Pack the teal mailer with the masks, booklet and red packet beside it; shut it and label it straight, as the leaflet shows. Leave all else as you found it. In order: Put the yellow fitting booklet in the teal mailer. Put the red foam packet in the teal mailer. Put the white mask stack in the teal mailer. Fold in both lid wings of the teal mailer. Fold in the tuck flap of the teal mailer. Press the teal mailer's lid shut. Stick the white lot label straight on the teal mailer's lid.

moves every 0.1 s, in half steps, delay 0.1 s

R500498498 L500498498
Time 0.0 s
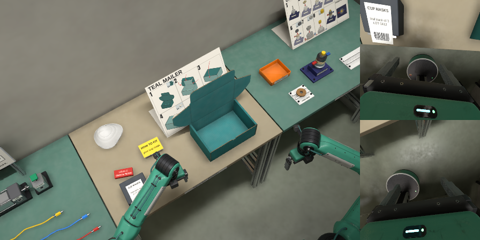C559 R600884418500600499590500544110e680867390 L465880392500600499590500543110e417863322

R500494498 L500494498
R499482496e497486503 L499482496e500486502
R499466496e497470503 L499466496e500470500
R499450496e495460503 L499452496e500456502
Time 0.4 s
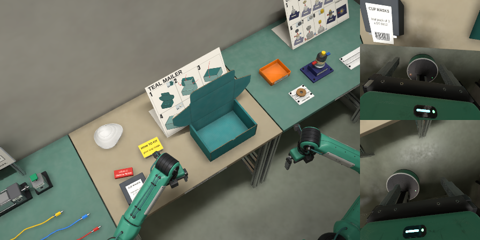C559 R600880418500600499590500544110e680864390 L465877392500600499590500543110e417860322

R499442496e493456506 L499444496e503450503
R500444498e493454506 L500446498e503452503
R500450498e497454503 L500450498e500454502
R500456498e497458503 L500456498e500458502
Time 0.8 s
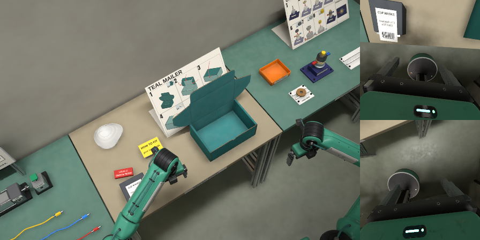C559 R600869418500600499590500544110e679854390 L465866392500600499590500543110e417849323

R499460496e497462503 L499460496e500460502
R499464496e497466503 L499464496e500466500
R500464498e497468503 L499464496e502466501
R500460498e497466503 L500462498e502464501
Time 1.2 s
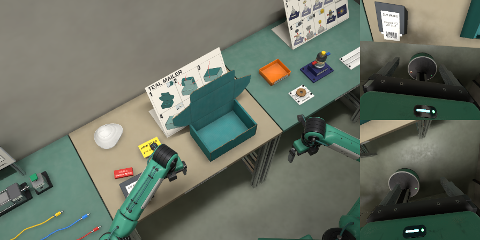C559 R600862418500600499590500544110e679847390 L465858392500600499590500543110e417842323

R499464496e498462500 L500466498e500464500
R499478496e501470498 L499478496e500474498
L499492496
hold
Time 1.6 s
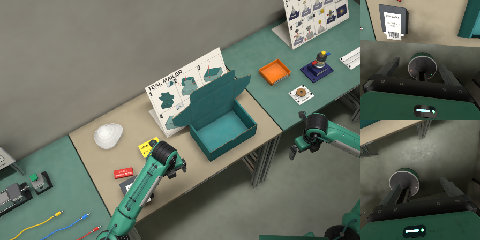C559 R600857418500600499590500544110e680840389 L465853392500600499590500543110e417836322

hold
hold
hold
L494504491500508500500e491492488
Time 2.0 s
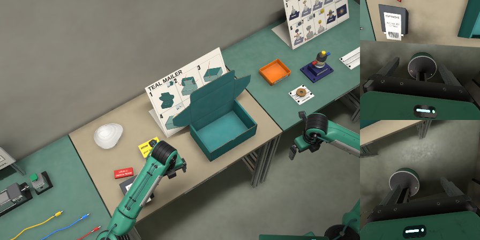C559 R600857418500600499590500544110e680841390 L465854392500600499590500543110e417836322

L484512485500518500500e481478476
L474518480502528500500e474478463
L469524475502534500500e473482457
L466528473500538500500e472474454
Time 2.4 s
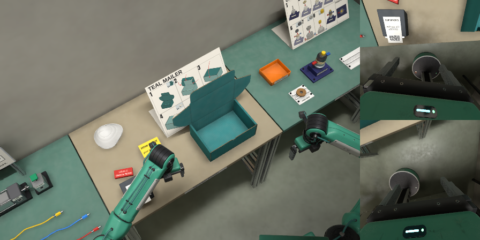C559 R600857418500600499590500544110e680841390 L461858389500600499597500526110e412832315

L468528473500540500500e474468455
Re497498503 L468528473500538500500e479476456
L466528473500538500500e479496460
L466528473500538500500e482508463
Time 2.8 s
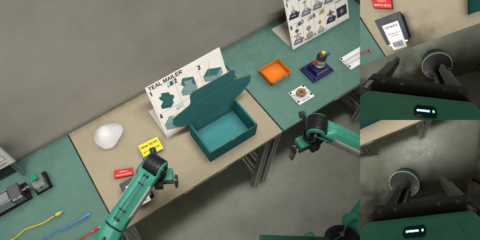C559 R600857418500600499590500544110e680840389 L454864384500600499600500498110e407828306

L467528475500538500500
L466528473500540500500
L468528473500540500500
L466530473500538500500
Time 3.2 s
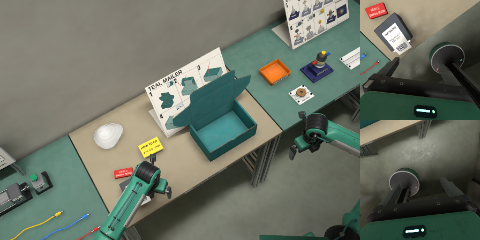C559 R600857418500600499590500544110e680840390 L447870379500600499595500469110e404831298

L466530473500538500500
L468530473500538500500
L469528475502538500500
L469528475502538501500
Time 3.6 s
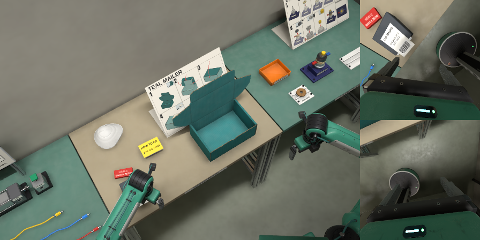C559 R600857418500600499590500544110e680840389 L440877374501600500583499444110e401834290

L469526475500536502500
L474522478500530500500
L482516484500522500500
L489508490500512500500
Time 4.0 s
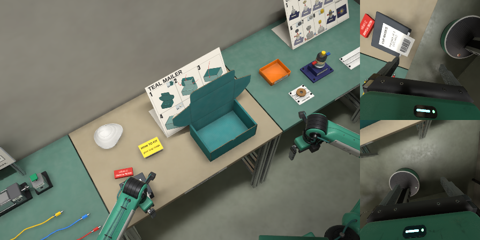C559 R600857418500600499590500544110e680840390 L435882370501600500569500427110e400835283

hold
hold
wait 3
L501496498
hold
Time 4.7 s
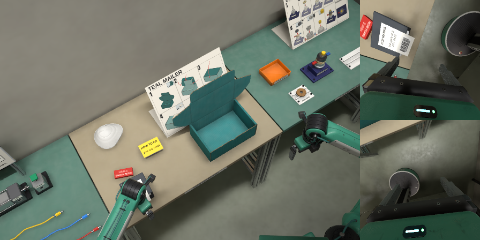C559 R600857418500600499590500544110e680840390 L434882369501600500567499426110e400836283

hold
hold
B502499500
B509498498
B519496496
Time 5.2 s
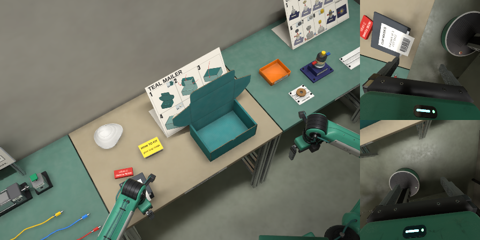C559 R600857418500600500590500543110e680840391 L434882370500600500567500426110e400836285

B530493494
L499502504 B539491493
B547489492
B552488491
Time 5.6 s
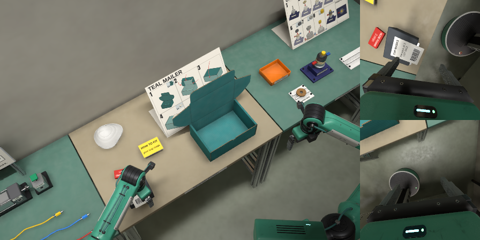C559 R599857434500600499591500542110e678841404 L433882389501600500566499425110e397836303

B556487490
B558487489
B559486489
B557487490
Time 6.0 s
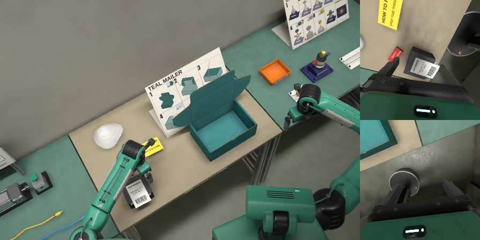C559 R599857456500600499592500539110e677840424 L431882417501600500564499423110e392836332

B553488490
B547489491
B540491493
B531493495
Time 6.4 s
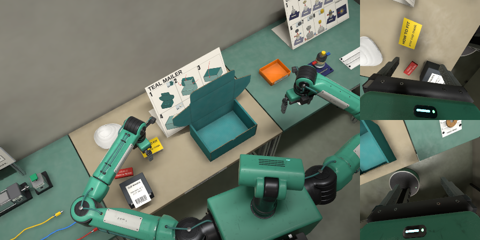C559 R599857476500600499593500537110e677840441 L431882440500600500562499421110e390835356

B521495496
B510497498
hold
hold
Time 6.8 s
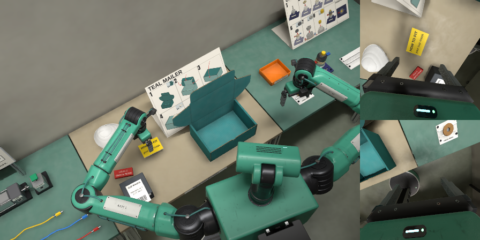C559 R600857481500600499593500536110e677840446 L431882447500600500561499421110e389835363

hold
hold
hold
hold
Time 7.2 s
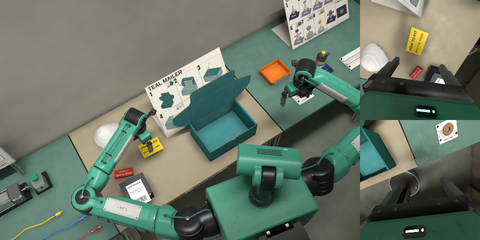C559 R599857481500600499593500536110e677840446 L430882446501600500561499421110e389836363

hold
hold
hold
hold
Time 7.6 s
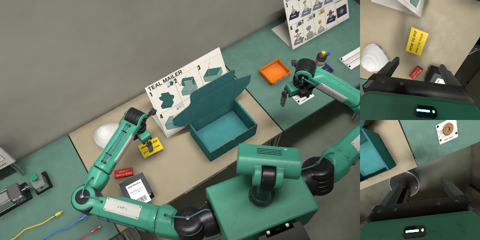C559 R600857480500600499593500536110e677840446 L431882446500600500561500421110e389835363

L503514503500502500490
L504530509500506500500
L507552519500510500500
L508566525500512500500
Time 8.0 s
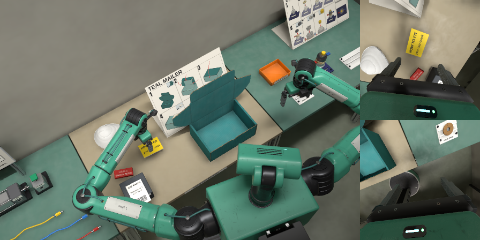C559 R600857480500600499593500536110e677840446 L431888448501600500558499418100e390838365

L509574527500514502500
L510570524502514501500
L509554520502512500500
L505536513502508500500
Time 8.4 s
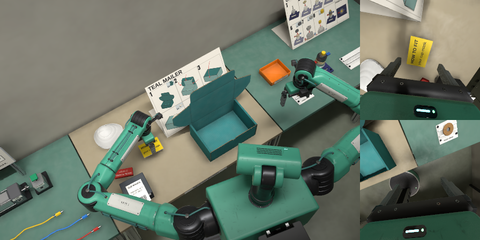C559 R600857481500600499593500536110e677840446 L433902454500600500550500413100e392844370

L501518506
hold
L501498498500500500500
L501498498
L500502498
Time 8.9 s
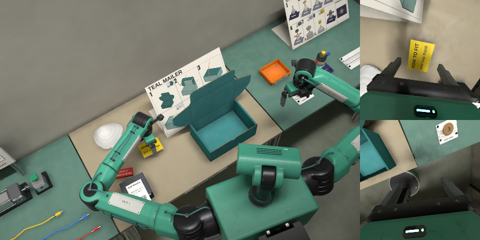C559 R600857480500600499593500536110e677840446 L434905455500600500549500413100e393845371

L500520500500502500500
L502538501500504500500e503508505
L502544501500504500500
L500536500
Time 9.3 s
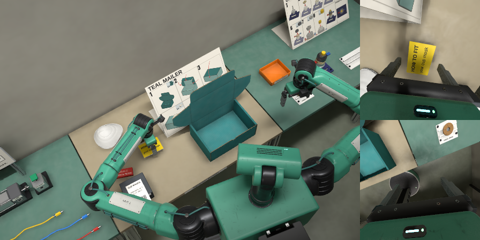C559 R600857481500600499593500536110e677840446 L434911455500600500547500412100e393847372

L500530498
L500524498
L500514498
hold
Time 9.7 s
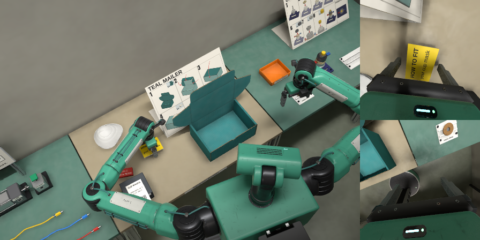C559 R600857480500600499593500536110e677840446 L434917455500600500547500411100e394849372

L500498498
L501498498500500500468
hold
L500498498
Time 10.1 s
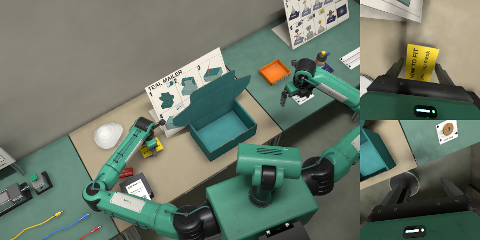C559 R600857480500600499593500536110e677840446 L434917455500600500547500411073e394849372

hold
hold
L500498498500500500494
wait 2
L501474498
L503446497
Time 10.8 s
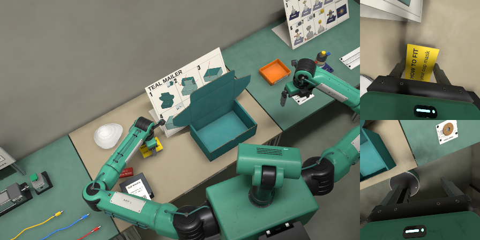C559 R600857481500600499593500536110e677840446 L434917455500600499547499411073e394849372

L518422489
L537418476
L565434463500498500500
L585454454
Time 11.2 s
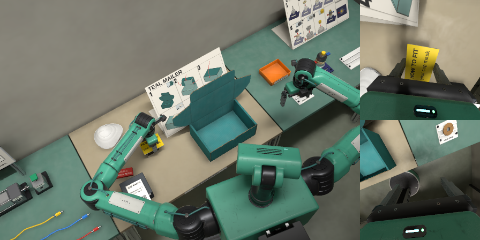C559 R600857480500600499593500536110e677840446 L439901453500600500547500412073e393844371

L596468449500498500500e507492521
L600470448500498500500e509492527
L603472451500496498500e516498537
L605474457e523500550
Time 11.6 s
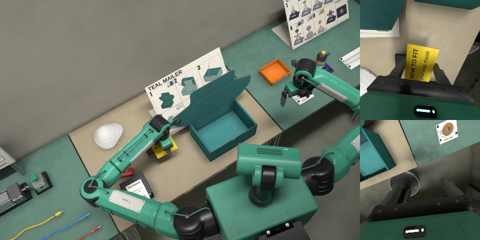C559 R600857481500600499593500536110e677840446 L459894442499600501548501412073e395843376

L608476477
L610478501500498500500
L606482529500496500500
L599488549
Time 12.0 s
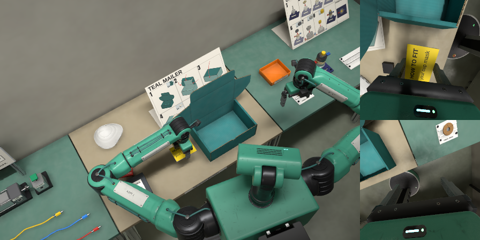C559 R600857480500600499593500536110e677840446 L481889440500600500550501413073e404843393

L590492564500498498500
L586494571
L583496574502498500500e582496578
L583498576502498500500e585490573
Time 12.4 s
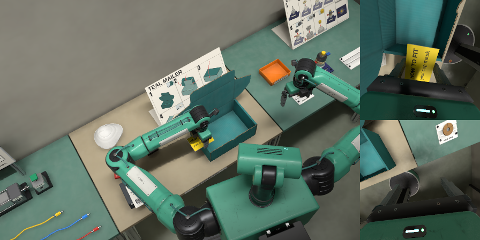C559 R600857481500600499593500536110e677840446 L500888454500600499552500414073e421843412

L583498576502498500500
L582500570502498500500
L568502555502498500500
L549504537
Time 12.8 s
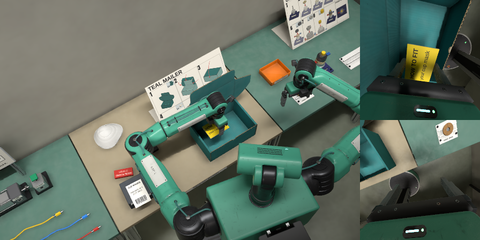C559 R600857481500600499593500536110e677840446 L518889469499600499553500415073e439842424

L523502519
hold
hold
hold
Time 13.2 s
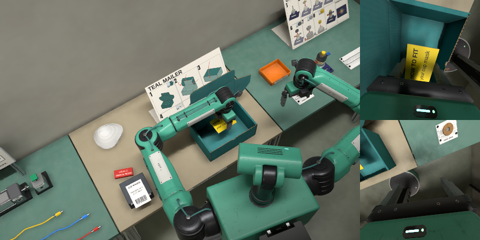C559 R600857481500600499593500536110e677840446 L523889473500600500553500415073e442842426

L500498498
hold
L500510498
L500530498500502500500
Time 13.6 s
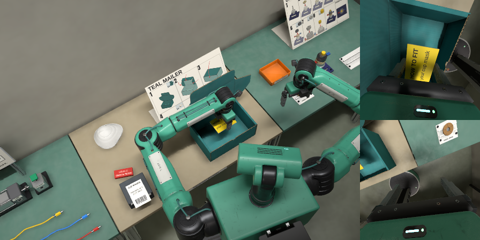C559 R600857481500600499593500536110e677840446 L523889473500600500553500415073e443842426

L500558498
L500582500
L500592498
L500588498e506542492
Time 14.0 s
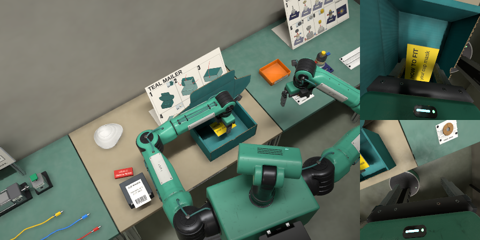C559 R600857481500600499593500536110e677840446 L523903473499600500552500415073e444851424

L500568498e507532494
L500548498e505522495
L498534499
L500528498
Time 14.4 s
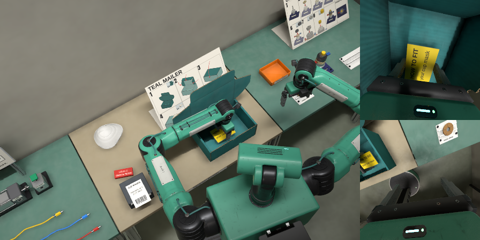C559 R600857481500600499593500536110e677840446 L523917473500600500552500415073e444856423

L499520496500502500515
hold
hold
hold
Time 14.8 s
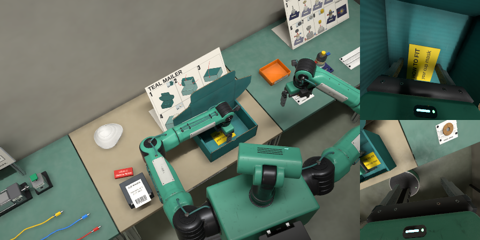C559 R600857481500600499593500536110e677840446 L523920473500600500552500414088e445857423

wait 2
L498476499
L498448499502498500522
L500414498502492500500
L499396494500486500500
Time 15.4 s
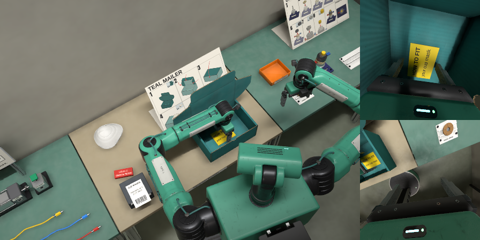C559 R600857481500600499593500536110e677840446 L523913473500600500553500415099e443853424

L494388491500480500500e492444510
L484392485500474500500
L457418468500470500500
L431452447500470498500
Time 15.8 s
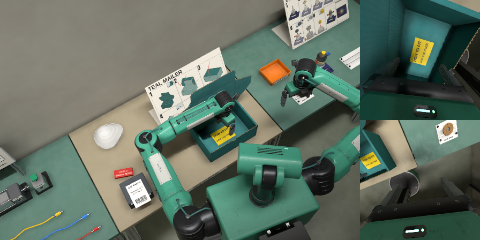C559 R600857481500600499593500536110e677840446 L521891471500600501566501425110e438843423

L411480434500472498500
L406494431498474500500
L406500431498474500500e414504431
L407502433498474500500e417500426
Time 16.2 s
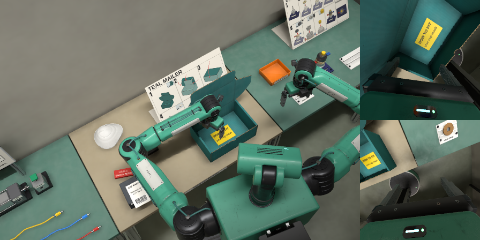C559 R599857480500600499593500536110e677840446 L503887459500600500579500439110e420844411

L402506438500474500500e419502417
L397508444500476500500
L394512448498476500500
L394514455498474500500
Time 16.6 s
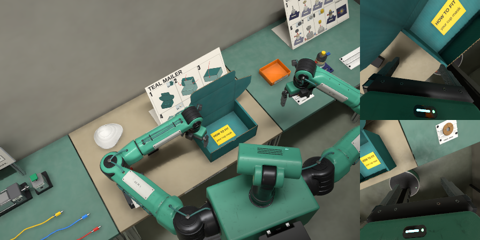C559 R600857481500600499593500536110e677840446 L483888447500600501589500455110e404844392

L393514461500474500500
L392516465500474500500
L392516465498476500500
L392518465498476500500e464490406
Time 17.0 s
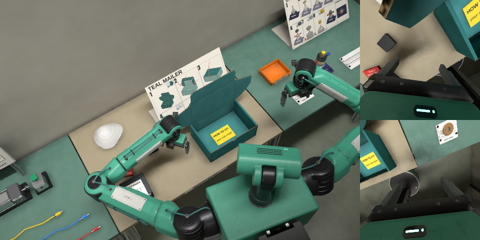C559 R600857481500600499593500536110e677840446 L460892439500600500596500472110e393845371

L391516468500474500500e471486408
L391516468500474502500e475486409
L393518467500476502500
L393518467500474500500
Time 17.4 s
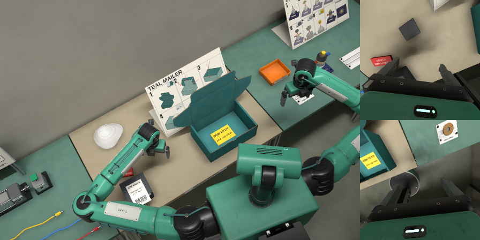C559 R600857480500600499593500536110e677840446 L438895433500600500600500490110e387842352

L391516470500474500500
L391516470500474500500
L395522469500474502500
L404530471500474502500
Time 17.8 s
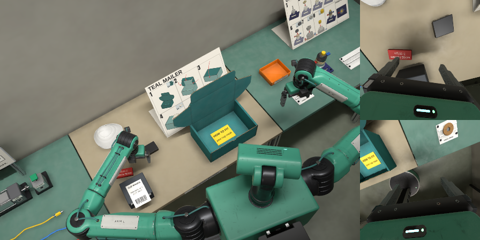C559 R599857480500600499593500536110e677840446 L415899427500600500600500509110e386840337

L433538478500484500500
L464540488500494500500
L486526495
hold
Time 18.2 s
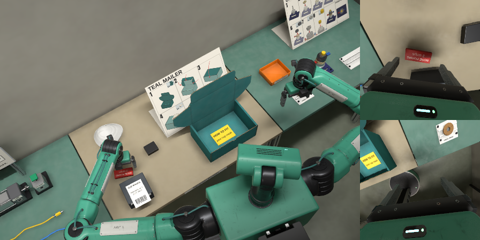C559 R599857480500600499593500536110e677840446 L402907423500600500598500519110e386840332

hold
hold
hold
L500522498
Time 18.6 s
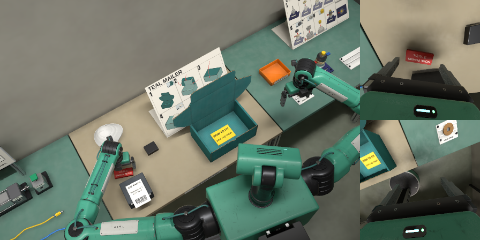C559 R599857480500600499593500536110e677840446 L402908423500600500598500519110e386840332

L500542498
L500548498500502500500
L500538500e501508510
L500532500e500506508
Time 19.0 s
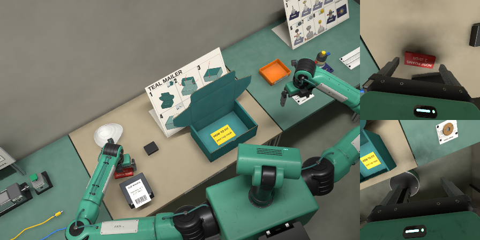C559 R599857480500600499593500536110e677840446 L402916423500600500598500518110e386843333

L500526500e500504508
L501516498
hold
hold
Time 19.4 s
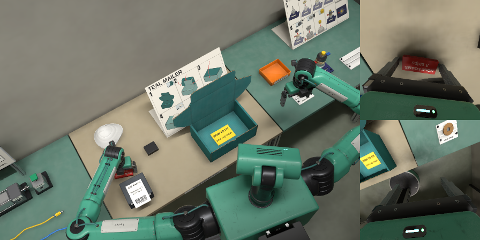C559 R599857480500600499593500536110e677840446 L402920423500600500598500518110e386843334

L501498498500500500474
hold
hold
hold
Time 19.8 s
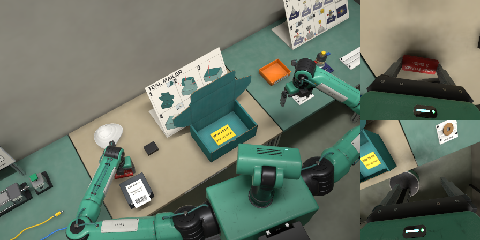C559 R599857480500600499593500536110e677840446 L402920423500600500598500518088e386843334

hold
L500498498502500500495
hold
hold
hold
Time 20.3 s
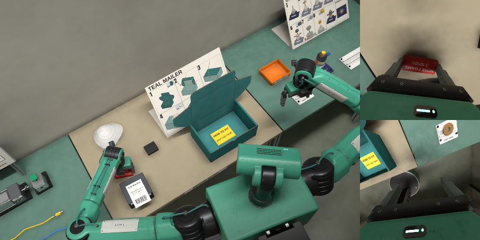C559 R599857480500600499593500536110e677840446 L402920423500600500598500518087e386843334

L502476500
L504450499
L517428502500498500500
L534420506500494500500
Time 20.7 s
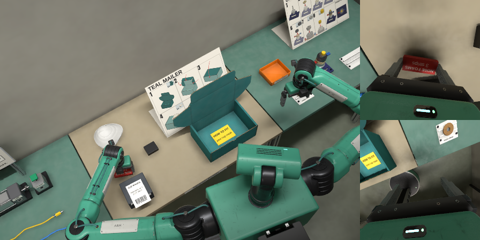C559 R599857481500600499593500536110e677840446 L402914423500600500598500518087e386841333

L564436515498492500500
L586458523500490500500
L602474528500492500500
L604476529500492500500e505512569
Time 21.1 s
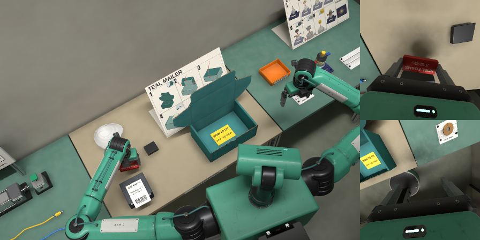C559 R599857480500600499593500536110e677840446 L416903427500600500597500524087e386842341

L604478527500492500500e509512578
L603478525500492498500e512510580
L603480525500492498500e517514584
L604478527500492500500e520510588
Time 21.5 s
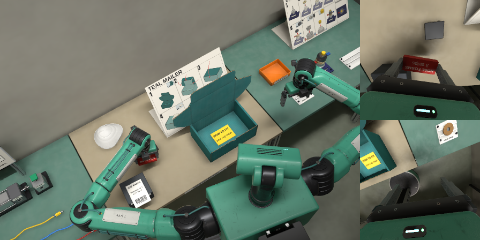C559 R600857480500600499593500536110e677840446 L438898433500600500595500530087e389844357

L604480527502492500500
L603478525502492500500
L603478525500492498500
L604478527500492498500
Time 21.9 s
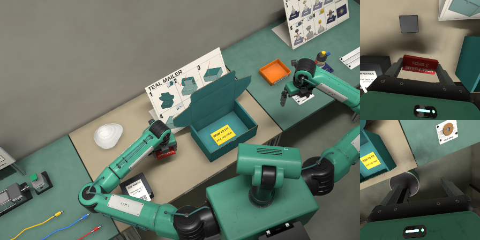C559 R600857481500600499593500536110e677840446 L459894439499600500594501535087e395846376

L602480530500492498500
L601480532500492500500
L600482537500492500500e563500593
L597486541502492500500e568498588
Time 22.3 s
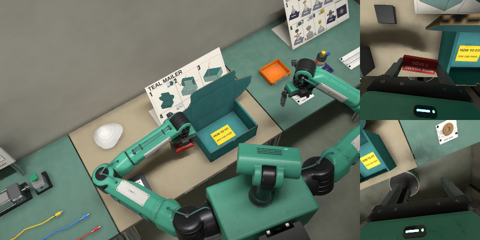C559 R600857481500600499593500536110e677840446 L481890446499600499591501541087e407847396

L594488546501492498500e570498581
L591490551501492498500e575498578
L590492555502492500500e581496574
L589496558502492500500
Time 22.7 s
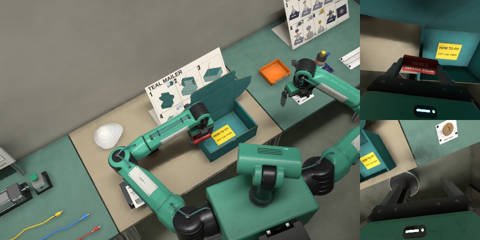C559 R600857481500600499593500536110e677840446 L501888456500600500589500546087e423846413

L587498558500492500500
L582502556500492500500
L565502545502494500500
L545502532
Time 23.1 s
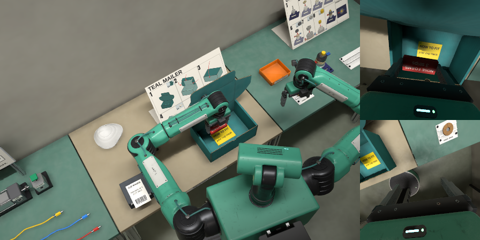C559 R600857481500600499593500536110e677840446 L519888469499600499586501551087e441846424

L521500517502498500500
hold
hold
hold
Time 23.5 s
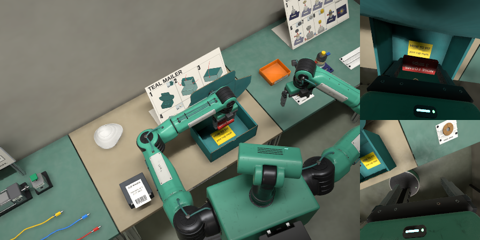C559 R600857481500600499593500536110e677840446 L523888472499600500585501553087e444846426

hold
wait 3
L497500497
hold
hold
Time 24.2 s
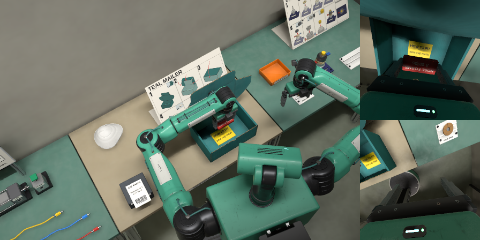C559 R600857481500600499593500536110e677840446 L523889472499600500585501552087e444846425

hold
L500518498
L498540499
L496568499e498530492
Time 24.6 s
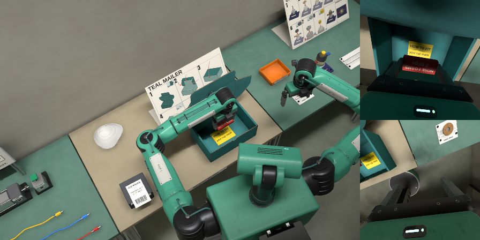C559 R600857481500600499593500536110e677840446 L523893472499600500585501552087e444848425

L496584499
L498586499
L499574496
L500554498
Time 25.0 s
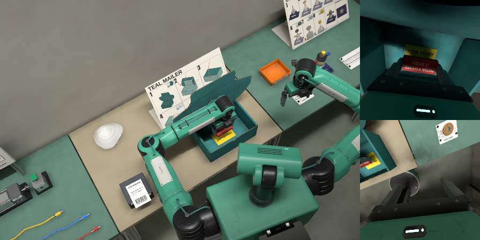C559 R600857481500600499593500536110e677840446 L523910472499600500585501552087e444857423

L499538496
L500528498
L498524499502500500517
L498514499
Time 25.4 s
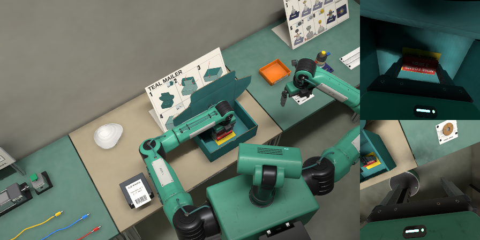C559 R600857481500600499593500536110e677840446 L523917472499600500585500552087e444860422

hold
hold
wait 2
L500472498
L500444498500500498506e496468509
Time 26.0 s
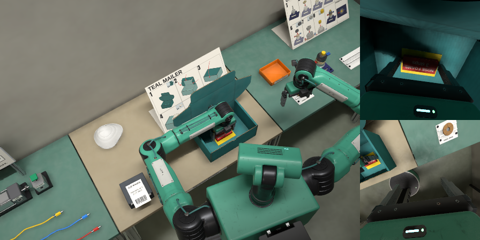C559 R600857481500600499593500536110e677840446 L523918472499600500585500552104e444860422

L499412496500506500500
L497396495500514500500
L489388488500522500500
L474396480500528500500
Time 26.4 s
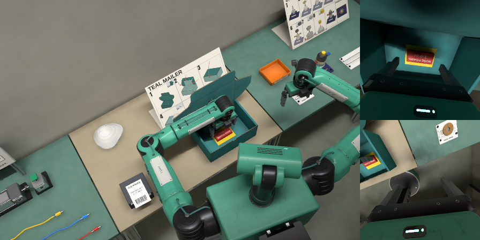C559 R600857481500600499593500536110e677840446 L522899472500600500588500547110e442850424

L447426462500530500500
L422456445500528500500
L405476435498526500500e412488444
L403484434498526500500e412490436
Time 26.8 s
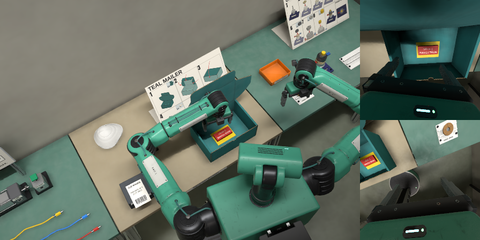C559 R600857481500600499593500536110e677840446 L510886464500600501596500528110e427844416

L405488433498526500500e414492429
L405490433500526502500e419492424
L403490436500526502500
L398492441498526500500
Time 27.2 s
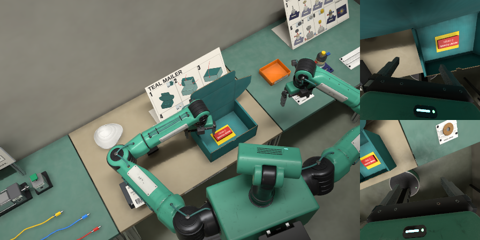C559 R600857481500600499593500536110e677840446 L490883451500600501600500509110e410842400

L392496455498526500500
L387498471498528500500
L388502491499528502500
L387506508499528502500
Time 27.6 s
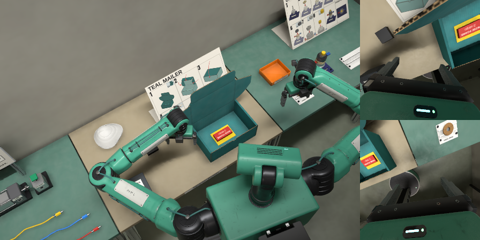C559 R600857480500600499593500536110e677840446 L468882443500600500599500489110e397841381

L388510522500526500500
L390510532500526500500e481490459
L393510535500526502500
L394510537500526502500
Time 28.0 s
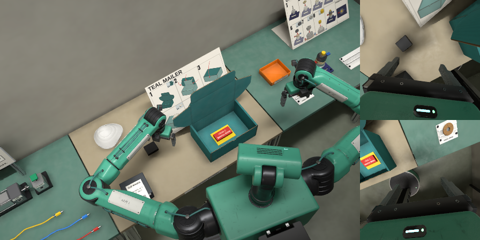C559 R600857480500600499593500536110e677840446 L445884449501600500595499470110e392840372

L394512537500524502500
L391512536500524502500
L393512535502526501500
L394512537502526501500
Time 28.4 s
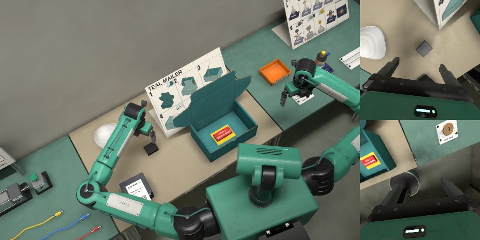C559 R600857481500600499593500536110e677840446 L423887457500600499588499453110e391840369

L394512539500526502500
L394512539500526502500
L396512539500526502500e511492528
L396512537500526502500
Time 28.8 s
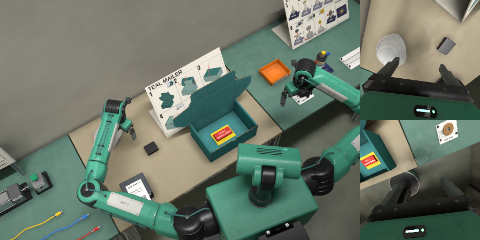C559 R599857481500600499593500536110e677840446 L400890465501600500578499437110e393839373

L398516536502526501500
L406524534502526501500
L432534525500518502500
L465538515
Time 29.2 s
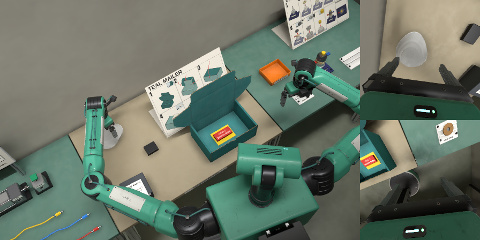C559 R599857480500600499593500536110e677840446 L380895473501600500565499424110e397840381

L489526505
L498508500
hold
hold
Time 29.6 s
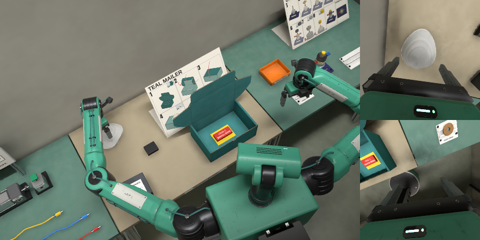C559 R599857480500600499593500536110e677840446 L376899474500600500564500423110e398841383

hold
hold
L504498499
L504498499
hold
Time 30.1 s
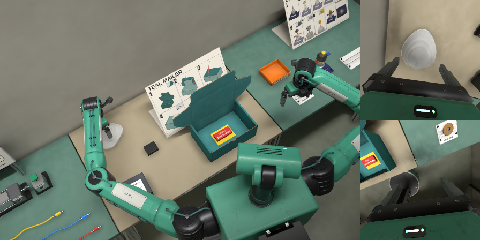C559 R599857480500600499593500536110e677840446 L377899474500600500564500423110e398841383

hold
L500514498500502500500
L498532499500504500500
L496542501500504500500
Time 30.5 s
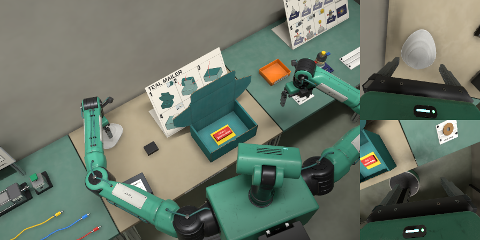C559 R600857480500600499593500536110e677840446 L377901474500600500563500422110e398843383

L496542501502504500500
L496536499500504500500
L498526499
L501520498
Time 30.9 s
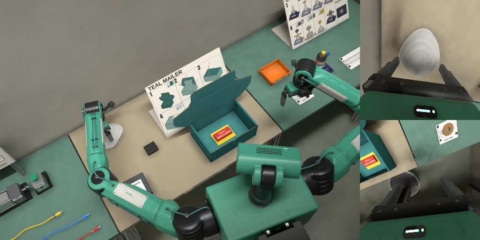C559 R599857480500600499593500536110e677840446 L376910475500600500561500421110e400846385

L501518498
L501510498
hold
hold
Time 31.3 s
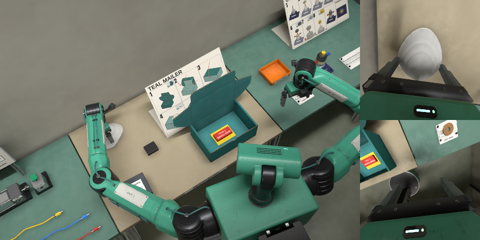C559 R599857480500600499593500536110e677840446 L376913475500600500561500421110e400847385

L500498498502500500497
hold
L501498498
hold
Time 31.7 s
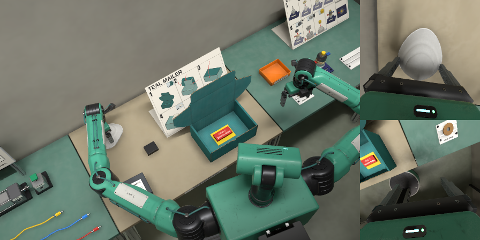C559 R600857480500600499593500536110e677840446 L376913475500600500561500421108e400847385

hold
hold
L500490498
L500480498
L501464498e497480505
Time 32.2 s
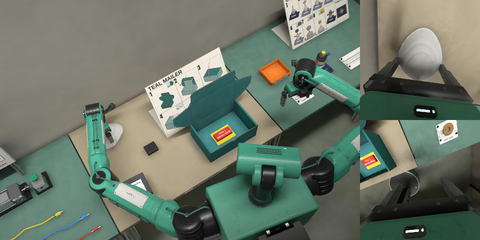C559 R599857481500600499593500536110e677840446 L376912475500600500561500421108e400847384

L505452495
L519436487
L542428477500502500500
L569440462
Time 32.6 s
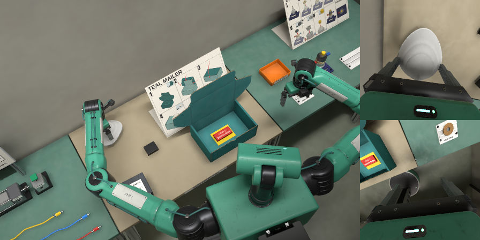C559 R599857481500600499593500536110e677840446 L380900473500600500560500420108e396842380

L591460450500502500500
L600476446e479496450
L602478445500502498500e483492459
L602480445498502499500
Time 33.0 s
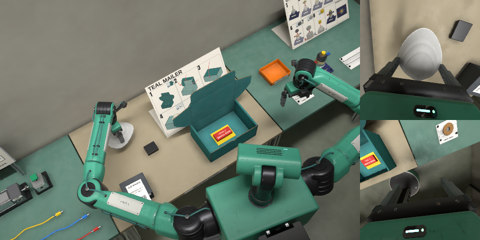C559 R600857480500600499593500536110e677840446 L399893462500600501560501420108e391840369

L604480447
L604480447500502498500
L602478445
L602478445500502498500
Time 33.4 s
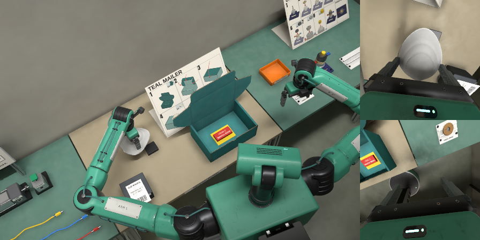C559 R600857481500600499593500536110e677840446 L420889451500600501559501419108e389839363

L604480445
L604482445498504499500e502494510
L602482447
L606480455
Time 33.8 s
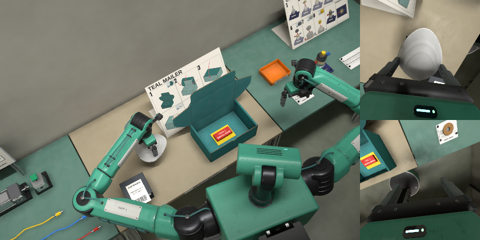C559 R600857480500600499593500536110e677840446 L441885440500600500557500418108e389839363

L611480466500502500500
L613484484
L614486504500502498500
L610490526500502498500e546500602
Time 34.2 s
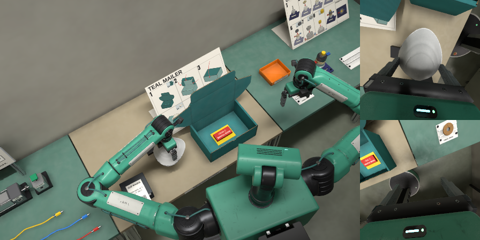C559 R600857480500600499593500536110e677840446 L464881437499600500556501417108e394839377

L605492541500502498500
L602494553500502498500
L599496557
L596496560500502500500
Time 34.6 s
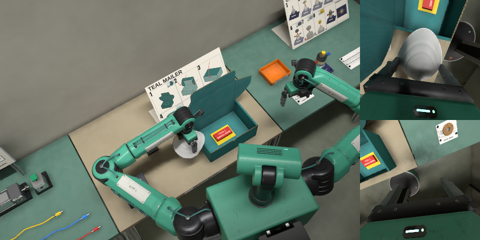C559 R600857481500600499593500536110e677840446 L486880447500600500555500417108e408840398

L596496560502504500500
L596496560
L594496561e587494573
L592498561502502500500e587488567
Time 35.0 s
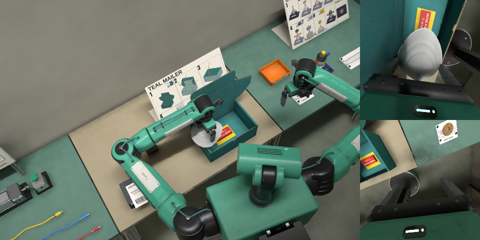C559 R600857481500600499593500536110e677840446 L506880460500600500554500416108e425839416

L587502558
L572504550
L553502536
L525500518
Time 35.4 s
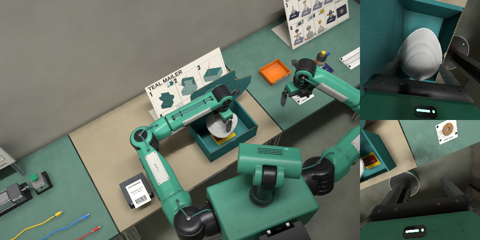C559 R600857481500600499593500536110e677841446 L522881471499600500553500415108e441838426

hold
hold
hold
hold
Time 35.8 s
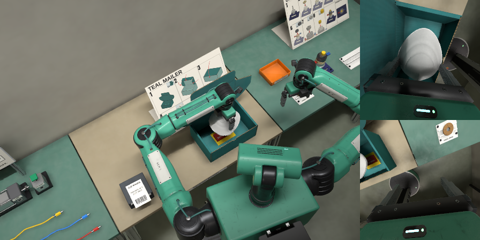C559 R600857480500600499593500536110e677841446 L522881472500600500553500415108e442838426

hold
hold
L497498497
hold
L497498497
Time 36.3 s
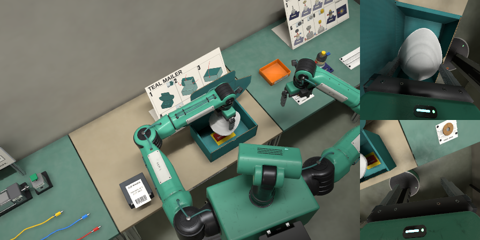C559 R600857481500600499593500536110e677841446 L522881472500600501553501415108e442838426

hold
hold
L497520497500502500500
L497544495500504500500
L496572493
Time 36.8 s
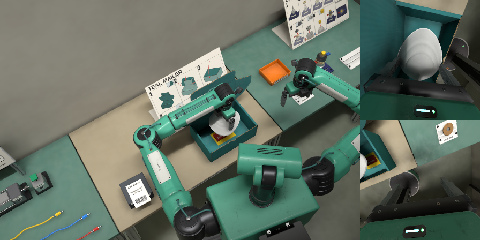C559 R600857481500600499593500536110e677841446 L522884472500600500552501415108e442840425

L497588495
L497590497
L500580498500502500500
L500558498e505528495
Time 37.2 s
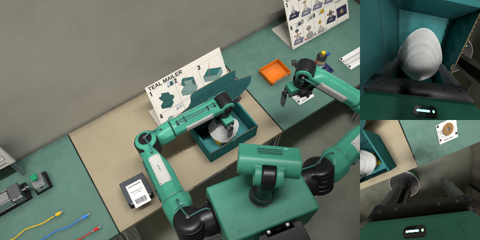C559 R600857481500600499593500536110e677841446 L522902471500600500551500414108e442850424

L499538496e503516497
L499528496e501510498
L499526496
L498514499
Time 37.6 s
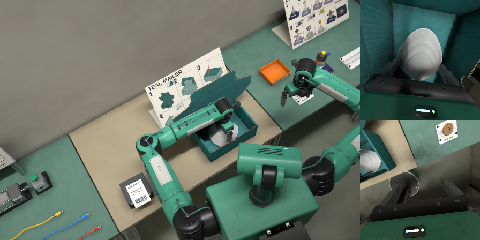C559 R600857481500600499593500536110e677840446 L522910471500600500551500414108e442853423

hold
hold
hold
L500498498500500500495
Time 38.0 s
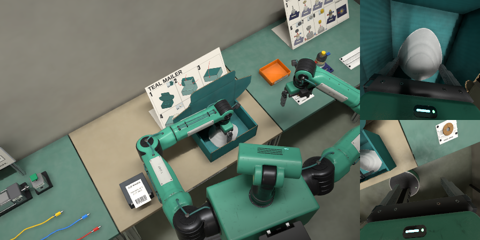C559 R600857481500600499593500536110e677840446 L522912471500600500551500414108e442854423

hold
hold
hold
L500500498502500500505
hold
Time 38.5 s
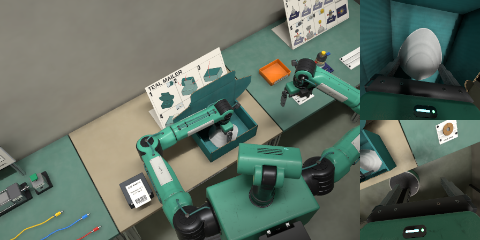C559 R600857481500600499593500536110e677840446 L522912471500600500551500414107e442853423

hold
hold
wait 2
L500480498
L500458498
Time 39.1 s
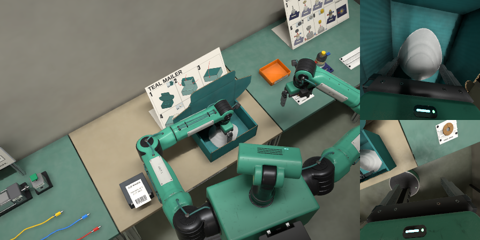C559 R600857481500600499593500536110e677840446 L522912471500600500551500414110e442853423

L499434496
L499420494
L492410492
L484410485
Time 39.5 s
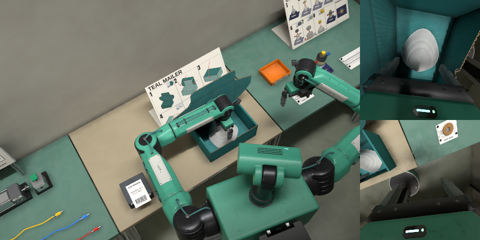C559 R600857481500600499593500536110e677840446 L522898471500600501551501414110e440846424

L471416474
L463428468e466464486
L465446470e467468486
L474464478
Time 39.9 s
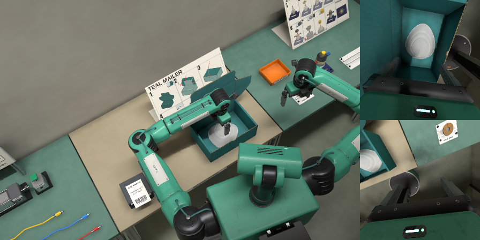C559 R600857481500600499593500536110e677840446 L516882466500600501551501414110e434838421

L486482487
hold
hold
hold
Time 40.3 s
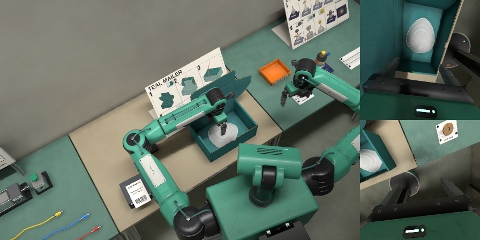C559 R600857481500600499593500536110e677841446 L513878465500600500551500414110e432837421

hold
B495495503
B486487509
B476477516
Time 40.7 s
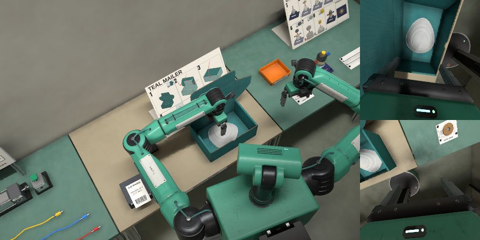C559 R600857480501600499593500537110e679841446 L514879463500600500552500414110e434837418

B468469521
B461462525
B456458528
B454455530
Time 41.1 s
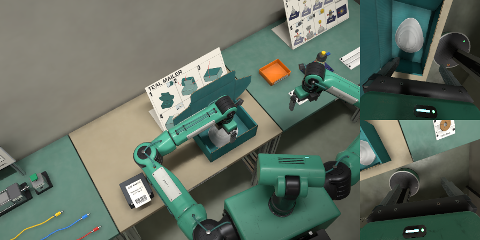C559 R611857474500600499590500543110e691841445 L526878451500600500557500418110e449837401

B454455530
B457458529
B461462526
B468469521
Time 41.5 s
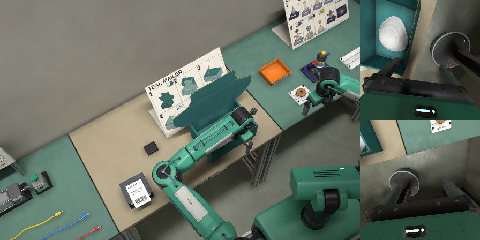C559 R623857468500600499586500551110e704841447 L540878438500600500564501423110e467837382

B476478515
B486487508
hold
hold
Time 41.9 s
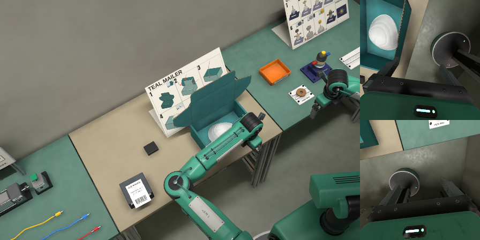C559 R628857466500600499585500553110e709841448 L546878434500600500566501425110e474837375

hold
hold
L505496495500500500500
hold
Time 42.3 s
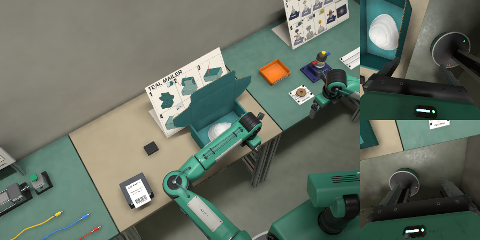C559 R627857466500600499585500553110e710841447 L546878434500600500566500425110e474837375

hold
hold
hold
hold
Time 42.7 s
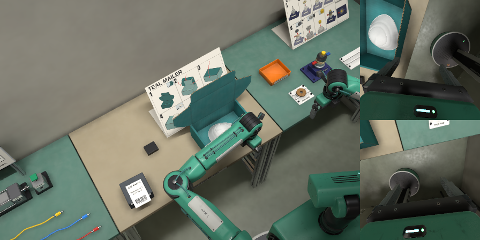C559 R627857466500600499585500553110e710841447 L545879434500600500566500425110e474837375

hold
R499498496
R494500493497500503500
R487502489493502506500
R482504484490504509500
R476504477485506512500e500498500
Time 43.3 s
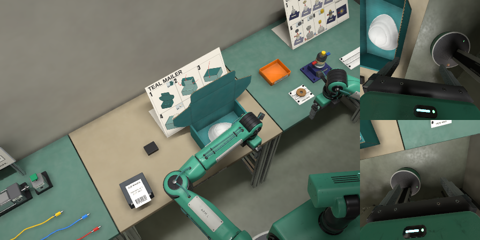C559 R626858465498600496585504552110e709841447 L545879434500600500566500425110e474837375

R470504472482508517500e503496497
R465502468478510520500e505500497
R460500463472514521500e503500497
R455494460465518525500e505498495
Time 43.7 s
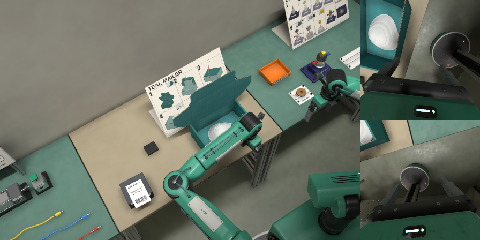C559 R619859460485597482587522545110e711841446 L545879434500600500566500425110e474837375

R450486457461520526500e509498494
R447480456455524528500e505500495
R442468459450528529500e507502494
R440458466443534529500e510500491
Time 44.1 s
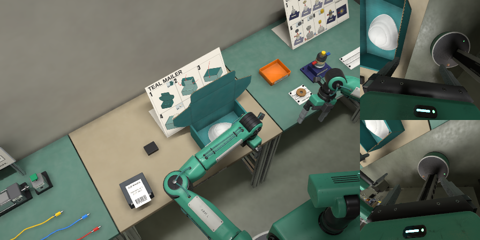C559 R609856451463584459585548520110e713840445 L545879434500600500566500425110e474837375

R440446474437538528500e510502491
R439434487430544526500e512500491
R441426505425548523500e512502491
R445420526419550523500e510500491
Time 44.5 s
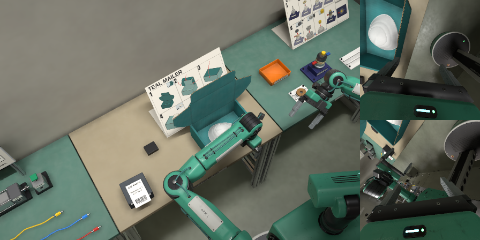C559 R596844448435550443574561470110e715840443 L545879434500600500566500425110e474837375

R451420552412554520500e510498491
R460422580405558518500e514496488
R473432606403560516500e512498489
R480426631409560523500e507498494
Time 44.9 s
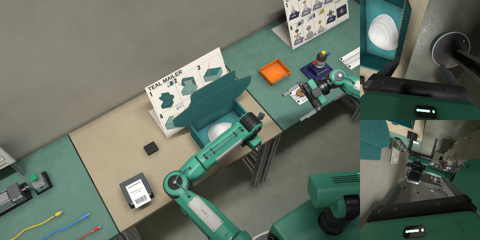C559 R587828461410506456544530415110e718839440 L545878434500600500566500425110e474837375

R485408654421562530500e495500505
R496400670430562532500e485502514
R512416677429562528500e482498517
R527442673426560525500e480500518
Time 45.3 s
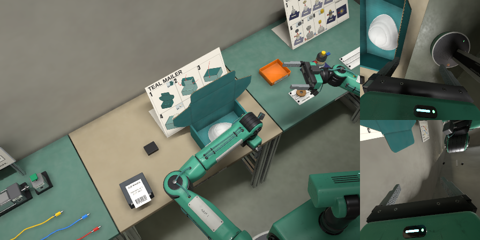C559 R585811494403475503502481402110e716838442 L545878434500600500566500425110e474837375

R537470664423556522500e480500518
R545496652420550516500
R547522635417546513500
R544542610416540509500e478500518
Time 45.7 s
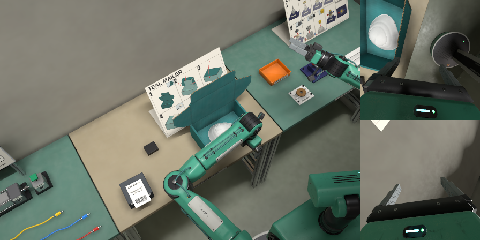C559 R593807528417479552475430433110e712836445 L546879434500600500566500425110e474837375

R540560583415534505500e478498518
R534570553416526501500e478492518
R527576526415520499500e476494519
R528586503415516497500e479492516
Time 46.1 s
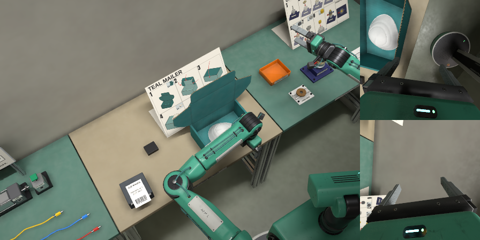C559 R601821544432517571468406491110e709835448 L545879434500600500566500425110e474837375

R531592482417512496500e488492509
R532588465418508496500e493490506
R528578449420504493500e490488509
R525560436424500494500
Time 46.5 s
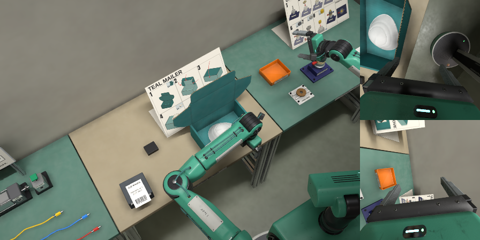C559 R607840540438557554468419549110e708833449 L545879434500600500566500425110e474837375

R521544427431496495500
R520530423435492496500
R517516421441490494500e491490506
R518504425447488495500e491488506
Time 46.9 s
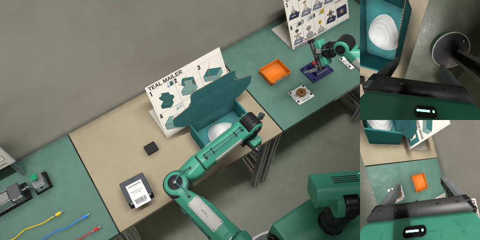C559 R612849525439577517464453580110e707832450 L545878434500600500566500425110e474837375

R519494429454488497500e493490506
R517490436458488498500e491498506
R517486444463488499500e491496506
R514484451469488500500e491498506
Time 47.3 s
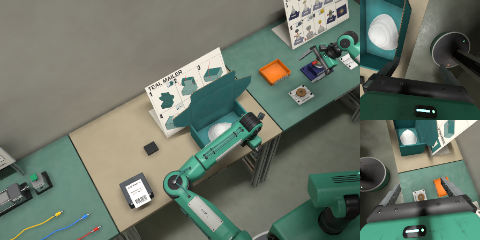C559 R616848511440579486456482588110e707830450 L545879434500600500566500425110e474837375

R514484459475488500500e493494506
R512484464481490499500
R510486473485492500500
R506490482489494499500
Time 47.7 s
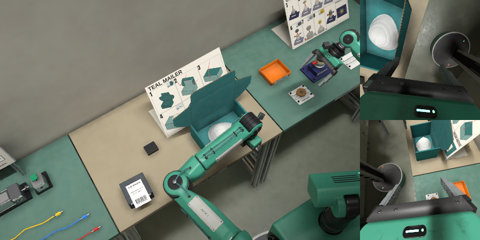C559 R619845504442575469449497586110e707829450 L545878434500600500566500425110e474837375

R503494489
hold
hold
hold
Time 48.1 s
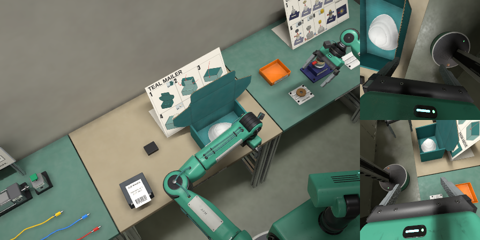C559 R619844502443574465448500585110e706829450 L545879434500600500566500425110e474837375

hold
hold
R499496496
R499496494
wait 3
R482502502500500500460 L479492499503502497500
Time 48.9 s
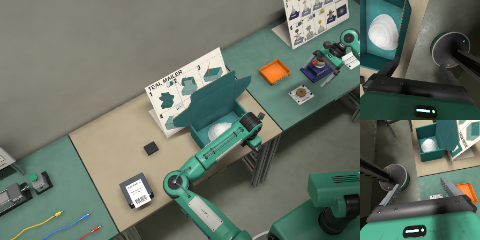C559 R619844502443574465448500585110e707829450 L545879434500600500566500425110e474837375

R459508510500500500460 L454486499506502492500
R433512519500500500460 L428478500509502487500
R416516525500500500460 L410474502513504484500
R408520529500500500477 L402468504514506482500
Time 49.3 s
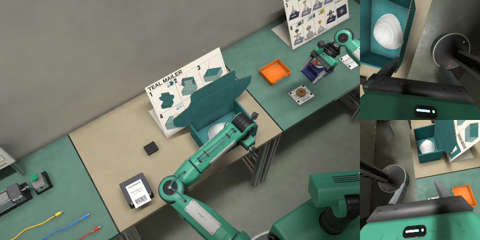C559 R610846505443574465448500585058e697830456 L535875435506600505565500424110e465838365

R409520531e419502537 L402468502512506482500
R411518531e416500534 L403468502512504482500
R411518531e411500531 L404468504514504482500
R409520531 L402468504514504482500
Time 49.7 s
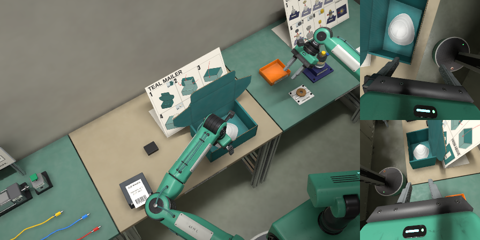C559 R591851512443574464448501585045e680831463 L515869436520597513562498421110e455840350

R407520532 L402468502515506484500
R408520529 L402470502515506484500
R414518528 L403470508514504482500
R431514522 L405472516514504482500
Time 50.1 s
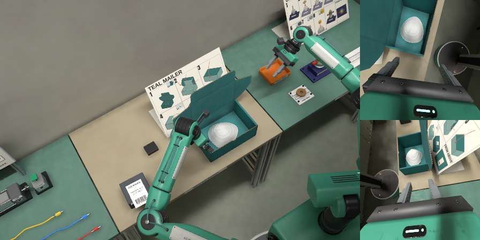C559 R572856519443574464447501585045e659831468 L494863438533592522558499419110e450841340

R452510514 L405476526514506482460
R477504508 L411480539514506482460e506500515
L418484552514504482460e513496536
Re492494500 L423490563514504482465e524498554
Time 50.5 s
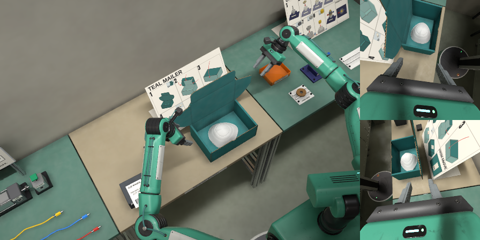C559 R563858523443574465448500585045e651831468 L474859445546584529555499416071e451841341

L432496565514504482500e530494571
R501496498500500502500 L448500556511504487500
L465498542508502492500
L483498521
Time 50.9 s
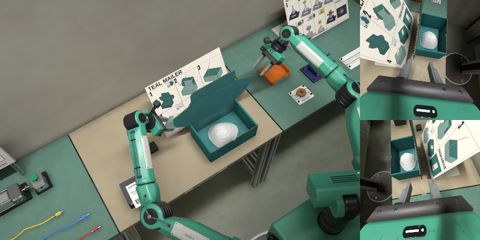C559 R563858523443574465448500585045e652831468 L461858457557575534552499415045e457840353

hold
L501498498
hold
hold
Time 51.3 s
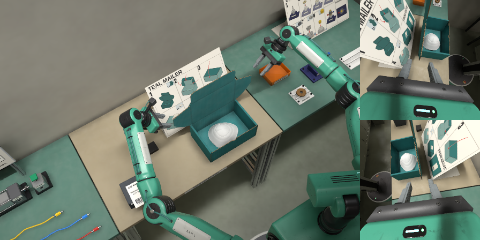C559 R563858523443574465448500585045e652831468 L459858459557574535552500415045e457839354

hold
L503498497
R503498497 L505498497
hold
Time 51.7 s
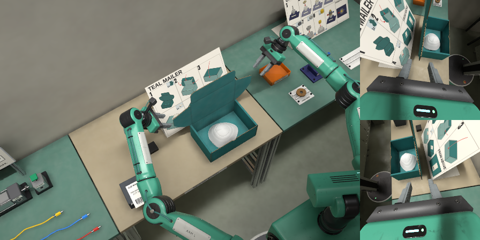C559 R563858523443574465448500585045e652831468 L460858459557574535552500415045e457839354

hold
hold
R488510493 L511510503
R474522488500498500500 L523522511
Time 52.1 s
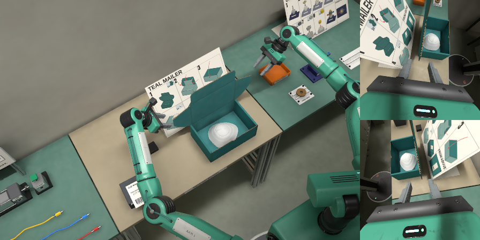C559 R563859523443574465448500585045e652831468 L461859460557574535552500415045e457840354

R465532484 L533534516
R465536482 L535538518
R465540478 L537542517
R467540477 L535540518
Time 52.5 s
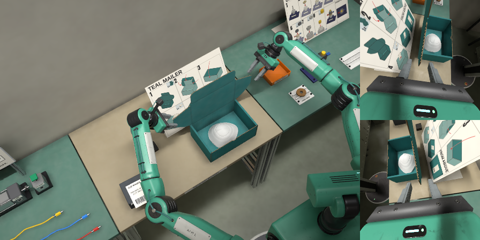C559 R555867520443574464447500585045e648835468 L468867464557574535552500415045e459845356

R474534480 L529534515
R479528483 L524528513
R489514488 L514514505
hold
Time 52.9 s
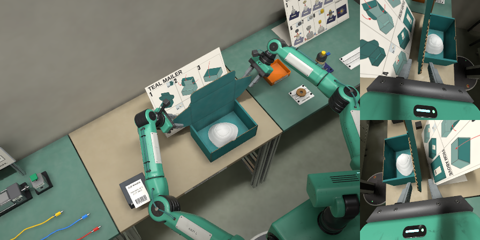C559 R550873517443574464447500585045e647839468 L472873467557575535552500415045e461848357

hold
R501496498500500500460 L501496498500500500460
R501498498500500500460 L501498498500500500460
R501498498500500500460 L501498498500500500463
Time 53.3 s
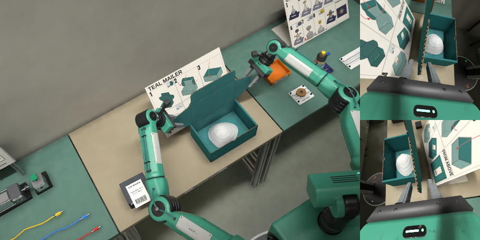C559 R550873517443574464447500585022e646839468 L472873467557575535552500415015e461848357

R501498498500500500478
hold
hold
L501498498502498500500
R502498493502508500500 L502498493502492500500
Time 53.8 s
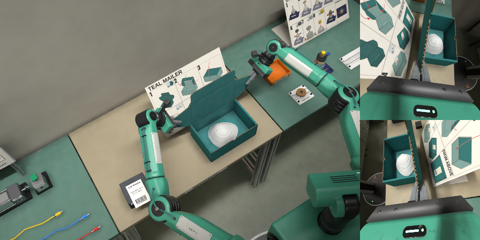C559 R550873517443574464447500585002e646839468 L472873467557575535553500415002e461848357

R505498488500516500500e529498501 L506498490502484500500e486504477
R508498483500524500500 L511498485500476500500
R510496481500530498500 L512498482500470500500
R509498477500536500500 L516496482500464500500
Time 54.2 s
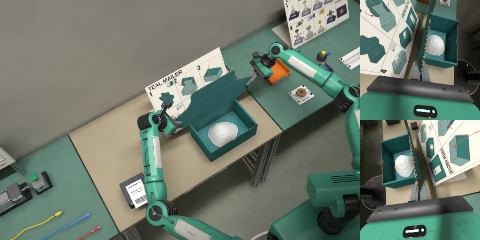C559 R551873515439574472458500591002e657839467 L474873465552574542564500423002e456850349

R508496475500538500500 L518496483502462500500
R508496473500540500500 L520496482502462500500
R506498474500540498500 L519498485500462500500
R502500475498540499500 L519498487500460498500
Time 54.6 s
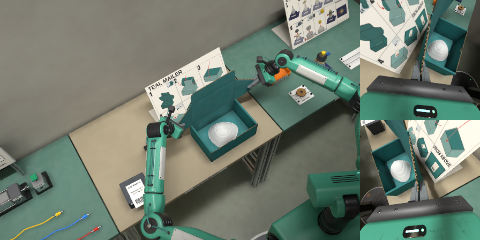C559 R553873510433574491485499599002e671839465 L477873462538574555582500443002e452852339

R500498475498538499500e528478495 L522498488500460500500
R500498475500538498500e520476497 L522498490500460500500
R497496474500538498500 L522498490500462500500
R496498474500540498500 L523498492500462500500
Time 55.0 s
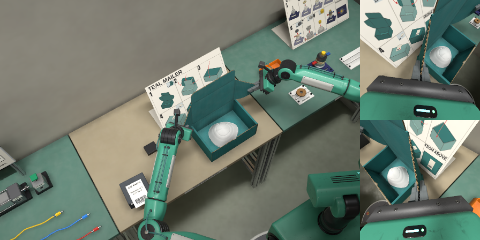C559 R553873505433574510514500599002e677834464 L481873460521574564595500470002e451852335

R494498475498540499500 L523498494500462500500
R494500477498538499500 L524498498500462500500
R492500477498538499500 L524498498500462500500e508496525
R490500478500538498500 L525498500500460500500
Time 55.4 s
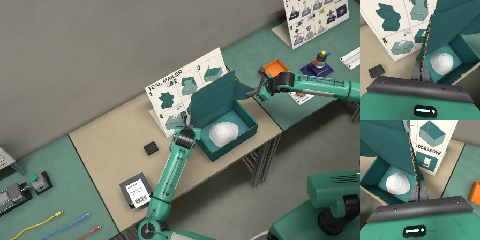C559 R552873501439574528542500591002e676832464 L486873459502574567600500498002e452851338

R488498476500538498500 L523498500502460500500
R486498479498538500500 L523498502502462500500
R484500479498538500500 L522500505500462500500
R484500479500538500500 L524500506502462501500
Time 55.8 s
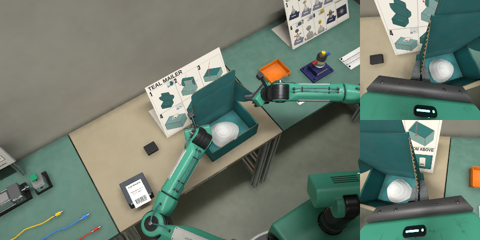C559 R549873497449574545566500575002e669832466 L491873459483574564596500526002e456852346

R484502479502538501500e447498509 L524500504505462503500
R488506476508534506500 L525504500512466505500
R493510473513530511500 L524510496518470508500
R501518471520522515500 L522518488526478514500e514526507
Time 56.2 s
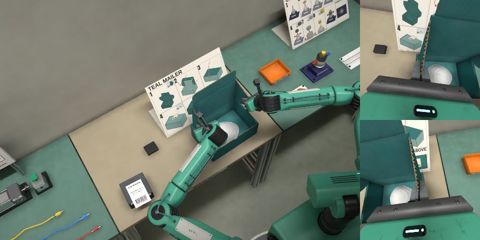C559 R546874493461570560584500554002e660834468 L496874460463570561586500551002e461855355

R506524474528512520500 L520524482531488517500
R511530477532504521500 L515528480534496520500
R511532479532502519500 L514532480534498520500
R512532481534500518500 L512534482534500520500
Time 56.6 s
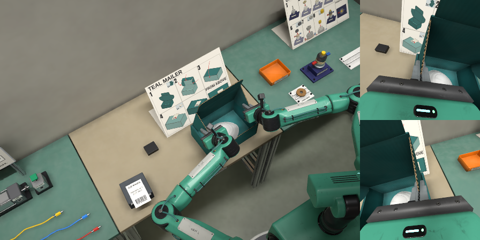C559 R548879488458550576588503548002e662843467 L499879457450551571581498558002e462863351

R510532483534500518500 L510534483534500520500e504542476
R507530486529500515500 L509532485529500517500e506534482
R506524490522500513500 L507526488524500514500
R502518493517500508500 L504520491517500510500
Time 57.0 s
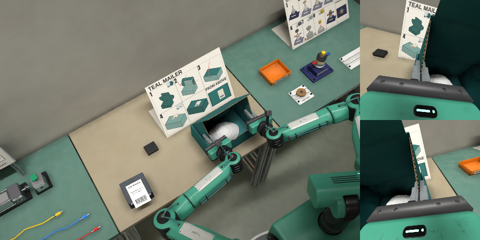C559 R549885485452525584587505548002e663853464 L501885454445526579581496558002e463870347

R501512496512500505500e493514498 L504514493512502507500
R501506496 L503508495
hold
hold
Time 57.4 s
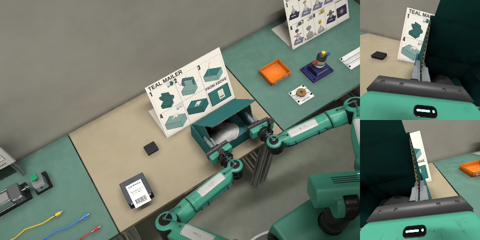C559 R550888484451516586587505549002e663855464 L501888453444517581582496557002e464872346

R500500498499502496523
hold
R500498498
hold
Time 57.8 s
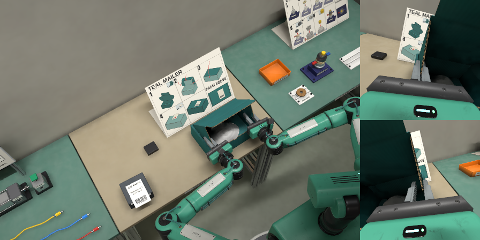C559 R550888484452517586588504548025e662855464 L502888453444517581582496557002e464872346

R501496498500500500500
L501500498500500498500
hold
R501498496
R508494483
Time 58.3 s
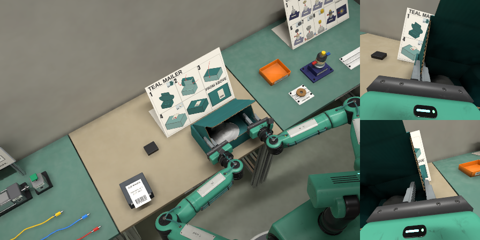C559 R550888484452517586588504548025e663855464 L502888453444517581582496557002e464873346

R518490465
R534484446500498500500e516498496
R546478430500498498500e526494497
R550470446499492490500e543476497
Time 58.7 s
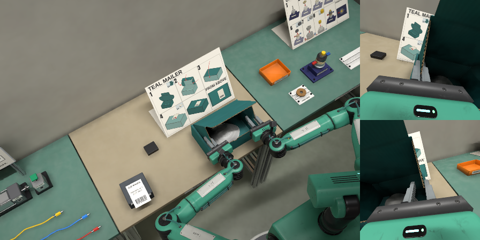C559 R555885476451517585587504549025e667855463 L502888453445517582582496557002e464872346

R547464482498484478500e563452496
R544456512499478471500e583428493
R543454522498476469500e587424486
R539452525497476470500e581426479
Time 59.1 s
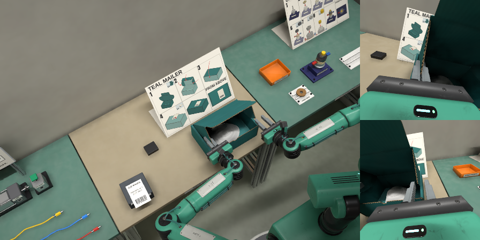C559 R564878473445526579580491559025e682842462 L502888453444517581582496557002e464872346

R535452522497476470500e575426477
R525448518497476470500
R514446515498476469500
R503442514498476469500
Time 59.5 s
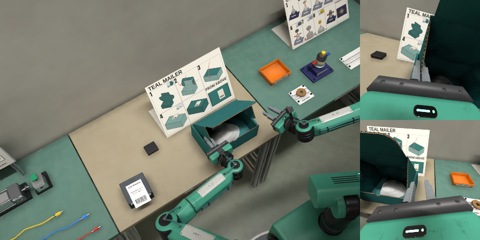C559 R571868478439541568565477572025e695828457 L502888453444517581582496557002e464873346

R494440510497476470500
R485438506496476468500
R478438503498476468500
R476436502498476469500e466432504
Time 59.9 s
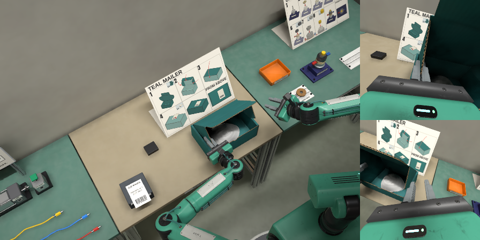C559 R569856480439556557545465582025e695816456 L502888453444517581582496557002e464873346

R476436502497476470500
R473436501497476470500
R469442500498476469500
R463450499498476469540
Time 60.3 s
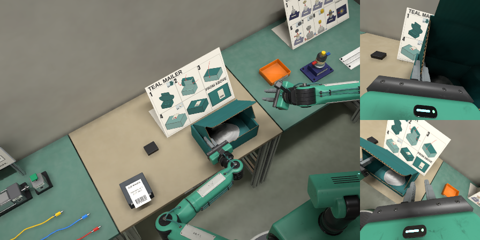C559 R564843481444569545522460589025e687803457 L502888453444517581582496557002e464872346

R456460499498476468540
R450466496498476468540
R443474496497476470540
R439480495497476470523
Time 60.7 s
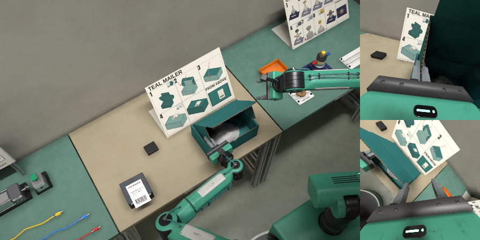C559 R555835482454582535496459591080e671794460 L502888453444517581582496557002e464872346

R435486496498476469500e396468504
R433490494498476469500e390470499
R434490494499478471500
R437498489499478471500
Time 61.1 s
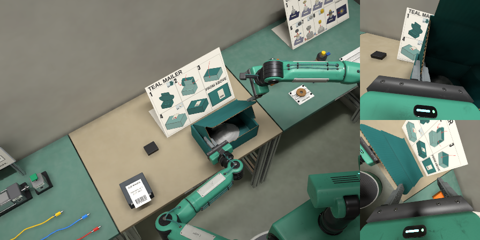C559 R541833481468591526472465589092e649788460 L502888453444517581582496557002e464872346

R444510483498476469500
R453518479499478473500
R466520480499484480500
R482516484501490487500
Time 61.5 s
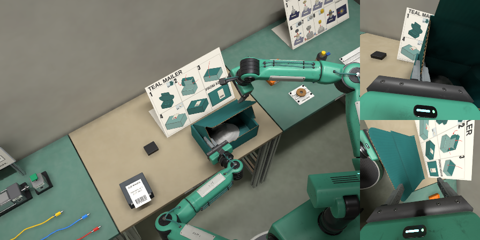C559 R530835478483596521452474583092e631788458 L502888453445517582582496557002e464872346

hold
R501500498
hold
hold
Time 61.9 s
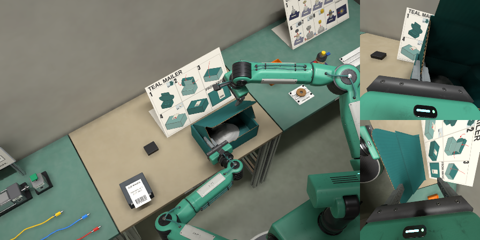C559 R528837477487597520448476582092e629788457 L502888453445517582582496557002e464872346

R505528497e501508504
R511554493
R513550486495500497500
R514528482492500494500
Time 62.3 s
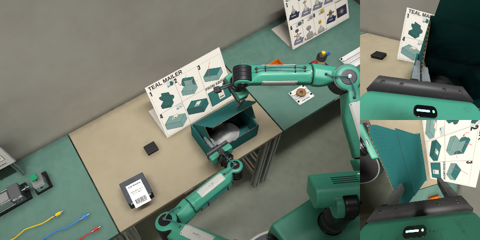C559 R530844476487597520448476582092e631791459 L502888453445517581582496557002e464872346

R513522478490500492500
R514528476488500493500
R515534478486500493500
R514538480485500491500
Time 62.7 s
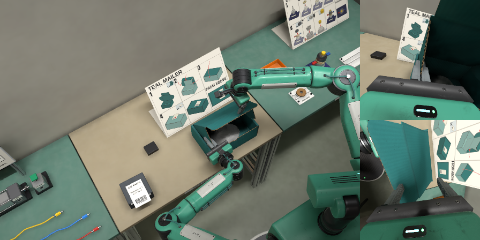C559 R532849472492599513447485584091e630794460 L502888453445516582582495557002e464873346

R512542482487498491500e487522505
R509546487487498491500e484522504 L498498500
R506546492487500491500
R505546497487500491500
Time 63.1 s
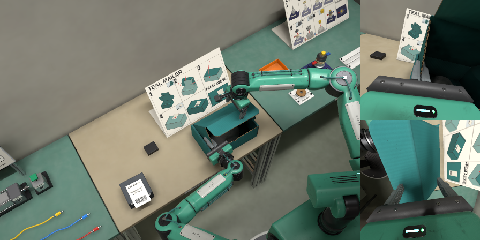C559 R534858469498600502447497584092e628798461 L502888453445515582582495556002e464873346

R502548501487500491500
R499548504488498493500
R496548509488498493500
R493544514490500492500
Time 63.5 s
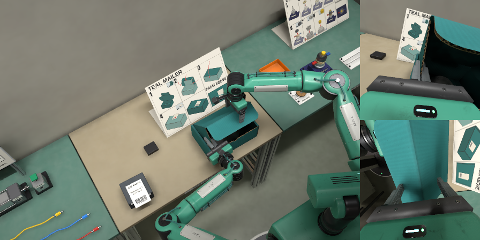C559 R533866470504600492446508584092e623805462 L502888453445516582582495556002e464873346

R492540517490500492500
R490536519490500492500
R490530519490500494500
R490522517493500496500e465520490
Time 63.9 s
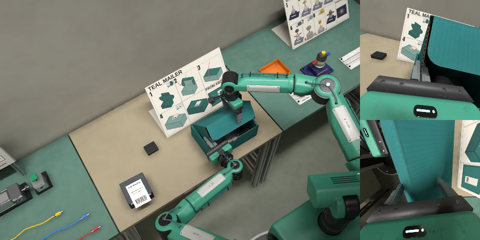C559 R531874473510598483448520583092e616812461 L502888453444516581582496557002e464873346

R493516512
R494510510500500498500
R497506505500500500500
R499504502
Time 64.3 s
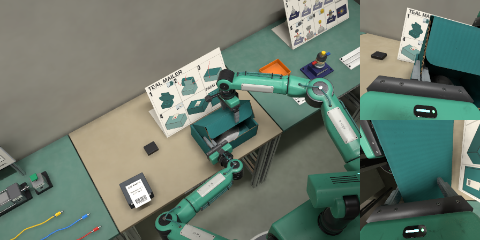C559 R530876476513597480448524582092e612813460 L501888453444517581582496557002e464872346

hold
R500502500502500501497
L503500497500500498523
R502500500500500500500
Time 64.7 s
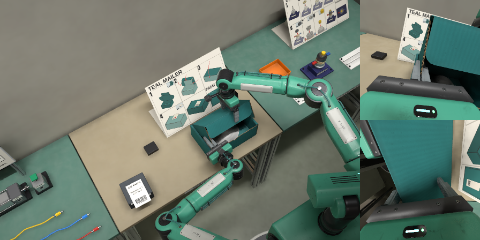C559 R530877476512597480448524582090e613813460 L501888453444517581582496557002e464873346

R502498500500500500497
R501498498
R503498497502500501497
R503498495 L501496498
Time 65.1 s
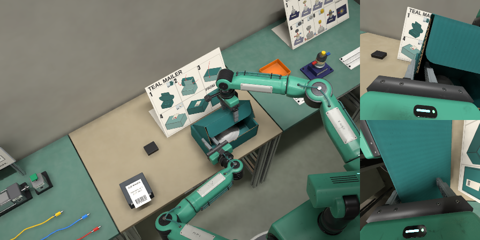C559 R530877476512597480448524582085e613813460 L502888453444517581582496557025e464873346

R505498495502500501497 L504496493
R505500495505500503500 L515494478
R505500495505500503500 L528490458e498504492
R505502495505500505500 L546486437e500506492
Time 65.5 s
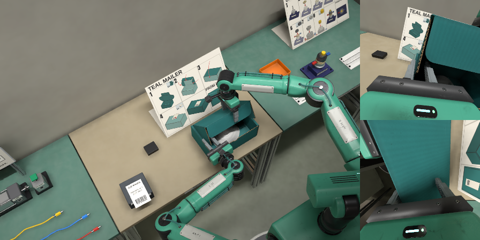C559 R530877475511598483447520582083e615812461 L503887450444517581582495557025e464873345

R506504492508500506497 L548484422e499510488
R508510490513500509496 L515486420e482502463
R509516487517500510490 L469490425499500502511e463488435
R509522485521500511500 L436494436496502507500e452470417
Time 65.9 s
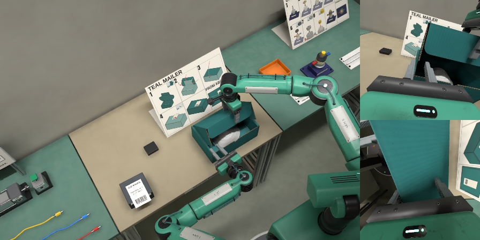C559 R531878474506599490447512584072e620811462 L509884435444518581582496557027e460873338

R508524483522500513508 L429500446493504512500e454464415
R509526485522500515500 L436500452486506520500e459458422
R509528487522500515500 L447502454482506527500e466458430
R508528490520500514497 L451500455481508532500e471454433
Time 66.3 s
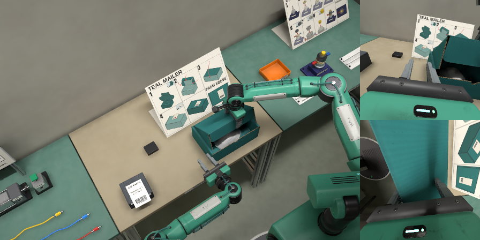C559 R532883471495600507447492584080e628808464 L495884424445517582584509554036e451865321

R508528492518500512500 L451502455481508532500e475454432
R506524492513500509500 L451502455479508532500
R506522492505500503508 L453502454479508530500
R508518492495500497500 L453500454479508530500
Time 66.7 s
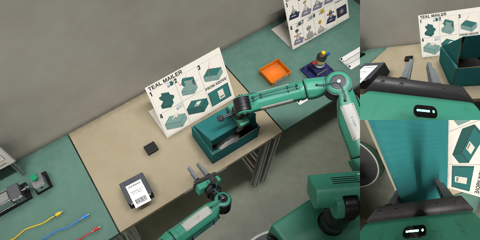C559 R533887470487597520448476582078e631808464 L484885414446517583582535546036e446856306

R510516489485500491527 L453500452481508530500
R513512484478500487500 L451500455481508532500
R514510480476500486505 L453502454481508532500e498458428
R515512480478500485500e481514499 L453502454479508532500
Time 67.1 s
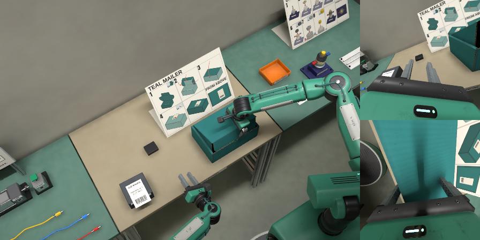C559 R535889467493599511447487584110e630811465 L474886405448517584574558534036e445847289

R513512486480500486500 L453500454479508530500
R508512492483500490500 L453500454481508530500
R507514494485500491500 L453502452481508530500
R505516497488500493500 L453502452479508532500
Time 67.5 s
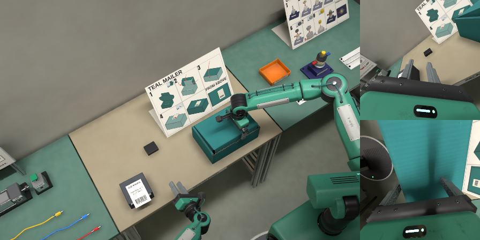C559 R536891465500600499446501584110e627813465 L464886395449518585560577520036e448840273

R503516497490500492500 L453500454479508532500
R504512499492500494500 L453502454481508532500
R504508499493500498500 L453502454481510530500
R504506499 L453502452479508530500
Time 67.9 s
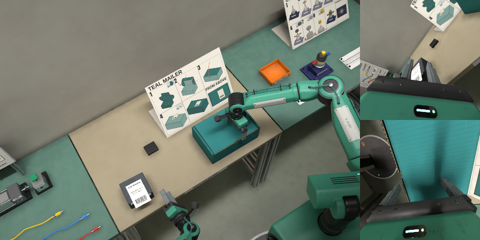C559 R537894465504600494446508584110e626815465 L453887386451518585542591505036e453834259

L453500454479508532500
R504506499497500497500 L453502454481508530500
L456502456483508529500
L464500464486506524500
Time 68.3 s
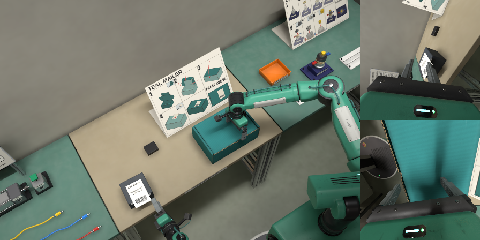C559 R537894465504600493446508584110e625815465 L443888376452520585521597489036e459829248

L475498475488504518500
L486498487492502510500
hold
hold
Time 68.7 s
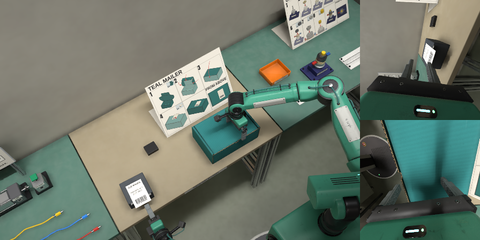C559 R537894465504600493446508584110e625815465 L438888371452521585510598482036e461828245

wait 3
L504496501
hold
L502498501
hold
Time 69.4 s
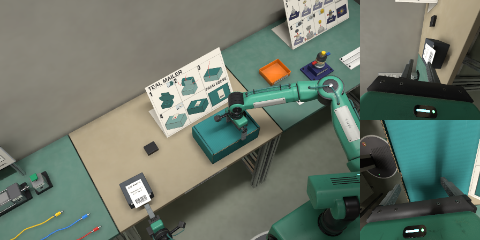C559 R537894465504600493446508584110e625815465 L438888371452521585510598482036e461828245

hold
R502482501498500499500 L496516509
R505460511500500500460 L490534517
R512456547503502503460e515480500 L484546525
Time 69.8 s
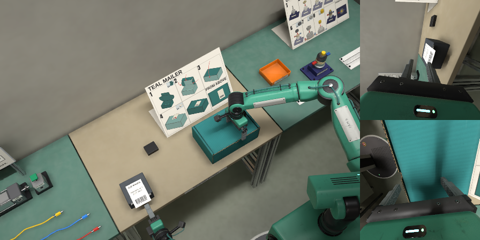C559 R537891465504600493446508584110e626814464 L437891373452521585510598482036e459829248

R525468582505502505460e524490504 L480546528
R530482604507500504460e522500505 L481536532
R531494606507500504460e516506504 L483522531500500500500
R526500586505500503460 L485512529
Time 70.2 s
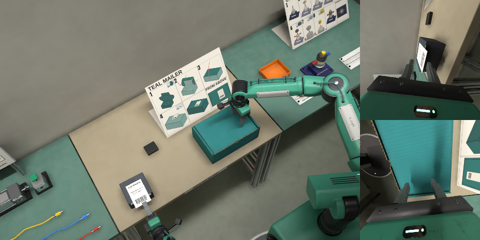C559 R541886482501600497447503584037e631813465 L433899379452521585510598482036e454834257

R520498561505500503472 L487506524
R510498532 L493502514
hold
L502496500
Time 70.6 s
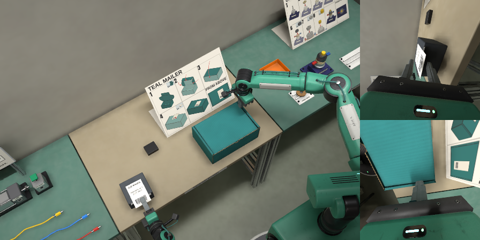C559 R544886494500600500447500585000e632814466 L430901383452521585510598482036e452835260

L502496500500500500464
hold
R504498499
hold
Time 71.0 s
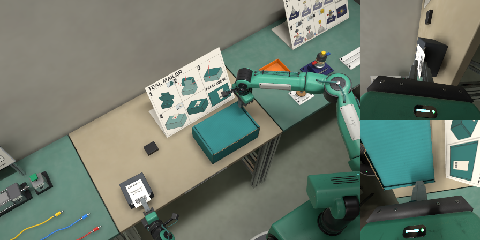C559 R544886494500600500447500585000e632814466 L430901383453521585510598482000e452835260

hold
hold
hold
hold
R504498501
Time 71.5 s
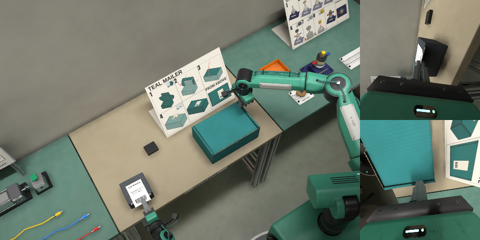C559 R544886493500600500447500585000e632814466 L430901383452521585510598482000e452835260

hold
hold
hold
L508476490
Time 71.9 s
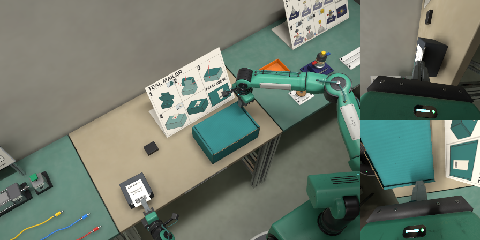C559 R544886494500600500447500585000e632814466 L430901383452521585510598482000e452835260

L512450482
L514416482
L516400492
L537412517
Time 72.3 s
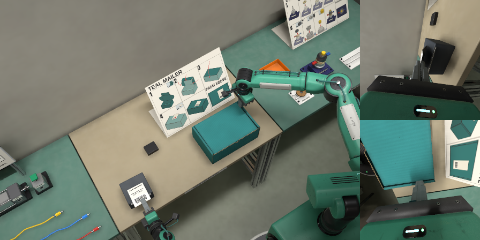C559 R544886494500600500447500585000e633814466 L432886381452521585510598482000e457830252

L563438546
L579466567500498500500
L587486573e455526592
L589498572
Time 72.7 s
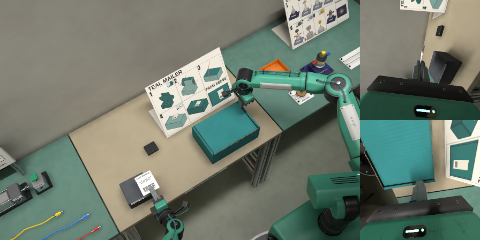C559 R544886494500600500447500585000e632814466 L447879393452522585511598481000e452834261

L589496572
L590502572502498500500
L590500572e472532633
L589498572e481526637
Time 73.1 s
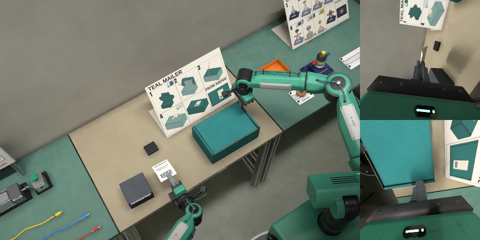C559 R544886494500600500447500585000e632814466 L465879408451521585511598482000e445840286

L589498572
L590498572
L590500572500498500500
L589498572e523530639
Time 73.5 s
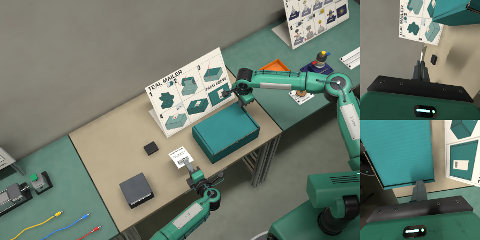C559 R544886494500600500447500585000e633814466 L483879423450520584510598482000e445847314

L589500572e532522636
L587498573
L588498571500498500500
R501498498 L588498571e556524616
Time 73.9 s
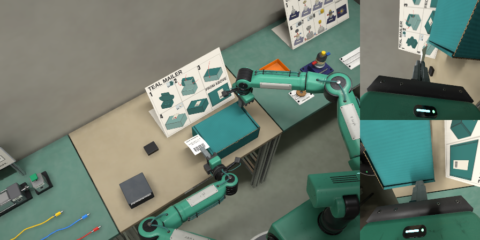C559 R544886494500600500447500585000e633814466 L501879438450520584510598483000e453852341

L589500572e561516610
L588500571e567518601
L589504568500500498500e574518595
L589508566
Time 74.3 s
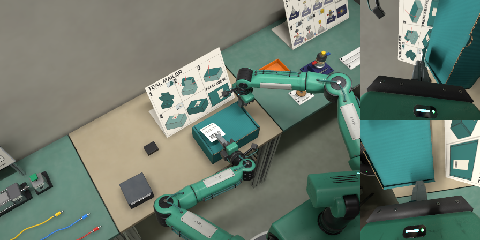C559 R544886494500600500447500585000e633814466 L520880454449521584511598482000e467856363

L586510563500500500500
L570514548
L552510532500500500500
L527506516
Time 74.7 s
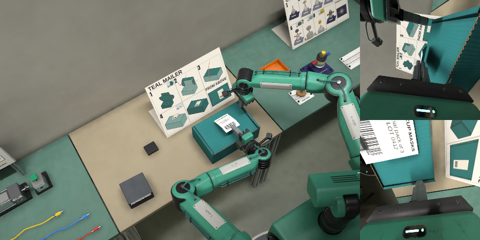C559 R544886494500600500447500585000e633814466 L535882465449521583511598482000e481860375

hold
hold
hold
hold
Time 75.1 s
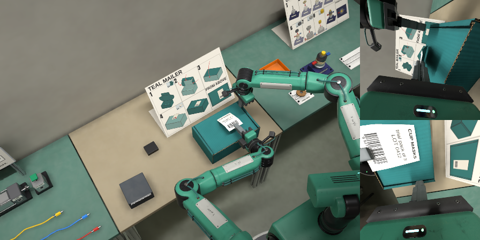C559 R544886494500600500447500585000e633814466 L536883465449521583511598482000e482861376

hold
L499498496
L497498495
hold
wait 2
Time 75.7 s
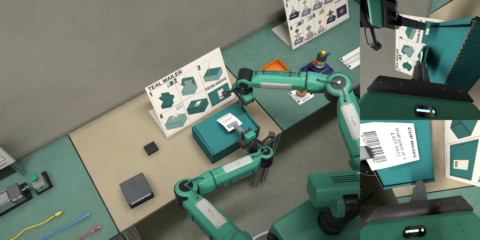C559 R544886494500600500447500585000e633814466 L535883465449521583511598482000e482861376

R482500486 L501508498e502500501
R463502474 L503520495e504506501
R440504458 L503526495e506512500
R427504448500502500500 L501528496e506516499
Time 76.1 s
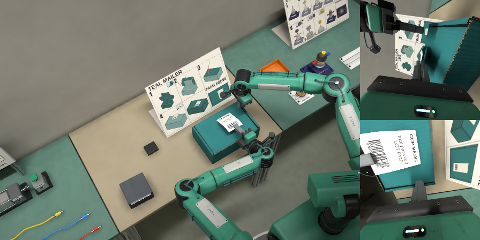C559 R539887491500600500447500585000e627814465 L536886465449521583511598482000e483862376

R430508450 L501526496e506514499
R445512460 L502524493
R467514475 L503514495
R482516486
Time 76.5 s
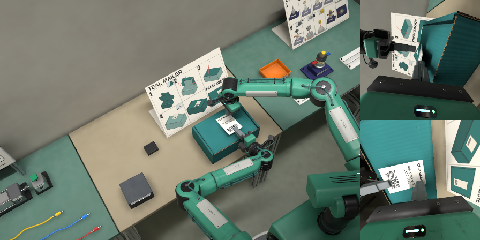C559 R526889482500600500447500585000e616816462 L536891464449521583511598482000e483864375

R494516493
R497518497
R500518498
R500518498
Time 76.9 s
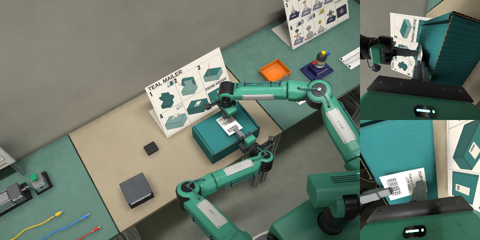C559 R524893481500600500447500585000e614819462 L536891464449521583511598482000e483864375

R501510498
hold
L501498498
hold
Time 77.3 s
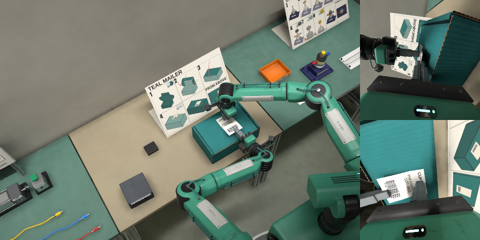C559 R524894481499600500447500585000e614819462 L536891464449521583511598482000e483864375

L501498498500498500514
L501498498500498500512
hold
hold
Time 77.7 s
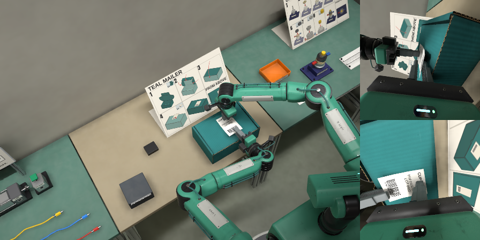C559 R524894481499600500447500585000e614819462 L536891464448521583511598482012e484864376

L501498496
L510494483
L520490466500502500500
L529488451
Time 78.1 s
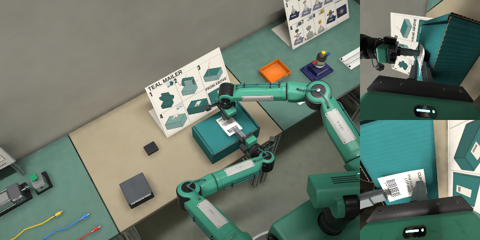C559 R524894481499600500447500585000e614819462 L538890461449521583511598482012e484865375

L533490442e504506499
L536500439e508512500
L535512444e512520499
L522538465e511528495
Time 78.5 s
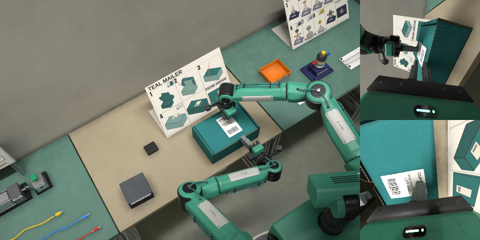C559 R524894481499600500447500585000e614819462 L545890449449521584511598482012e485868375

L508556490502500500500e508528492
L495560505
L491548513
L488532518
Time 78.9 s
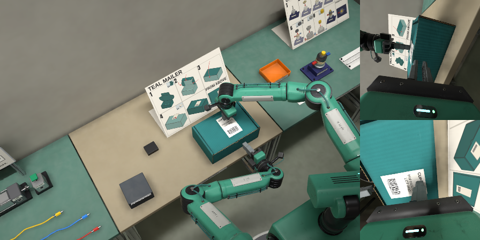C559 R524894481499600500447500585000e614819462 L546902449449520584511598483012e487873373

R503506495 L488514519
R510506483 L491502513
R519506468e516492504
R527506458
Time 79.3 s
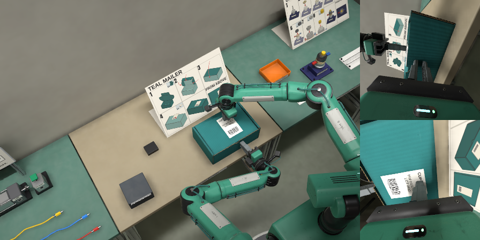C559 R526894479499600501447499585000e616818462 L544904452449521584511598483012e487873373

R529506453
R529506453
R528506454
R526504454
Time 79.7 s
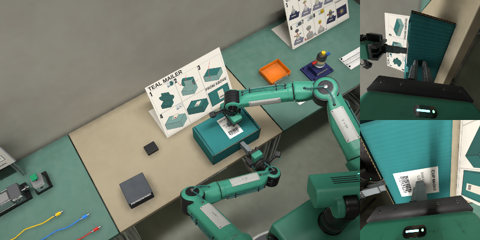C559 R531895471499600501447499585000e622816464 L544904452449521584511598483012e487873373

R526504454e517494504
R526504456e513492503
R523502461
R514502474
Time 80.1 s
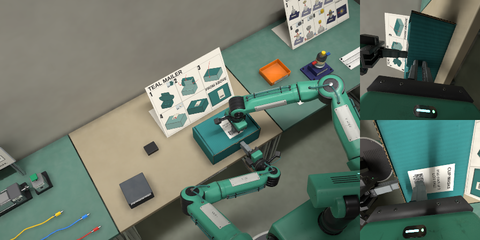C559 R536895462499600501447499585000e626813464 L544904452449520584511598483012e487873373

hold
hold
hold
R503480497
R508460500500500500540 L501498496
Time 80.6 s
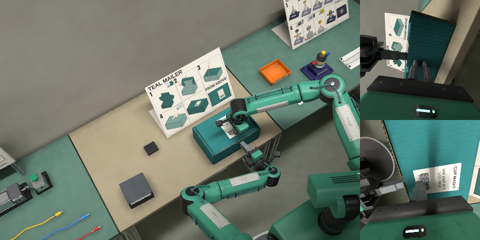C559 R536895461500600500447500585000e627813464 L544904452449520584511598483012e487873373

R530442513500500500540 L505498478
R557440521500500500540 L508498457500500500540
R578450530500500500540e578474507 L495494431500500500540e476500479
R589466533500500500540e584482506 L475490416500500500540e458494465
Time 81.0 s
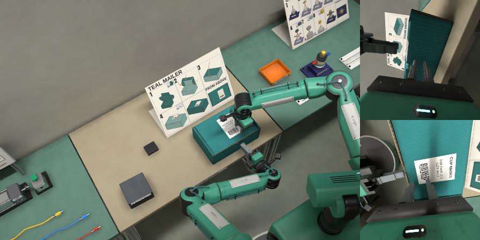C559 R544884464499600500447500585051e639807465 L544903446450521584511598482036e485874371

R592474537500500500540e587490503 L451488413500500500540e440488451
R591478535500500500530e586496499 L437486421500500500540e433484441
R589478535e583498495 L427484426500500502532e429478433
R586478532e579500492 L428484429e433474432
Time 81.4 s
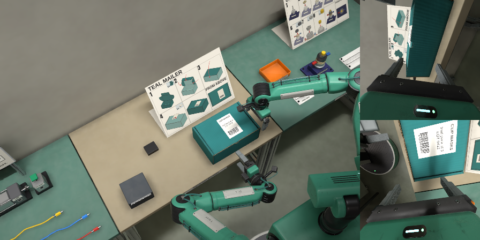C559 R564879472499600500447499585110e658805465 L534901429450521584511598482107e471871359

R570482525 L444488442e448478443
R550486516 L461490460e464484457
R525492510 L478494479e484492477
hold
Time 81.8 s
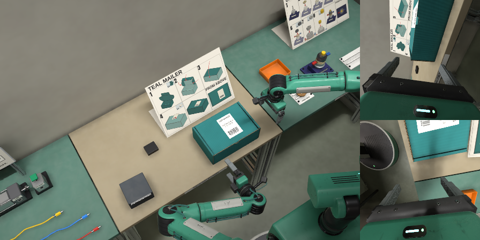C559 R577876477499600500447499585110e669805463 L523899419450521584510598482110e463867350

hold
hold
R501498496
hold
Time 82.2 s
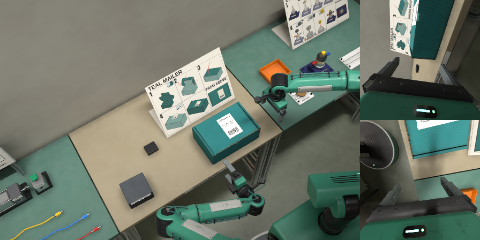C559 R577876478499600500447500585110e669805463 L523899419450521584510598482110e463867350

hold
hold
hold
hold
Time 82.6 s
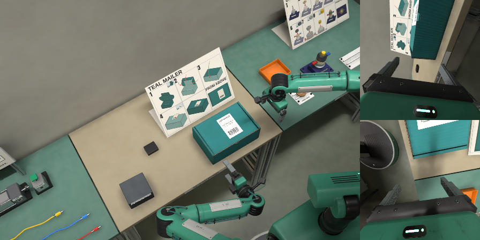C559 R577876478499600500447500585110e669805463 L523899419450521584510598482110e463867350

hold
hold
hold
hold
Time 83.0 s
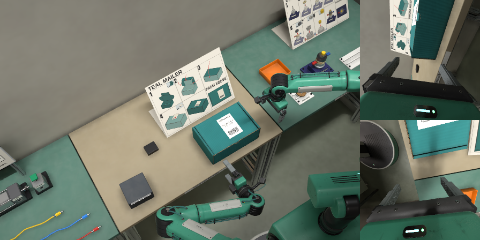C559 R577876478499600500447500585110e669805463 L523899419450521584510598482110e463867350

done
